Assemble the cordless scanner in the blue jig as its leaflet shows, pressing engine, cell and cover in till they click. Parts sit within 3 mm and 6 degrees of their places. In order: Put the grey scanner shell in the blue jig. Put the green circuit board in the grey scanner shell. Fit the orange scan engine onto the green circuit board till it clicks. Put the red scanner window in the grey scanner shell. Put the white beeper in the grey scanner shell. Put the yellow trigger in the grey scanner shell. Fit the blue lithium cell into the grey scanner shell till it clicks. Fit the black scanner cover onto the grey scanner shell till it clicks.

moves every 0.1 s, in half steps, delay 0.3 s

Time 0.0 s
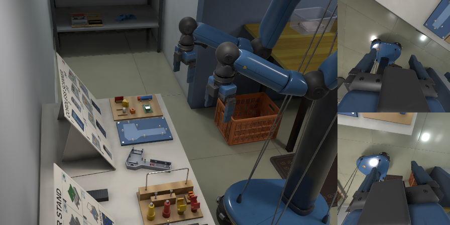C536 R529711608500600500446500584094e606672607 L556694519500600500446500584094e632658518

hold
B501500498
B504500493
B509499487
B513499480
B517499474
B520498468
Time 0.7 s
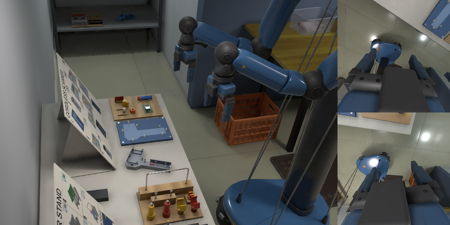C536 R528710610500600500447500585094e605672608 L554693521500600500447500585094e629658518

B524497463
B526497458
B529497454
B531497450
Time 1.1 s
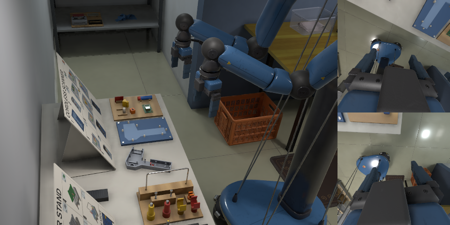C536 R524711619500600500456500590094e601672610 L541694529500600500456500590094e616658518

B533497448
B535496446
B536496444
B536496443
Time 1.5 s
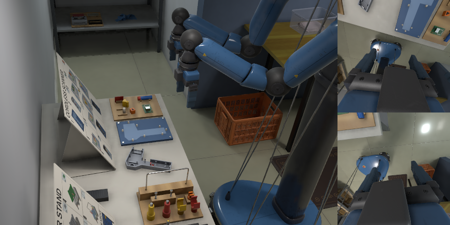C536 R520711638500600500472500596094e595672614 L521693545500600500472500596094e596658521

B536496442
B535495443
B534496445
B533496448
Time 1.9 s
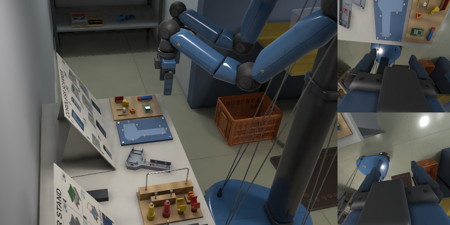C536 R519711657500600500490500599094e589672620 L503694566500600500490500599094e573658528

B531497451
B529497455
B526498458
B523498463
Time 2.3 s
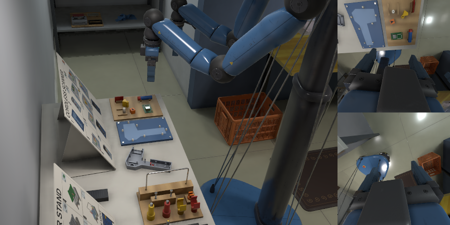C536 R521711674500600500506500600094e584672627 L491694587500600500506500600094e554658539

B519498469
B516498475
B512499480
B508500487
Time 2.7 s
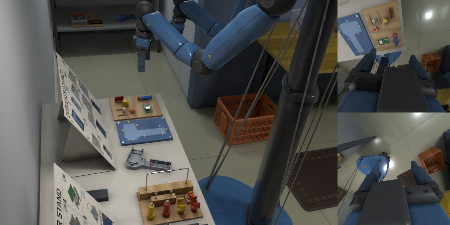C536 R524711684500600500515500599094e582672632 L485694601500600500516500599094e541658548

R502498498 L502498498 B504500494
hold
hold
hold
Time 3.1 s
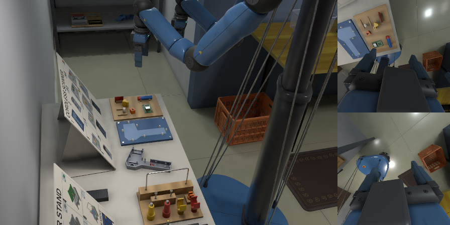C536 R526711689500600500520500598094e581672634 L483694607500600500520500598094e537658552

hold
hold
hold
hold
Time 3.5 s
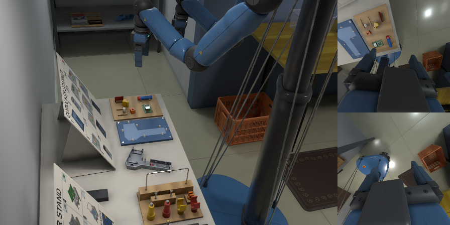C536 R526711689500600500520500598094e581672634 L483693607500600500520500598094e537658552

hold
hold
R502500500 L502500500
R500512500e500512500 L500512500e500512500
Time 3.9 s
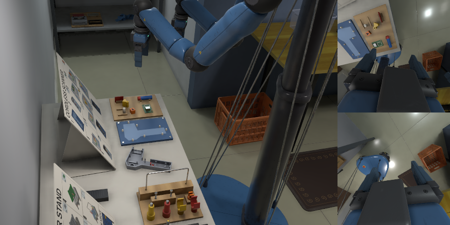C536 R526711689500600500520500598094e581672634 L483694607500600500520500598094e537658552

R500526500e500528500 L500526500e500528500
R500534500e500538500 L500534500e500538500
R500532500e500536500 L500532500e500534500
R500522500e500522500 L500522500e500522500
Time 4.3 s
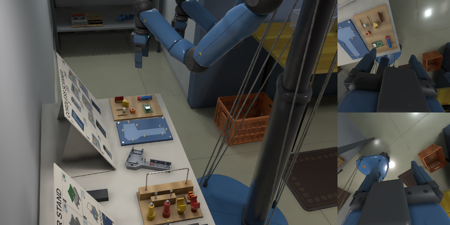C536 R526715689500600500520500598094e581675634 L483698607500600500520500598094e537661552

hold
hold
hold
hold
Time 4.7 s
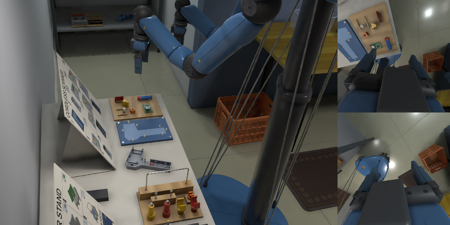C536 R526719689500600500520500598094e581680634 L483702607500600500520500598094e537666552

hold
L503504478502500502468
L508510450504500504500
L511516426506500506500
L514518409506498506500
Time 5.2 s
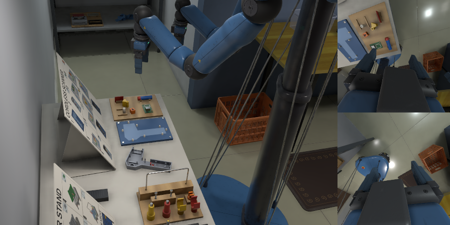C536 R526719689500600500520500598094e581680634 L483702606500600500520500598094e538667550

L516520403504498504500
L518522403
L518522403498500502500
L516522403
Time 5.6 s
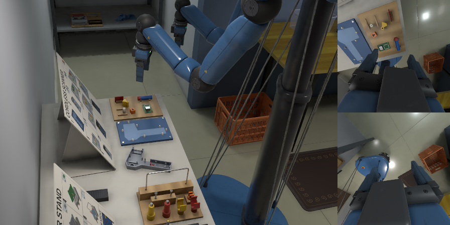C536 R526719689500600500520500598094e581680634 L486705589495600505519496598070e547676536

L516522403496498500500
L518522403496498498500
L518522401496498496500
L518522401494498494500
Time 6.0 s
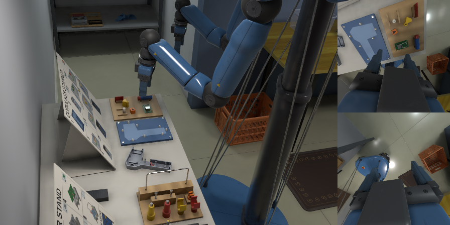C536 R526719689500600500520500598094e581680634 L490711564494600504519497598062e558680524

L518522401494498494500
L518522403496498494500
L518520403
L518520403
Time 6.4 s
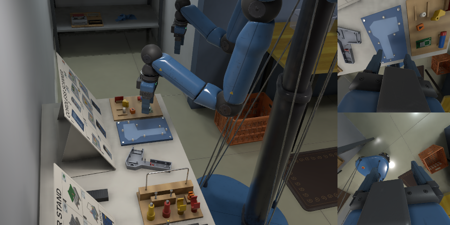C536 R526719689500600500520500598094e581680634 L494716542498600501517499599062e567682517

L516522401
L516522401
L516522403498498500500
L514520409
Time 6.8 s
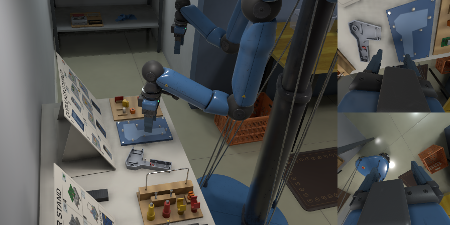C536 R526719689500600500520500598094e581680634 L498720520500600501517499599062e576682515

L511516424
L508512448
L503506472
hold
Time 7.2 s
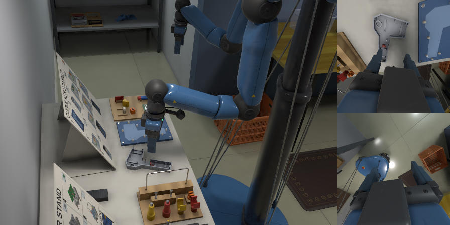C536 R526719689500600500520500598094e581680634 L502724502500600501516499599062e579682516

hold
hold
hold
L502516500
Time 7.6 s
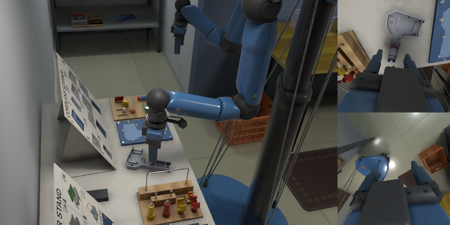C536 R526719689500600500520500598094e581680634 L502726497500600500516500599062e578682517

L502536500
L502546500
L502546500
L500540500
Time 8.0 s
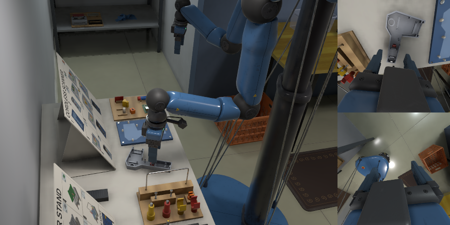C536 R526719689500600500520500598094e581680634 L503729497500600500516500599062e579682517

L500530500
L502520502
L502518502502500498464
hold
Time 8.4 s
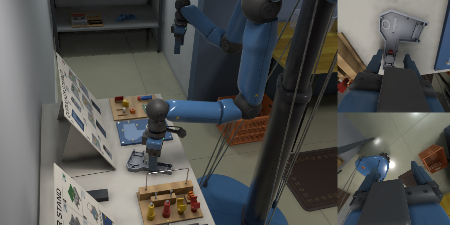C536 R526719689500600500520500598094e581680634 L503737497499600499516501599062e580682517

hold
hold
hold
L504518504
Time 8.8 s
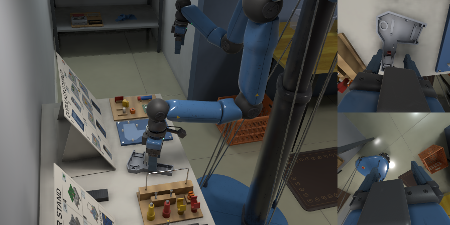C536 R526719689500600500520500598094e581680634 L503737497499600498516502599062e580682517

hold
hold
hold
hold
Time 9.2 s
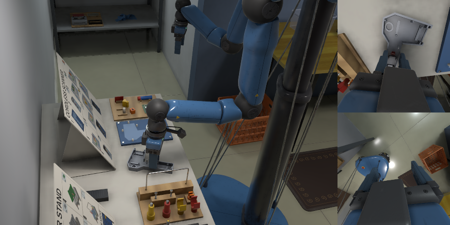C536 R526719689500600500520500598094e581680634 L502737497499600498516502599030e580682517

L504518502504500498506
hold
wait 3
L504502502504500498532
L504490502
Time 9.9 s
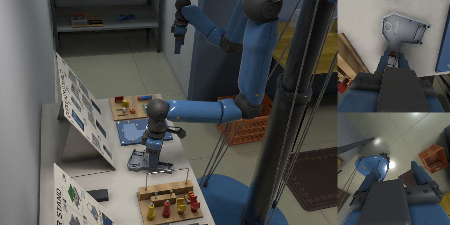C536 R526719689500600500520500598094e581680634 L502737497499600498515502599030e580682517

L506486494
L513488489502498500500
L510494492
hold
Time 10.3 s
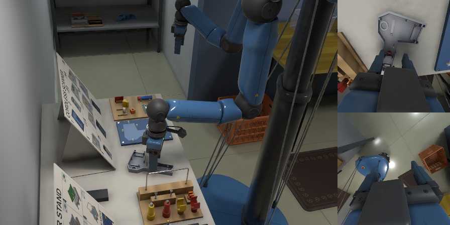C536 R526719689500600500520500598094e581680634 L503735497500600499516501599062e580682517

R500500500 L500498500
hold
hold
hold
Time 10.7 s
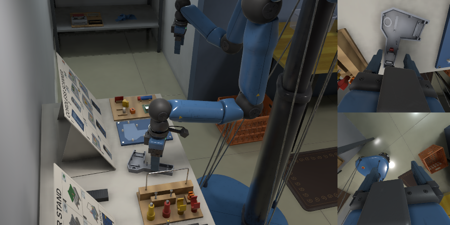C536 R526719689500600500520500598094e581680634 L505734496500600500515500599062e581682518

L500510492
L501520486500502500500
L500524490
L502524496
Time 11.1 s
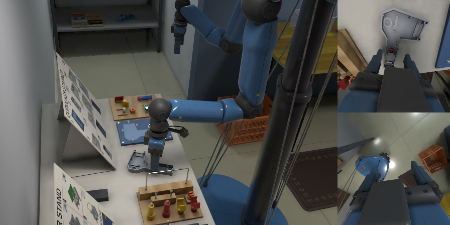C536 R526719689500600500520500598094e581680634 L504735495500600500515500599062e581682518

L502516500
hold
L500500500
L500500500498500500464
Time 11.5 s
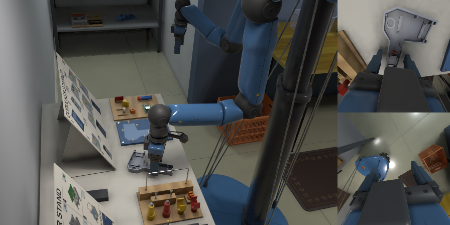C536 R526719689500600500520500598094e581680634 L505740493500600500515500599062e581682518

hold
hold
hold
hold
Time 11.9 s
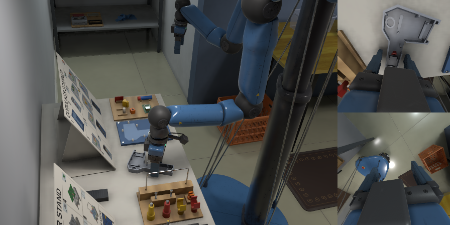C536 R526719689500600500520500598094e581680634 L505740494500600499515501599062e581682518

hold
hold
hold
L500472502500498500500
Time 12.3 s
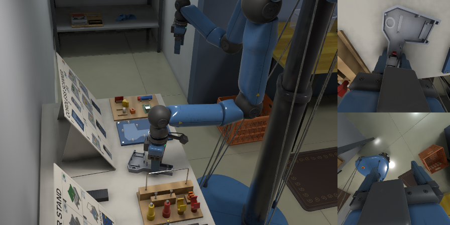C536 R526719689500600500520500598094e581680634 L505740494500600499515501599037e581682518

L498446510500494500500
L494440536502488498500
L489446562502482498500
L486466585500478500500
L483488601500476500500
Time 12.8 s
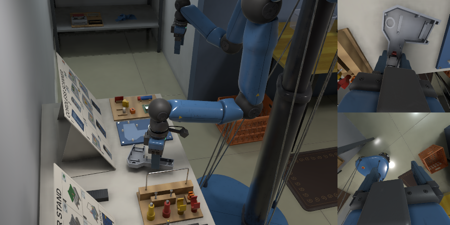C536 R526719689500600500520500598094e581680634 L504729499500600500509500600037e581682517

L483502605502476500500
L483506607502476500500
L483508605502476500500
L483508601502478500500
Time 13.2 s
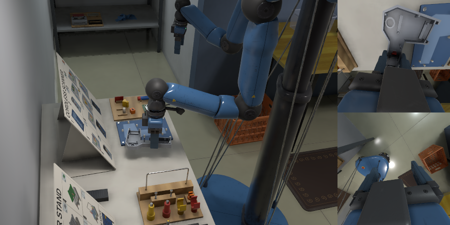C536 R526719689500600500520500598094e581680634 L501727518500600499493501600037e579682515

L486506583502482500500
L491504560502488500500
L497502530
L500500510
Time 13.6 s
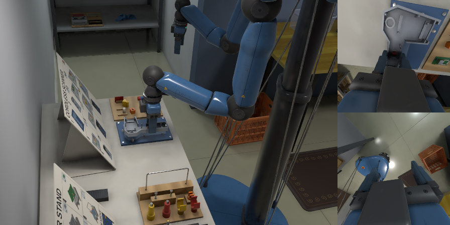C536 R526719689500600500520500598094e581680634 L497728539501600499477501597037e572682516

hold
hold
L500514496
L500528494498500502500
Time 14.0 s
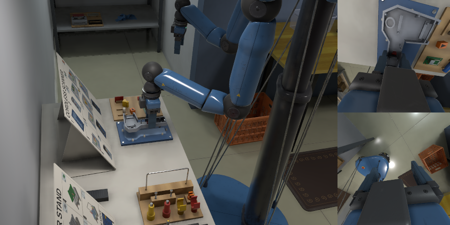C536 R526719689500600500520500598094e581680634 L497728543501600500474500597037e570682516

L500534496
L500532500
L502526500
L502520500
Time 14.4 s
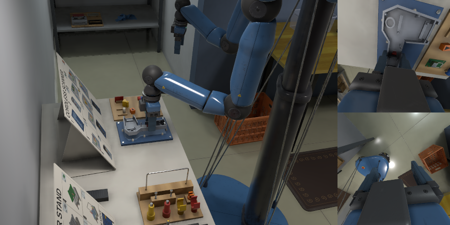C536 R526719689500600500520500598094e581680634 L497734543500600499474501597037e571682516

L500510500
hold
hold
L500504498500500500515
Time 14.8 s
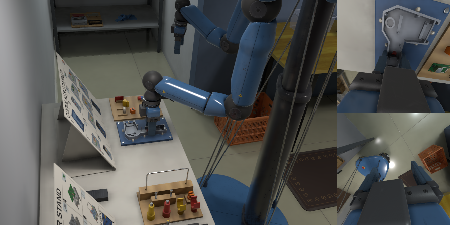C536 R526719689500600500520500598094e581680634 L497738543500600499474501597037e572682516

hold
hold
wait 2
L500500500
hold
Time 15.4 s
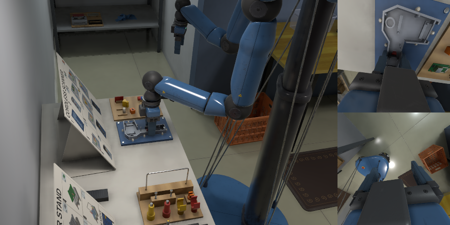C536 R526719689500600500520500598094e581680634 L497738543500600499474501597046e572682516

hold
hold
L500474502
L500448506500500500476
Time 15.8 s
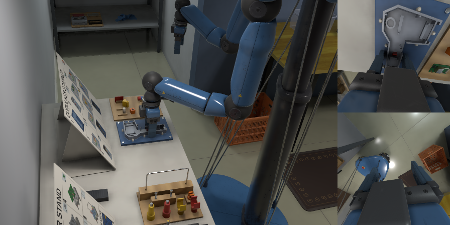C536 R526719689500600500520500598094e581680634 L497738543500600499474501597052e572682516

L497446526
L492458552500498500500
L486478579
L486496599500498500500
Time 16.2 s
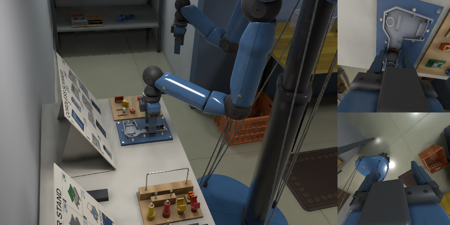C536 R526719689500600500520500598094e581680634 L497730545500600499474501597043e570682516

L485504605502496500500
L485504601
L488504582502498500500
L491502560
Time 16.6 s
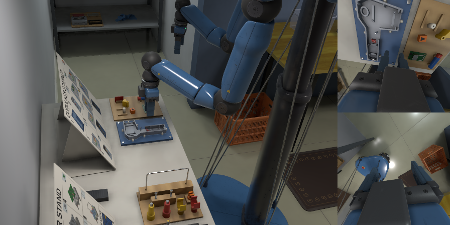C536 R526719689500600500520500598094e581680634 L493728569499600499472500596028e560681523

L495502530
L500500508
hold
hold
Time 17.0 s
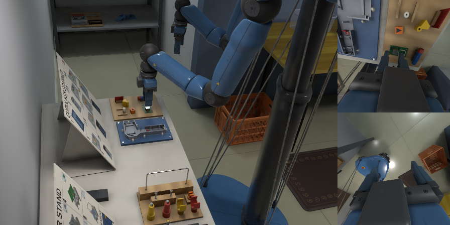C536 R526719689500600500520500598094e581680634 L491728579499600500471500596028e554679530

L500518500500498498500
L500536502
L500540502
L500532500
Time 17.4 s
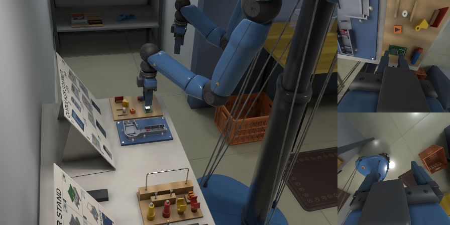C536 R526719689500600500520500598094e581680634 L492731579500600500471500596028e554679530

L500518500
hold
hold
L500498500500500500480
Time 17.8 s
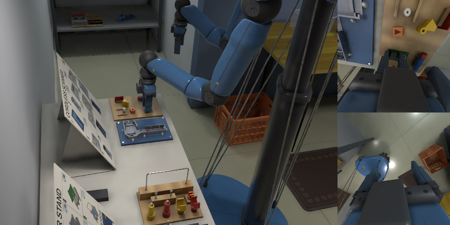C536 R526719689500600500520500598094e581680634 L492737580500600500471500596028e554679530

hold
hold
hold
hold
hold
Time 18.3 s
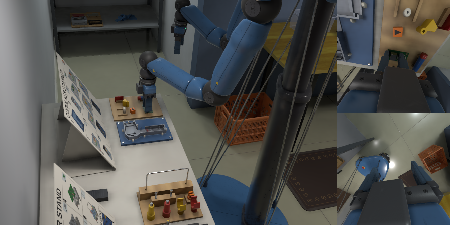C536 R526719689500600500520500598094e581680634 L492737580500600500471500596015e554679530

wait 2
L500476498
L500452496
L495446486
L489452469
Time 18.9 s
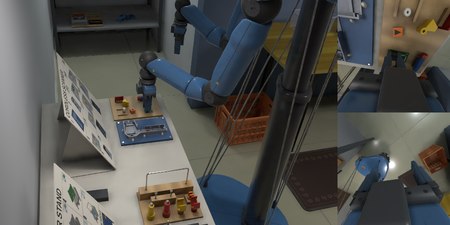C536 R526719689500600500520500598094e581680634 L491733579500600500471500596015e554679530

L479470443500502500500
L470490419
L466502408500502500500
L464504406498504500500
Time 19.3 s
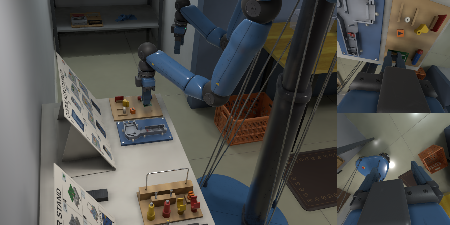C536 R526719689500600500520500598094e581680634 L489725572500600500471500596015e554679528

L464506406
L468506412
L473504429500502500500
L482502451
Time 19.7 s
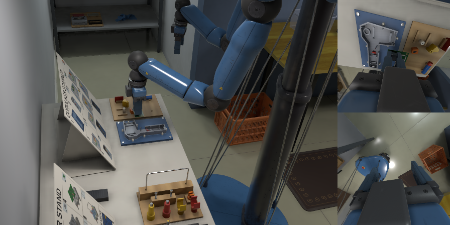C536 R526719689500600500520500598094e581680634 L480726549501600500473500596015e554680523

L491500476
L496500492
L500500500
hold
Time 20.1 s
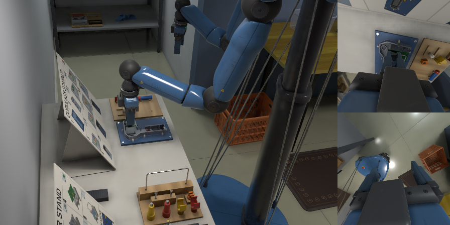C536 R526719689500600500520500598094e581680634 L477726540501600500474500597015e553680520

hold
hold
L498512502
L498524502500502502500
L498528502
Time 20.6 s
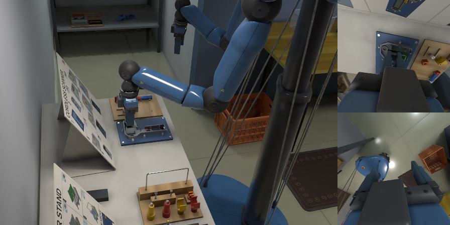C536 R526719689500600500520500598094e581680634 L477726540501600500474500597015e553680520

L500526500
L500520500
L502516500
L500510500
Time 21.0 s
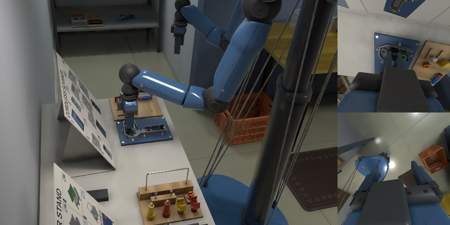C536 R526719689500600500520500598094e581680634 L476731540500600500475500597015e553680520

hold
hold
L500502500500500500510
L500502500500500500508
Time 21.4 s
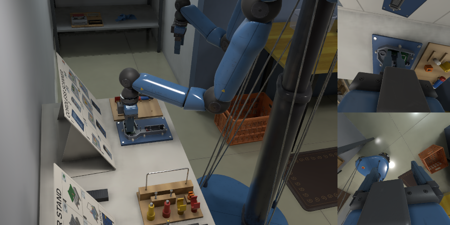C536 R526719689500600500520500598094e581680634 L476734540500600500475500597015e553680520

hold
L500500500
hold
hold
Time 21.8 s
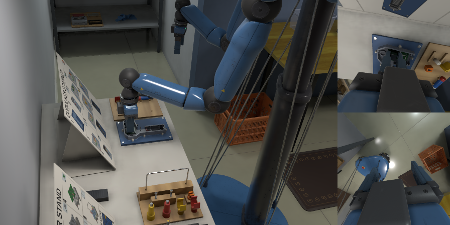C536 R526719689500600500520500598094e581680634 L476734540500600500475500597025e554680520

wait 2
L500478504500504500500
L499458512500514500500
L499462532500536500500
L500476554500556500500
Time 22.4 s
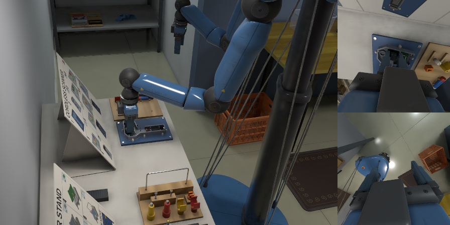C536 R526719689500600500520500598094e581680634 L476734540500600500475500597023e553680520

L499490564500568500500
L497500564500572500500
L499504564500574500500
L499502564500574500500
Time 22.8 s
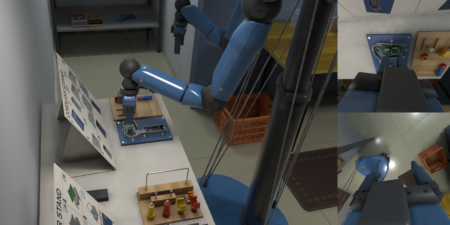C536 R526719689500600500520500598094e581680634 L476727551500600500515500599023e550679524

L499502564500574500500
L499502566500570500500
L499504558500556500500
L500502544502540500500
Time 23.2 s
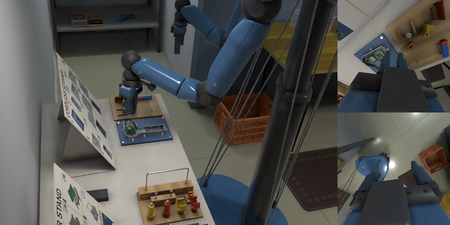C536 R526719689500600500520500598094e581680634 L476727565500600499566501575023e546677529

L501500522502522500500
L500500506
hold
hold
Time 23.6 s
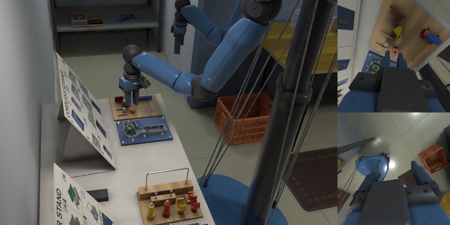C536 R526719689500600500520500598094e581680634 L476728575500600500587500550023e544675533

L500518498500500500500
L500538500500502498500
L502542500
L500532500
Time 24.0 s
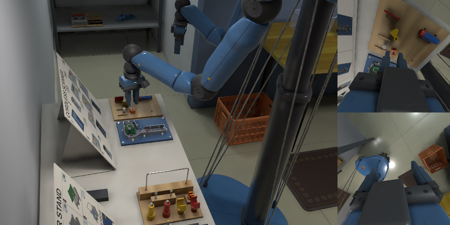C536 R526719689500600500520500598094e581680634 L476730575500600500587500550023e544675533

L500518500
hold
hold
L502498500500500500485
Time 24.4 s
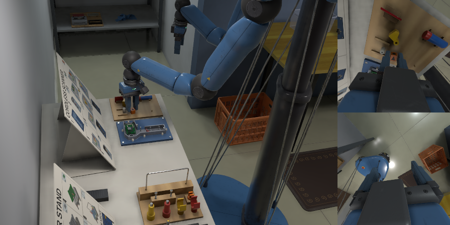C536 R526719689500600500520500598094e581680634 L476737575501600500587499549023e543675533

hold
L500500498
hold
L500500500
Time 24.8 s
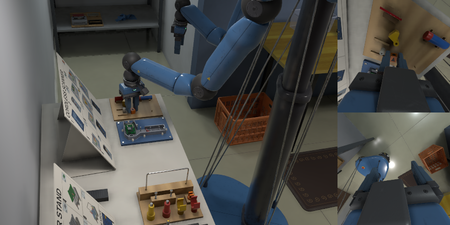C536 R526719689500600500520500598094e581680634 L476737575501600500587499549023e543675533

hold
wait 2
L500480500
L500460496
L501452482500506500500
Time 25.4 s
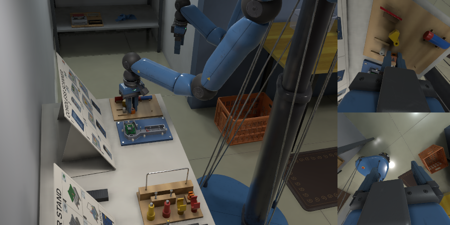C536 R526719689500600500520500598094e581680634 L476737575501600500587500549017e543675533

L502452464500512500500
L503466440500518500500
L501484422498522500500
L502498416498522498500
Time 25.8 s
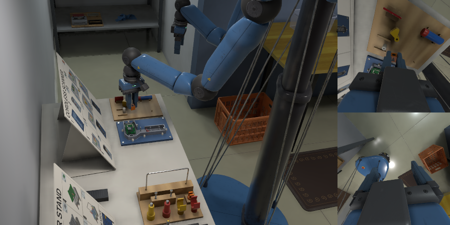C536 R526719689500600500520500598094e581680634 L476728572500600500589500546017e545676531

L502504420500520498500
L501506436500516500500
L502504456498510500500
L501502478
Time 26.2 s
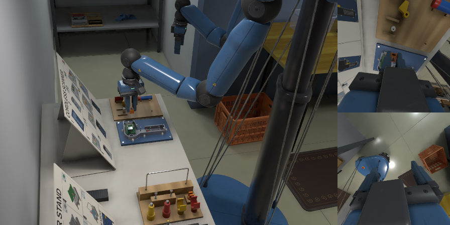C536 R526719689500600500520500598094e581680634 L476725556501600500595499532017e549678525

hold
hold
hold
L500510500
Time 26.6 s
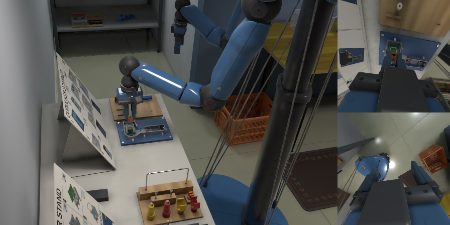C536 R526719689500600500520500598094e581680634 L476726547501600500597499525017e551679523

L500522500500502502500
L500528500
L500526500
L500520500
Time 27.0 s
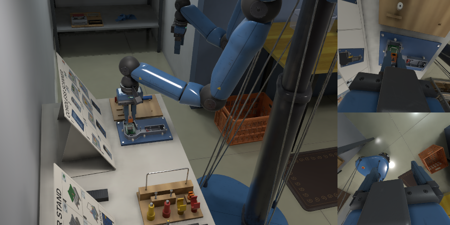C536 R526719689500600500520500598094e581680634 L476728548501600499597499525017e551679523

L500516500
hold
hold
hold
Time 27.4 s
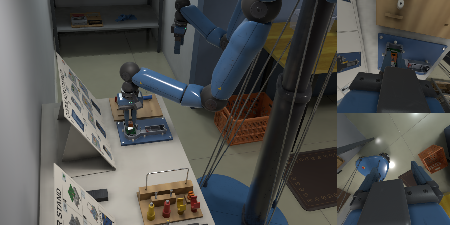C536 R526719689500600500520500598094e581680634 L476733548500600499597500525017e551679522

L500508500
L500516500
L500524498
L500530498
L500532498
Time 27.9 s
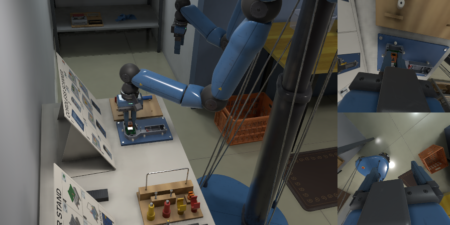C536 R526719689500600500520500598094e581680634 L476734548500600499597500525017e551679522

hold
hold
L502530498
L502520498
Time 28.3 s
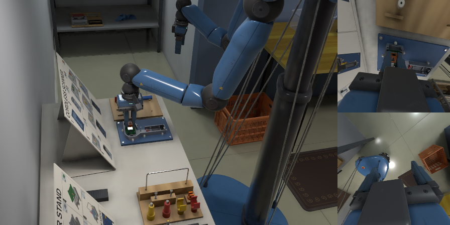C536 R527719689499600500520500598094e581680634 L476734548500600499597501525017e551679523

L502508500
L500506500
hold
hold
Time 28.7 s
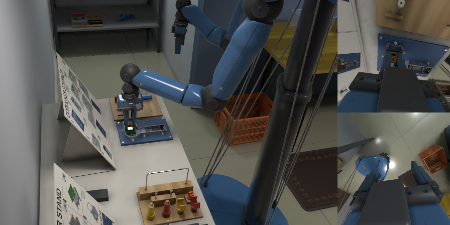C536 R526719689500600500520500598094e581680634 L476734548500600499597500525017e552679522

hold
hold
hold
L502506498500500498510
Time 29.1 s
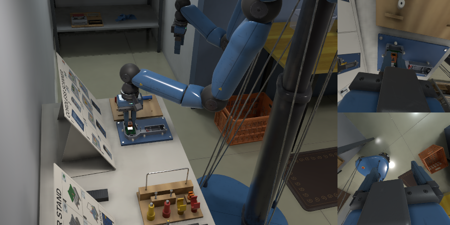C536 R526719689500600500520500598094e581680634 L476734548500600499597500525017e551679522

L502506498500500498507
hold
hold
hold
L500504500
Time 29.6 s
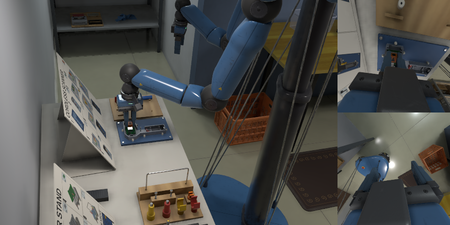C536 R526719689500600500520500598094e581680634 L476734548500600500597500525017e551679522

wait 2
L502500500
L502498500500500500490
L502498500500500500490
L502498500500500500490
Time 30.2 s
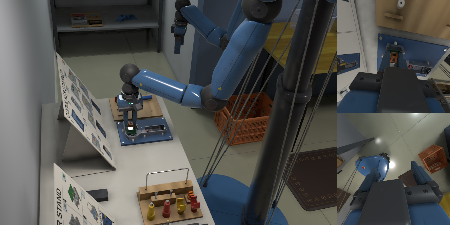C536 R526719689500600500520500598094e581680634 L476734548500600500597500525022e551679522

hold
L500498500500500500491
hold
hold
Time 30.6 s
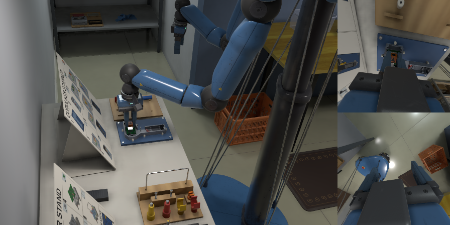C536 R526719689500600500520500598094e581680634 L476734548500600500597500525017e552679522

hold
hold
L502496500
L502494500
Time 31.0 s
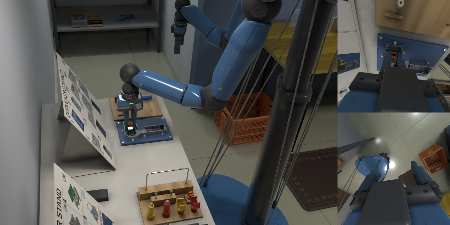C536 R526719689500600500520500598094e581680634 L476734548501600500597500525017e552679522

L500496500
L500498500
hold
hold
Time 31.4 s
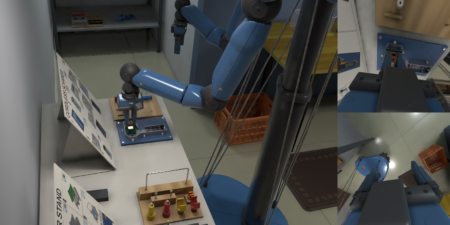C536 R526719689500600500520500598094e581680634 L476733548500600500597500525017e552679522

L500502500
L500506500500500500510
L500504500500500500506
hold
hold
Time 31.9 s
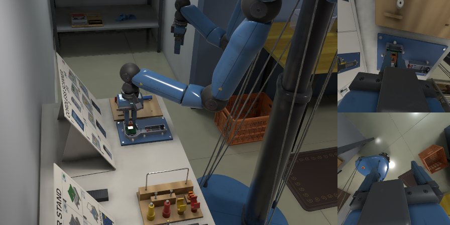C536 R526719689500600500520500598094e581680634 L476734548500600500597500525017e552679522

hold
hold
hold
hold
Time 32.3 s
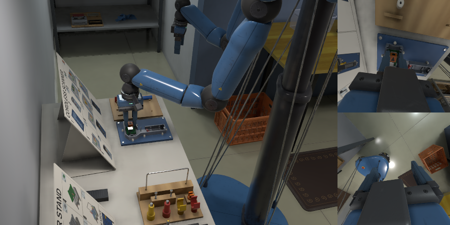C536 R526719689500600500520500598094e581680634 L476734548500600500597500525023e552679522

L498480504500498500500
L495460512500490500488
L485462533500468500500
L476478553500448500500
L469490567500434500500
L467500569500428500500
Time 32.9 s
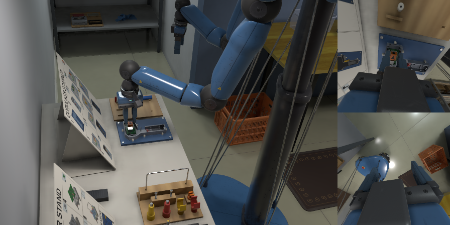C536 R526719689500600500520500598094e581680634 L475728551500600500593500536023e549678524

L467502567500424500500
L469502565500424502500
L471502565500424502500
L471502565502424502500
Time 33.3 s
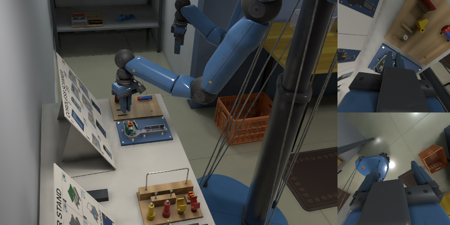C536 R526719689500600500520500598094e581680634 L468727566501600499561500579011e539674532

L467500569502424502500
L467502569502428500500
L471502559500442500500
L480500545500458502500
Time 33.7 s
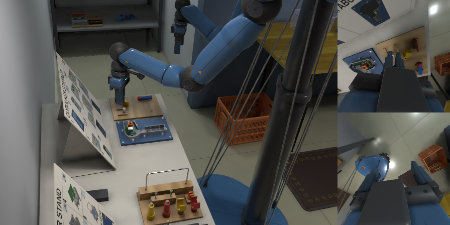C536 R526719689500600500520500598094e581680634 L461728581500600499508501600011e529667541

L489498526502478502500
hold
hold
L500500498
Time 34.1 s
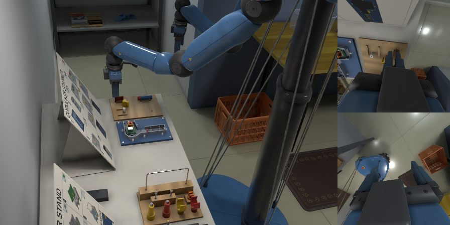C536 R526719689500600500520500598094e581680634 L456728591500600499476501597011e523660548

hold
L502502502
L514510505
L526520507
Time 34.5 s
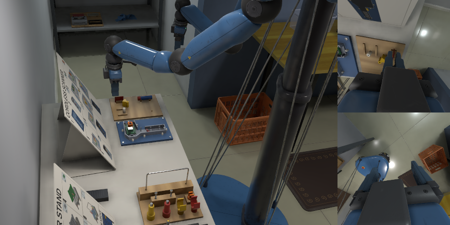C536 R526719689500600500520500598094e581680634 L456728591500600500475500597011e523660548

L522526505
L510526502
L502516502
hold
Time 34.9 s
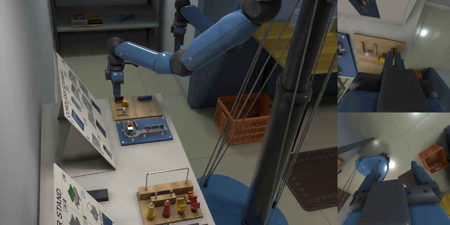C536 R526719689500600500520500598094e581680634 L460732592500600500475500597011e525661548

hold
L500498500500500500489
hold
hold
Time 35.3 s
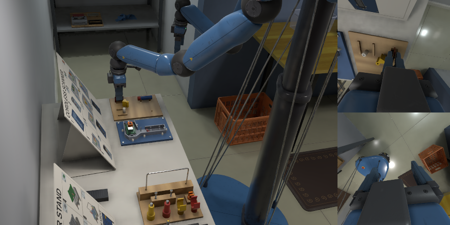C536 R526719689500600500520500598094e581680634 L460734593500600500475500597011e525661548

hold
hold
hold
hold
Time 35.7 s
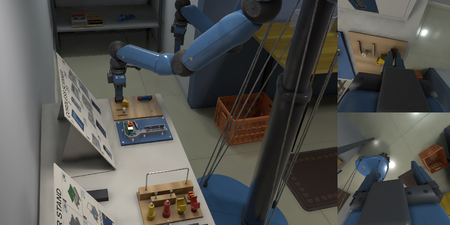C536 R526719689500600500520500598094e581680634 L460734593500600500475500597002e525661548

hold
L502478498
L502456494
L509448478
L516452457
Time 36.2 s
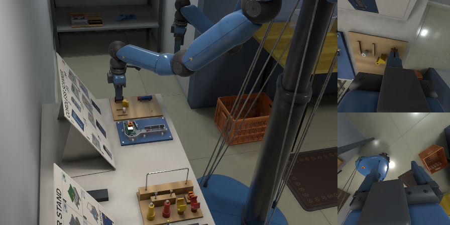C536 R526719689500600500520500598094e581680634 L460732593500600500475500597002e526662548

L525468433
L532488415
L534500409
L534504407
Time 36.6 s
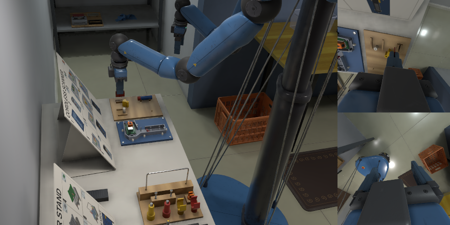C536 R526719689500600500520500598094e581680634 L464722581499600500475499597002e531668541

L532506409
L532506415
L525506433498498500500
L518504455
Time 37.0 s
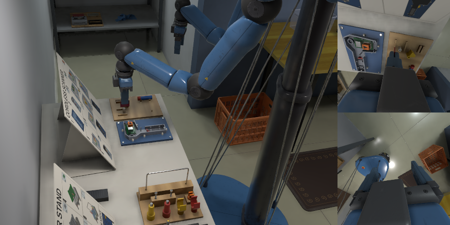C536 R526719689500600500520500598094e581680634 L471723563500600501475499597002e542676530

L509502476
hold
hold
hold
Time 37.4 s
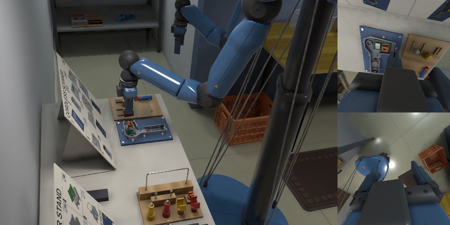C536 R526719689500600500520500598094e581680634 L475723552500600500474500597002e548678525

L498514500
L498528500
L500532500
L500530502
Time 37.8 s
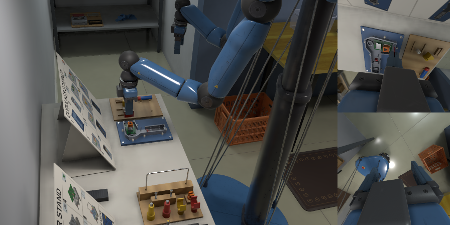C536 R526719689500600500520500598094e581680634 L474726553500600500474500597002e548678525

L500526500
L500520500
L500510500
hold
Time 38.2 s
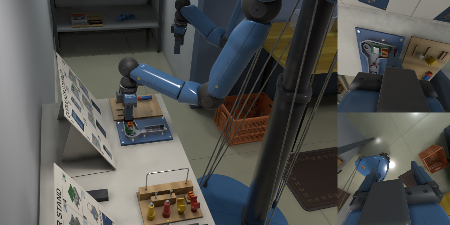C536 R526719689500600500520500598094e581680634 L474732553500600500474500597002e549678524

hold
L502500500500500500510
L502500500500500500508
L500500500
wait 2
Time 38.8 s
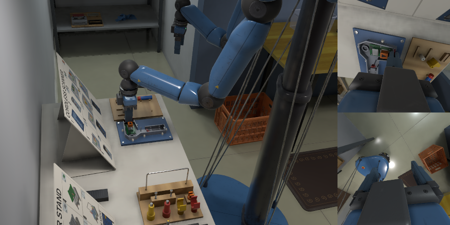C536 R526719689500600500520500598094e581680634 L474733553500600500474500597002e549678524

hold
L500500500
hold
hold
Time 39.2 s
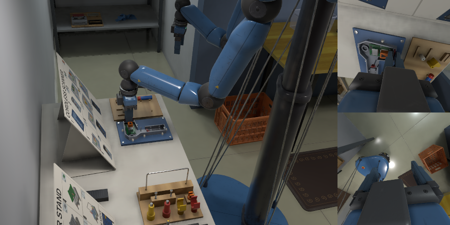C536 R526719689500600500520500598094e581680634 L474733553500600500474500597009e549678524

hold
hold
L500482502
L498466510500500500513
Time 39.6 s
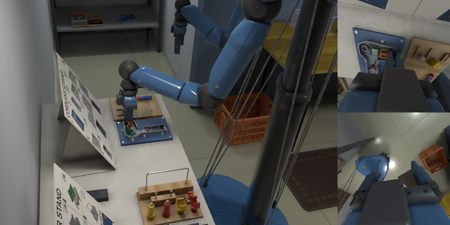C536 R526719689500600500520500598094e581680634 L474733553500600500474500597009e549678524

L493470530
L488482554
L483494571500502498500
L480502579
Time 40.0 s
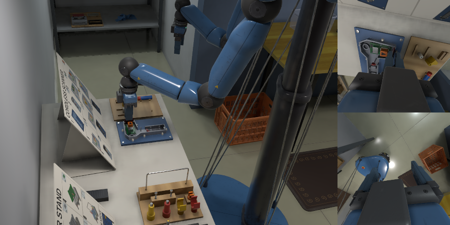C536 R526719689500600500520500598094e581680634 L474728555499600500474500597009e547678526

L485504567
L490502546
L495502522
hold
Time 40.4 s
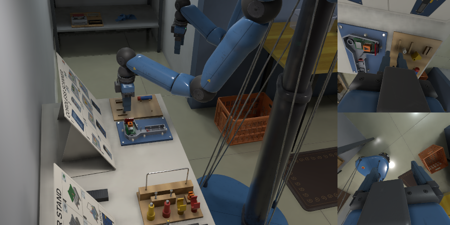C536 R526719689500600500520500598094e581680634 L470728572500600499475501597022e540674533

hold
hold
L500514500
L500530500
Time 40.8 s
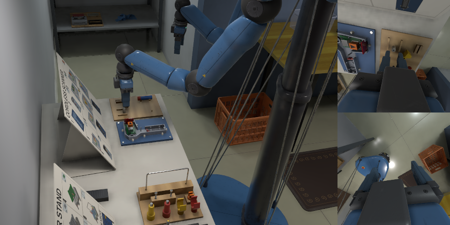C536 R526719689500600500520500598094e581680634 L469728574500600500475500597022e538673535

L500532498
L500524498
L502512500
hold
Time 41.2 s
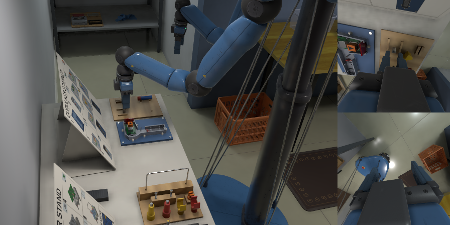C536 R526719689500600500520500598094e581680634 L469733574500600500475500597022e538673535

hold
L500500500500500500484
hold
hold
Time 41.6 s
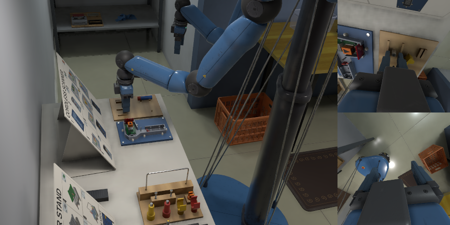C536 R526719689500600500520500598094e581680634 L469735574500600500475500597022e538673535

hold
hold
hold
hold
hold
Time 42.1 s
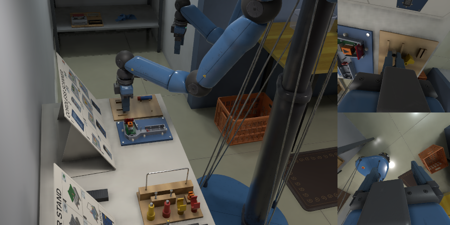C536 R526719689500600500520500598094e581680634 L469735574500600500475500597010e538673535

L500476498
L502454492
L507448476
L514452457500500500500
L519468433
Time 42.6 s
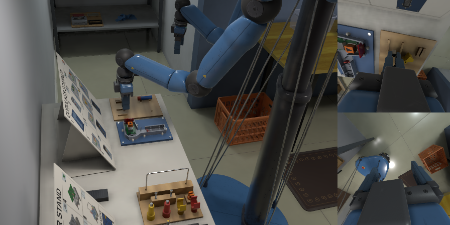C536 R526719689500600500520500598094e581680634 L470728573500600500475500597010e539673534

L524488415
L528500407
L528506405
L526508407
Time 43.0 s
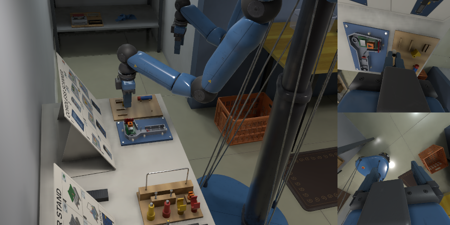C536 R526719689500600500520500598094e581680634 L474723557500600500475500597010e545677527

L526506413
L521504433498498500500
L514502455
L505502476
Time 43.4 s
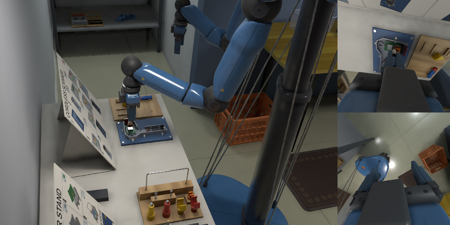C536 R526719689500600500520500598094e581680634 L479724539500600501475500597010e555680520

hold
L500500500
hold
L502502500
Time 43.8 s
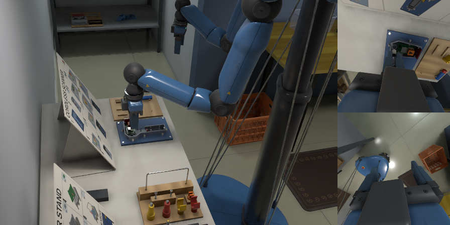C536 R526719689500600500520500598094e581680634 L481724533500600500474500597010e558681518

L502514502
L500526502
L500532502
L500532500
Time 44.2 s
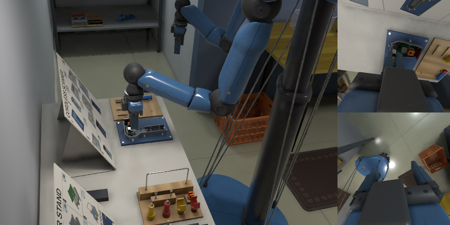C536 R526719689500600500520500598094e581680634 L481726533500600500474500597010e558681518

L500526500
L500518500
L500508500
hold
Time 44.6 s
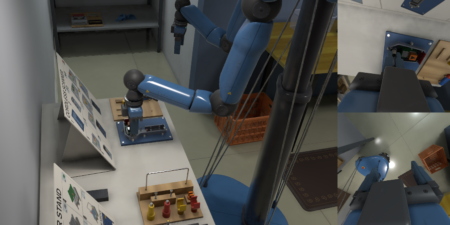C536 R526719689500600500520500598094e581680634 L481733533500600500474500597010e559681518

hold
L500500500500500498510
L500500500500500498508
hold
hold
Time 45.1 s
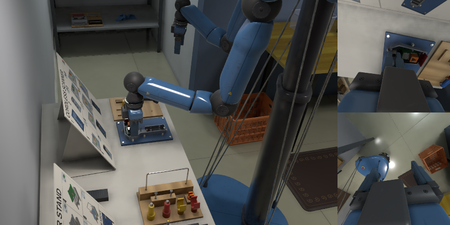C536 R526719689500600500520500598094e581680634 L481734533501600500474500597010e559681518

hold
hold
hold
hold
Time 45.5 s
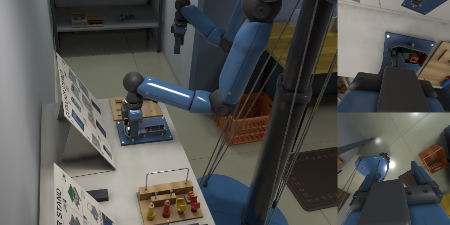C536 R526719689500600500520500598094e581680634 L481734533501600500474501597018e559681518

L500478504500496500500
L495460516500492500520
L488464544500478500500
L483478573500462500500
L478490593500450500500
L473500603500442500500
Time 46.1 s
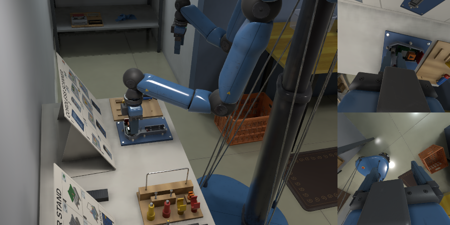C536 R526719689500600500520500598094e581680634 L480728538501600500466500594018e556680519

L473504607500438500500
L473502607502436502500
L473502605502438502500
L475502601502444500500
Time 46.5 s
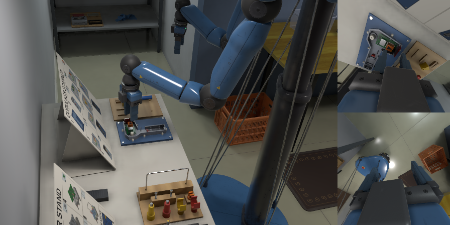C536 R526719689500600500520500598094e581680634 L475727557501600499434501575038e546677527

L480502581502458500500
L485502557500474502500
L493500530500488502500
L498498508502496500500
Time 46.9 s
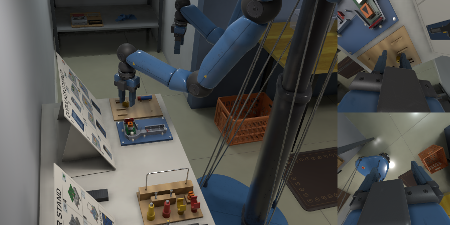C536 R526719689500600500520500598094e581680634 L469728582501600500407501537038e536671539

hold
L500500498
L500504500
L500516500
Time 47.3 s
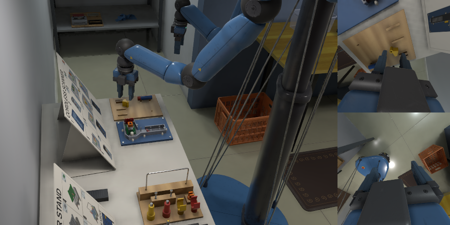C536 R526719689500600500520500598094e581680634 L468728585500600500405500532038e534670541

L500528500
L500530498
L500524498
L500514500
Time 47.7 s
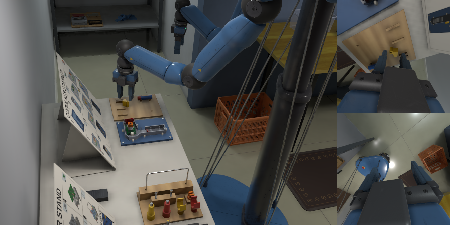C536 R526719689500600500520500598094e581680634 L468731585500600500405500532038e535670541

hold
hold
L500500500500500500478
hold
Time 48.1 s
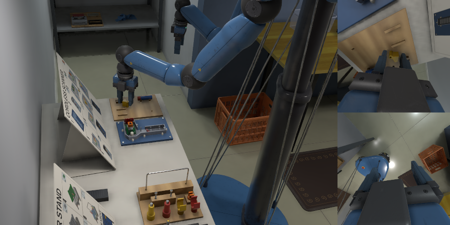C536 R526719689500600500520500598094e581680634 L468735585500600500405500532038e534669541

hold
hold
hold
hold
hold
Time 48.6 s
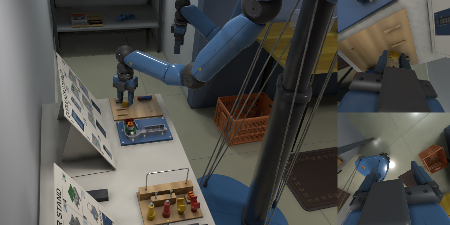C536 R526719689500600500520500598094e581680634 L468735585500600500405500532027e534669541

hold
L500476498
L502452494500504500500
L513446477500518500500
L522452455500534500500
L533470431500548500500
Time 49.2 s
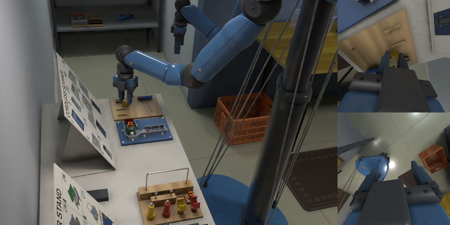C536 R526719689500600500520500598094e581680634 L468731585500600500405500532026e535670540

L540490416498556500500
L542502408498560498500
L544506408500564498500
L544508410500560500500
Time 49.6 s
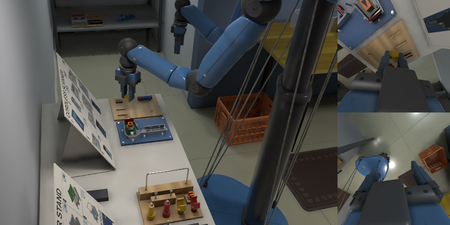C536 R526719689500600500520500598094e581680634 L475723571499600501422499563026e544676532

L540506414498554500500
L531504431498540500500
L522504453498524500500
L511504476498512500500
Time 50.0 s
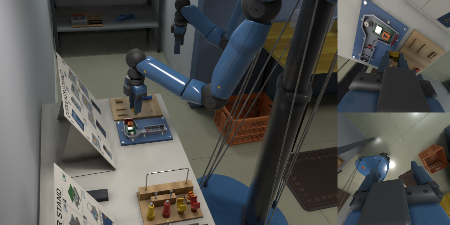C536 R526719689500600500520500598094e581680634 L483724553500600501453499588026e557680522

hold
L500500500
hold
L500502500
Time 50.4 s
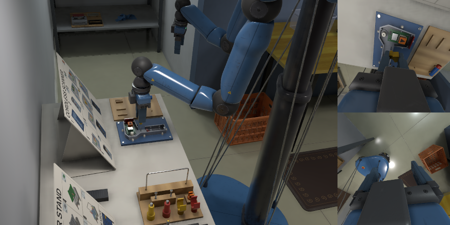C536 R526719689500600500520500598094e581680634 L487725545500600500469500595026e561681519

L502514498
L502528498500498498500
L502532500
L500528500
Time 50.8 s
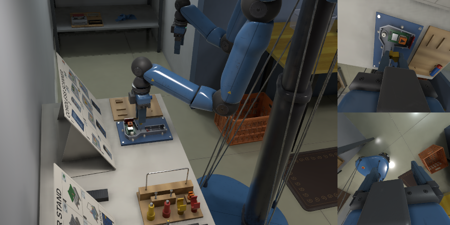C536 R526719689500600500520500598094e581680634 L487726545500600500469500595026e561681519

L500524500
L500520500
L500510500
hold
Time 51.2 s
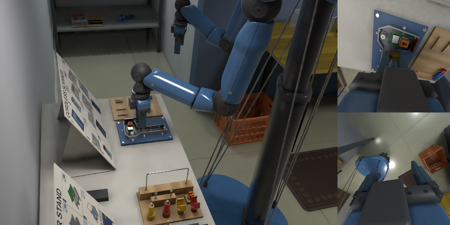C536 R526719689500600500520500598094e581680634 L487732544501600500468500595026e562681519

hold
L500500500500500500510
L500500500500500500509
hold
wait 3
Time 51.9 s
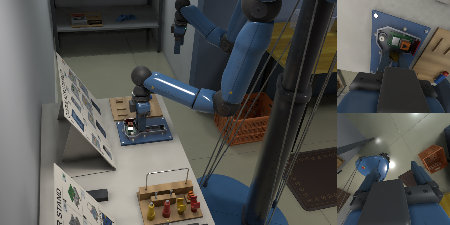C536 R526719689500600500520500598094e581680634 L487734544501600500468500595026e562681519

hold
hold
L500482502
L502464510500500500494
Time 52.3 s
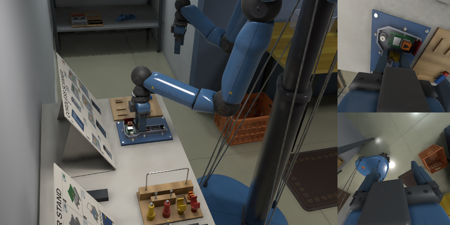C536 R526719689500600500520500598094e581680634 L487734544501600500468500595035e562681519

L500464534
L500474556500502500500
L501486576
L502498592502504500500
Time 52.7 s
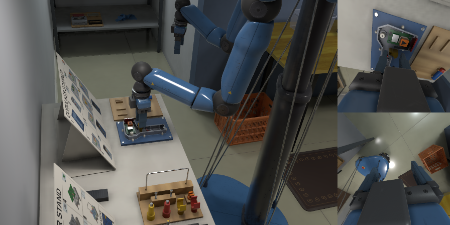C536 R526719689500600500520500598094e581680634 L487728548501600500468500595034e561681520

L502502596
L502502596500504500500
L502502596500504500500
L502502596502504500500
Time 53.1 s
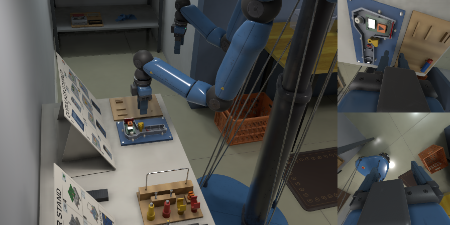C536 R526719689500600500520500598094e581680634 L487727570501600500470500595029e555680526

L502502594502504500500
L502502588
L501502570502502500500
L500500548
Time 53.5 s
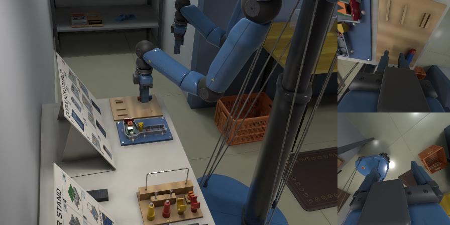C536 R526719689500600500520500598094e581680634 L488727588501600500473500596029e548676537

L501500524
hold
hold
hold
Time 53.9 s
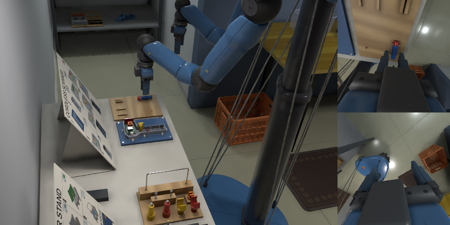C536 R526719689500600500520500598094e581680634 L488728600501600500474500596029e544673544

L500518498500502502500
L500536500
L500538500500502500500
L500528500
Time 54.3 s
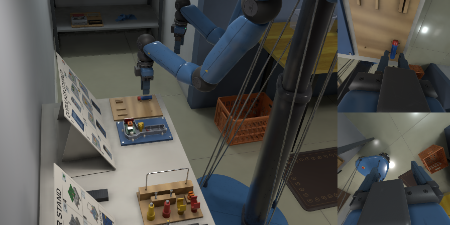C536 R526719689500600500520500598094e581680634 L488731600500600500475500597029e545673543

L500516498
hold
L500500500
L500500500500500500478
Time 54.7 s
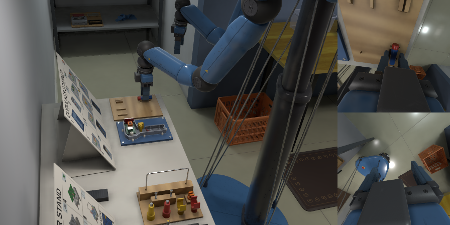C536 R526719689500600500520500598094e581680634 L488736600500600500475500597029e545673543

hold
hold
hold
hold
hold
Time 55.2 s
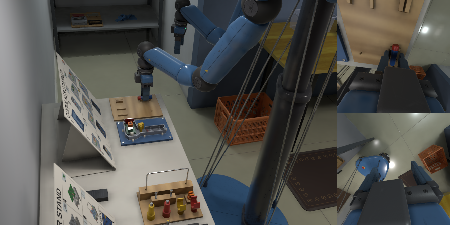C536 R526719689500600500520500598094e581680634 L488736600500600500475500597017e545673543

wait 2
L502476496
L502452490
L507444472
L514450449
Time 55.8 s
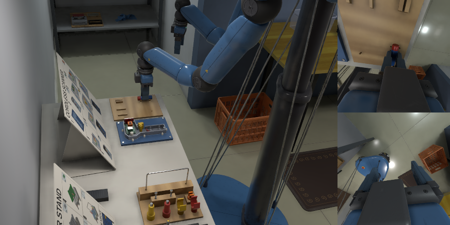C536 R526719689500600500520500598094e581680634 L488734599500600500475500597016e545673543

L519470425
L522488409
L524500401
L527504399
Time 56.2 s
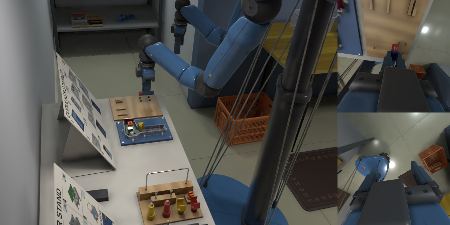C536 R526719689500600500520500598094e581680634 L491724586500600501475499597016e550677536

L526504401498498500500
L524504403
L524506403
L524504407500500500500
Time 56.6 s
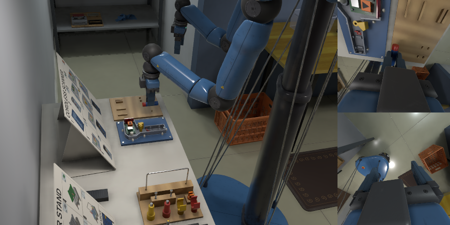C536 R526719689500600500520500598094e581680634 L497725564500600501474499597016e562681523

L519502427
L512502448
L505502474
hold
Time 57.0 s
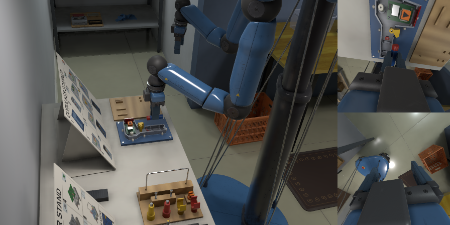C536 R526719689500600500520500598094e581680634 L501725547500600501474499597016e573682515

hold
L500500500
hold
L500506500
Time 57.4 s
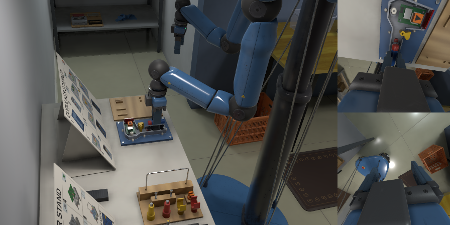C536 R526719689500600500520500598094e581680634 L502726544500600501474499597016e575682514

L498518502
L498526504
L498528502
L500524500
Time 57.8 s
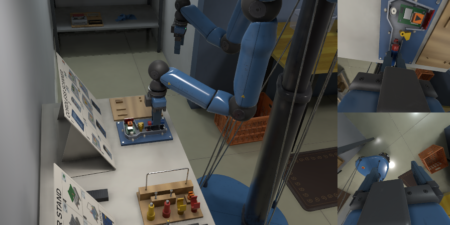C536 R526719689500600500520500598094e581680634 L502728544500600501474499597016e575682514

L500518500
L500512500
hold
hold
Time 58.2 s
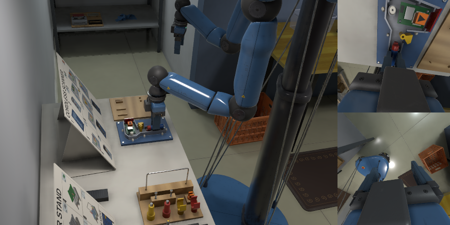C536 R526719689500600500520500598094e581680634 L501733544500600501474499597016e575682514

L500508500
L500516500
L500524500
L500530500
hold
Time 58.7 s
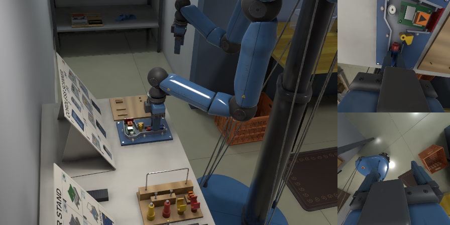C536 R526719689500600500520500598094e581680634 L502734544500600501474499597016e575682514

hold
hold
hold
hold
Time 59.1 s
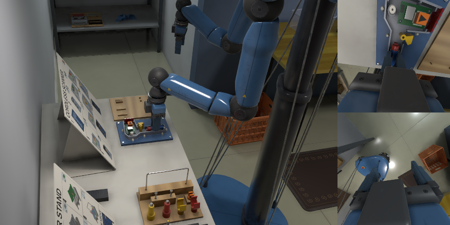C536 R527719689499600500520500598094e581680634 L502734544499600501474499597016e575682514

L500520500
L500510500
L500500500
L500492500
L500490500
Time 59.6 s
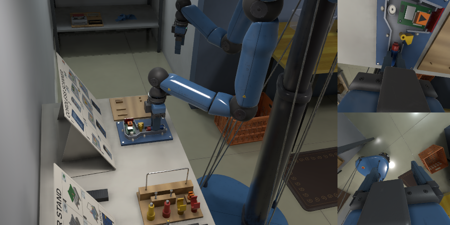C536 R526719689500600500520500598094e581680634 L502734544500600501474499597016e575682514

L500494500
hold
hold
hold
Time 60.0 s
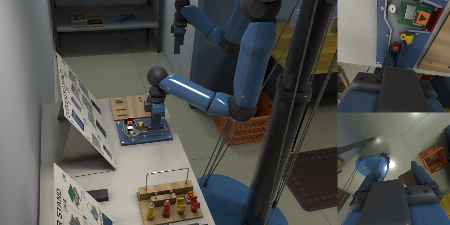C536 R526719689500600500520500598094e581680634 L502733544500600501474500597016e575682514

L500504500
L500506500
L500504500
L500502500500500500510
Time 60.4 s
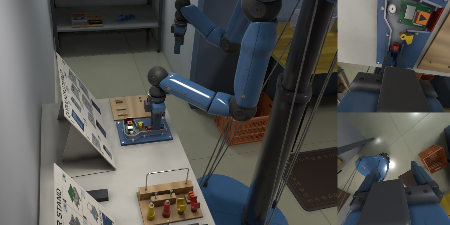C536 R526719689500600500520500598094e581680634 L502733544500600501474499597016e575682514

L500502500500500500508
hold
hold
hold
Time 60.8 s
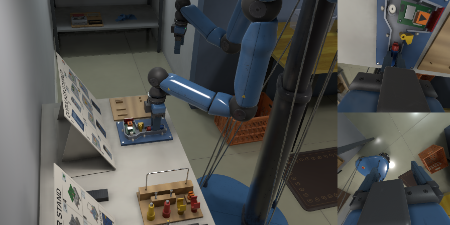C536 R526719689500600500520500598094e581680634 L502734544500600501474499597018e576682514

hold
hold
hold
L500472498
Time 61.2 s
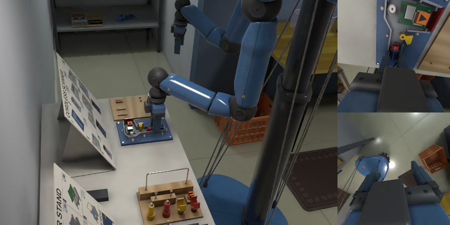C536 R526719689500600500520500598094e581680634 L502734544500600501474499597024e576682514

L496444492500500500532
L485426473
L472422453500500502500
L459436434500500506500
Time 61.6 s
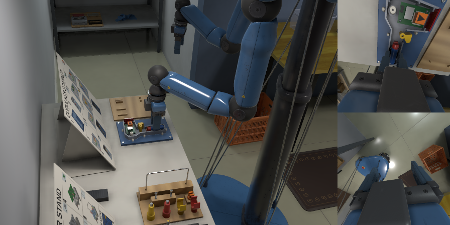C536 R526719689500600500520500598094e581680634 L501726543500600501475499597024e575682514

L450454418500500510500
L446470410500502510500
L444480405498502508500
L444484405
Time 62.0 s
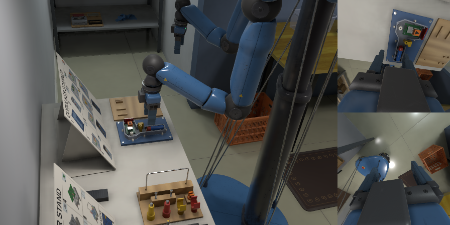C536 R526719689500600500520500598094e581680634 L491712527494600501475497597056e569682516

L444484405496500504500
L444484405496502504500
L444484405496502502500
L444484403496500500500
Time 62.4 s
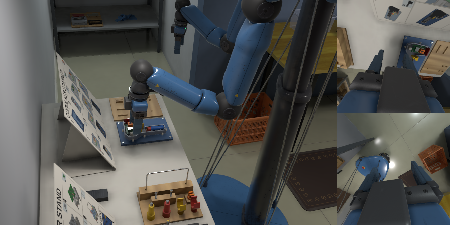C536 R526719689500600500520500598094e581680634 L480709509491600500476497597056e559681514

L446484404496500498500
L448482406496502496500
L448484408498502494500
L448492408502500490500
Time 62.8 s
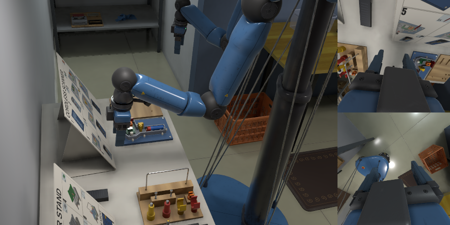C536 R526719689500600500520500598094e581680634 L467705485492600498477500597056e545677508

L448504408503500488500
L454530418502502492500
L461556430
L474580455
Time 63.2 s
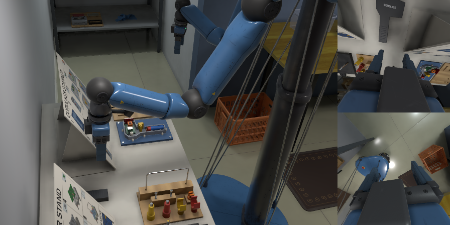C536 R526719689500600500520500598094e581680634 L457704467499600500478500597056e528668496

L487592477498500502500
L494582494
L498560502
L500532502
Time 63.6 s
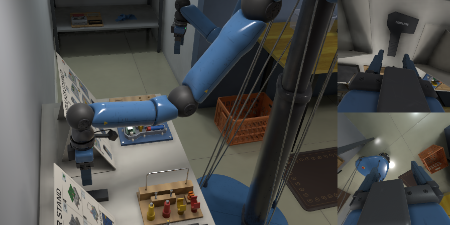C536 R526719689500600500520500598094e581680634 L450722455500600501478499598056e522662490

L502510502
hold
hold
L500516502
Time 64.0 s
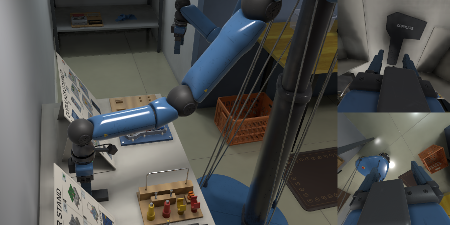C536 R526719689500600500520500598094e581680634 L450728456500600500478500598056e522662490

L500534504
L500542504
L500542502
L500536500
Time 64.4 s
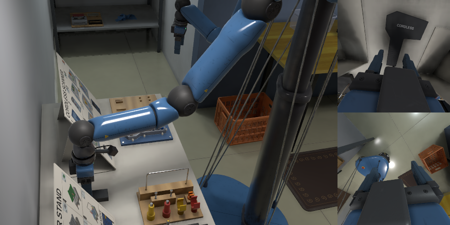C536 R526719689500600500520500598094e581680634 L450733456500600500478500598056e522662490

L500526500
L500512500
hold
hold
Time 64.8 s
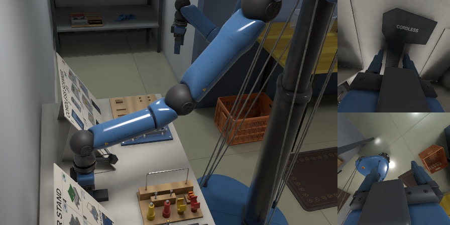C536 R526719689500600500520500598094e581680634 L450740456500600500478500598056e520661490

L502500500500500500470
hold
hold
hold
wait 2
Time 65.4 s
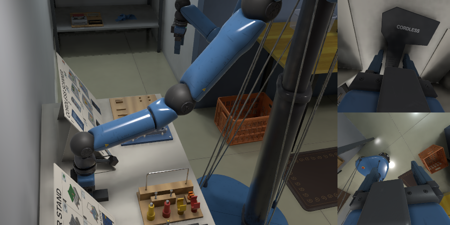C536 R526719689500600500520500598094e581680634 L450741456500600500478500598048e520661490

hold
hold
L500472500
L500442500
L500416500
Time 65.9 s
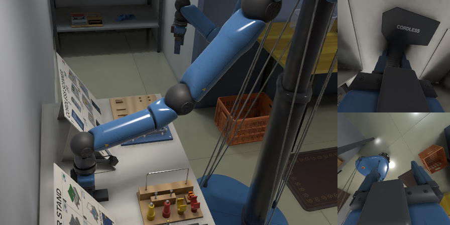C536 R526719689500600500520500598094e581680634 L450741456500600500478500598037e520661490

L502400500
L508392502
L516394505
L540408510498500502500
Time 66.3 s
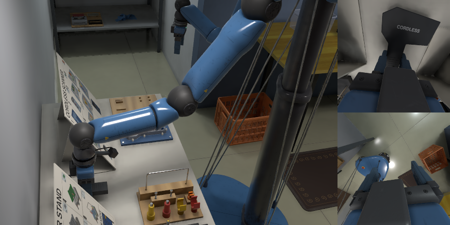C536 R526719689500600500520500598094e581680634 L450726456499600500478500598037e523663491

L563426515498498506500
L583452520493498514500
L593476526489498518500
L596498540491500516500
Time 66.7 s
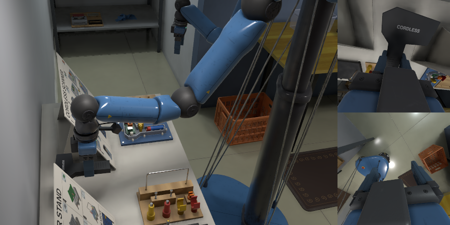C536 R526719689500600500520500598094e581680634 L457705458497600499478501598037e529668493

L590510554496500510500
L573522571500498502500
L556530587504498496500
L542536596506500492500
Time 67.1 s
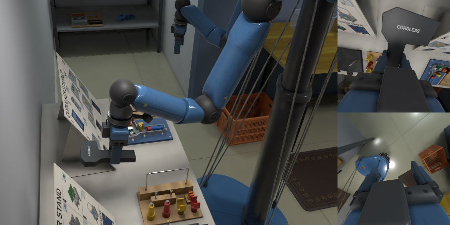C536 R526719689500600500520500598094e581680634 L479701467485599492477504597037e551679504

L532538600508500490500
L526540601508498490500
L523540603509498488500
L521540603507500486500
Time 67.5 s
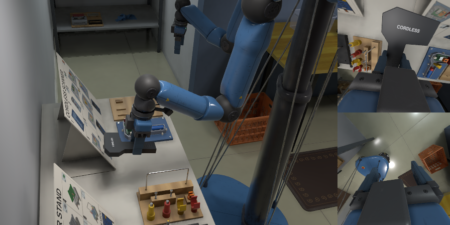C536 R526719689500600500520500598094e581680634 L489708488489599496476502597037e565682513

L520540601505500488500
L520540601502498492500
L518536597
L515530579
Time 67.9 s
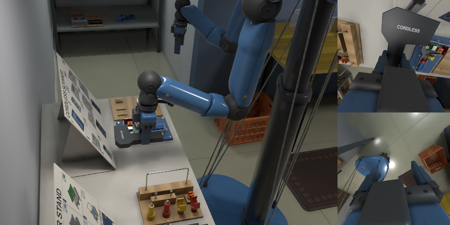C536 R526719689500600500520500598094e581680634 L494717510499600499475500597037e571682515

L509522556
L505512530
hold
hold
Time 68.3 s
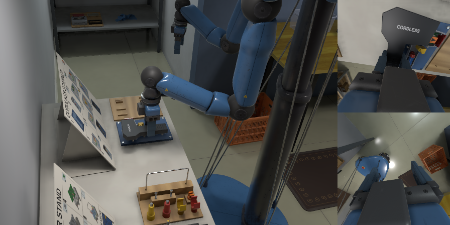C536 R526719689500600500520500598094e581680634 L497723528500600499474501597037e574682515

hold
L499500516
L496502536
L494502548
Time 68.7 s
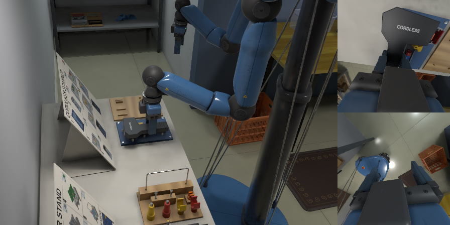C536 R526719689500600500520500598094e581680634 L497724529500600500474500597037e574682515

L494502550
L494502542
L495502532
L497508518
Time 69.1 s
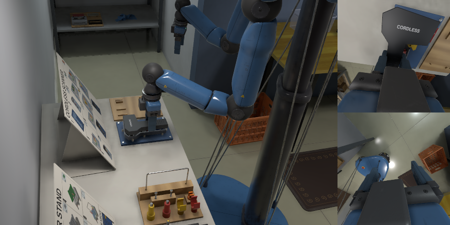C536 R526719689500600500520500598094e581680634 L497724537500600499474501597037e571682516

L500516504
L502518500
L502518498
L500520500
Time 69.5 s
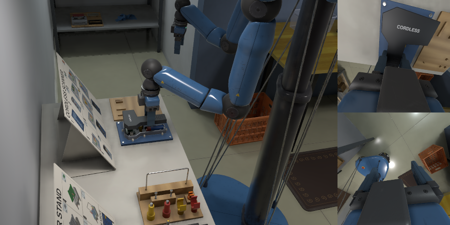C536 R526719689500600500520500598094e581680634 L496727543500600500474500597037e570682516

L500522500
L500520500
L500516500
L500508500
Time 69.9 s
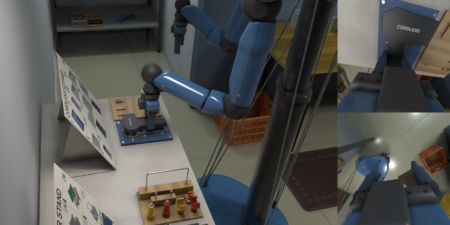C536 R526719689500600500520500598094e581680634 L496731543500600500474500597037e570682516

L500502500
hold
hold
hold
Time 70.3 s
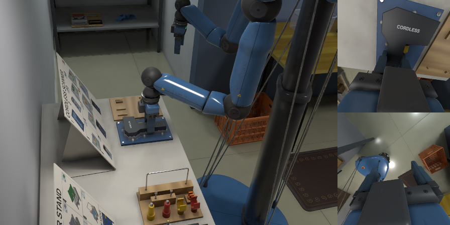C536 R526719689500600500520500598094e581680634 L496733543500600500474500597037e571682516

L500510500
L500520500502500498500
L502528500
L502534500500500496500
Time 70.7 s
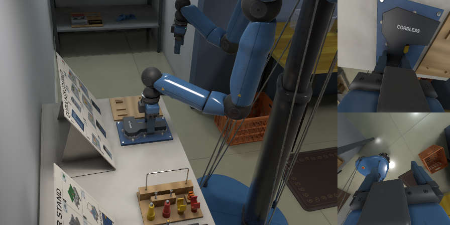C536 R526719689500600500520500598094e581680634 L496733543499600500474500597037e571682516

L500534500
hold
hold
L500532498
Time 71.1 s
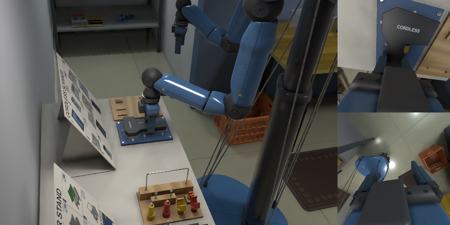C536 R527719689499600500520500598094e581680634 L496734543499600500474500597037e570682516

L500520498
L500506498500500500500
L500504500
hold
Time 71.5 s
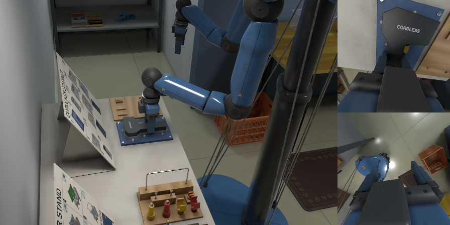C536 R527719689500600500520500598094e581680634 L496734543500600500474500597037e570682516

hold
hold
hold
hold
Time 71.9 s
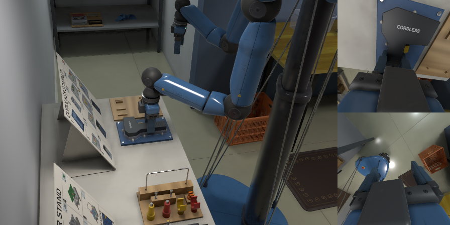C536 R526719689500600500520500598094e581680634 L496734543500600500474500597037e571682516

hold
hold
L500498500
L500492500
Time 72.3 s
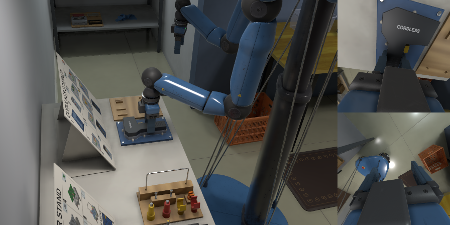C536 R526719689500600500520500598094e581680634 L496734543500600500474500597037e571682516

hold
hold
hold
hold
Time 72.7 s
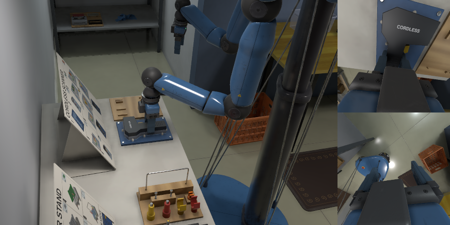C536 R526719689500600500520500598094e581680634 L496733543500600500474500597037e571682516

L500502500
L500506498
hold
L500500500500500500511
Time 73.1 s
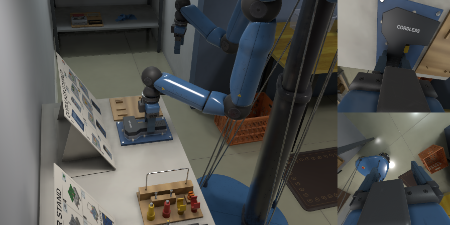C536 R526719689500600500520500598094e581680634 L496733543500600500474500597037e571682516

hold
hold
hold
L500498500
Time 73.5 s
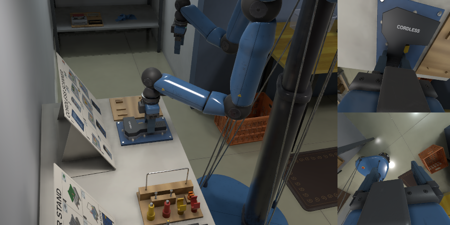C536 R526719689500600500520500598094e581680634 L496734543500600500474500597041e571682516

L500480500
L502458500
L508442502502500504500
L516432507504500506540
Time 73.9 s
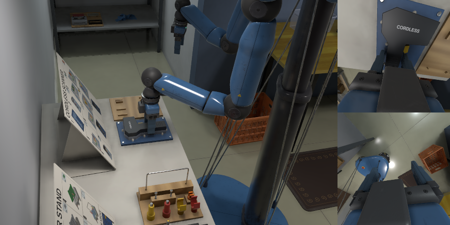C536 R526719689500600500520500598094e581680634 L496732543500600500474500597048e571682516

L534434512504500508540
L547444514506500510540
L546460512504500508540
L534474510502500506540
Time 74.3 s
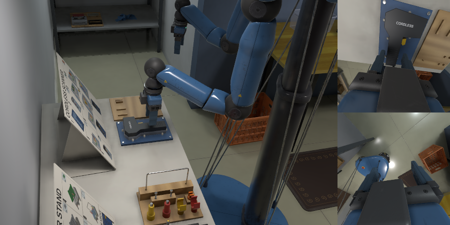C536 R526719689500600500520500598094e581680634 L500718544495600502474497597048e574682515

L516486505502500502530
L504496500
hold
hold
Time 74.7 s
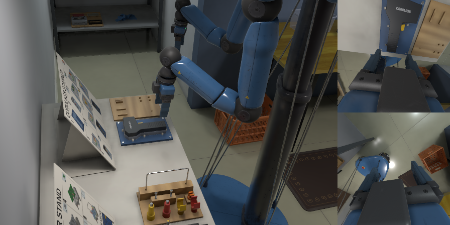C536 R526719689500600500520500598094e581680634 L507711546490599504475493596085e580682512

hold
hold
hold
hold
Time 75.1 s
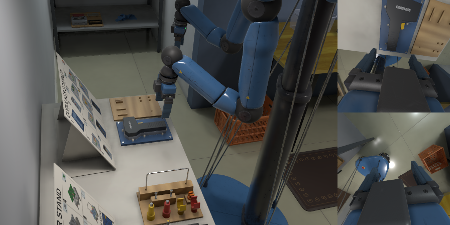C536 R526719689500600500520500598094e581680634 L507711546490599505475493596093e580682512

hold
hold
hold
hold
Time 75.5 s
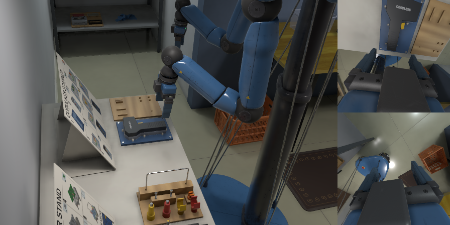C536 R526719689500600500520500598094e581680634 L507711546490599505475493596093e580682512

hold
hold
hold
hold
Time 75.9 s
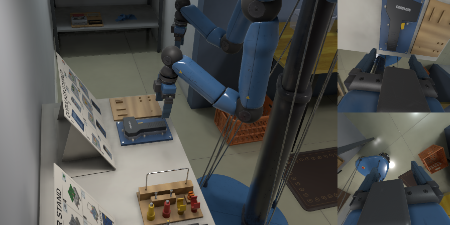C536 R526719689500600500520500598094e581680634 L507711546490599505475493596093e580682512

hold
hold
hold
hold
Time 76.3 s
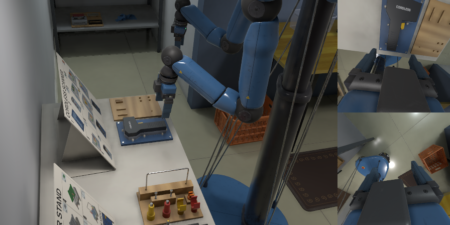C536 R526719689500600500520500598094e581680634 L507711546490599505475493596093e580682512

done
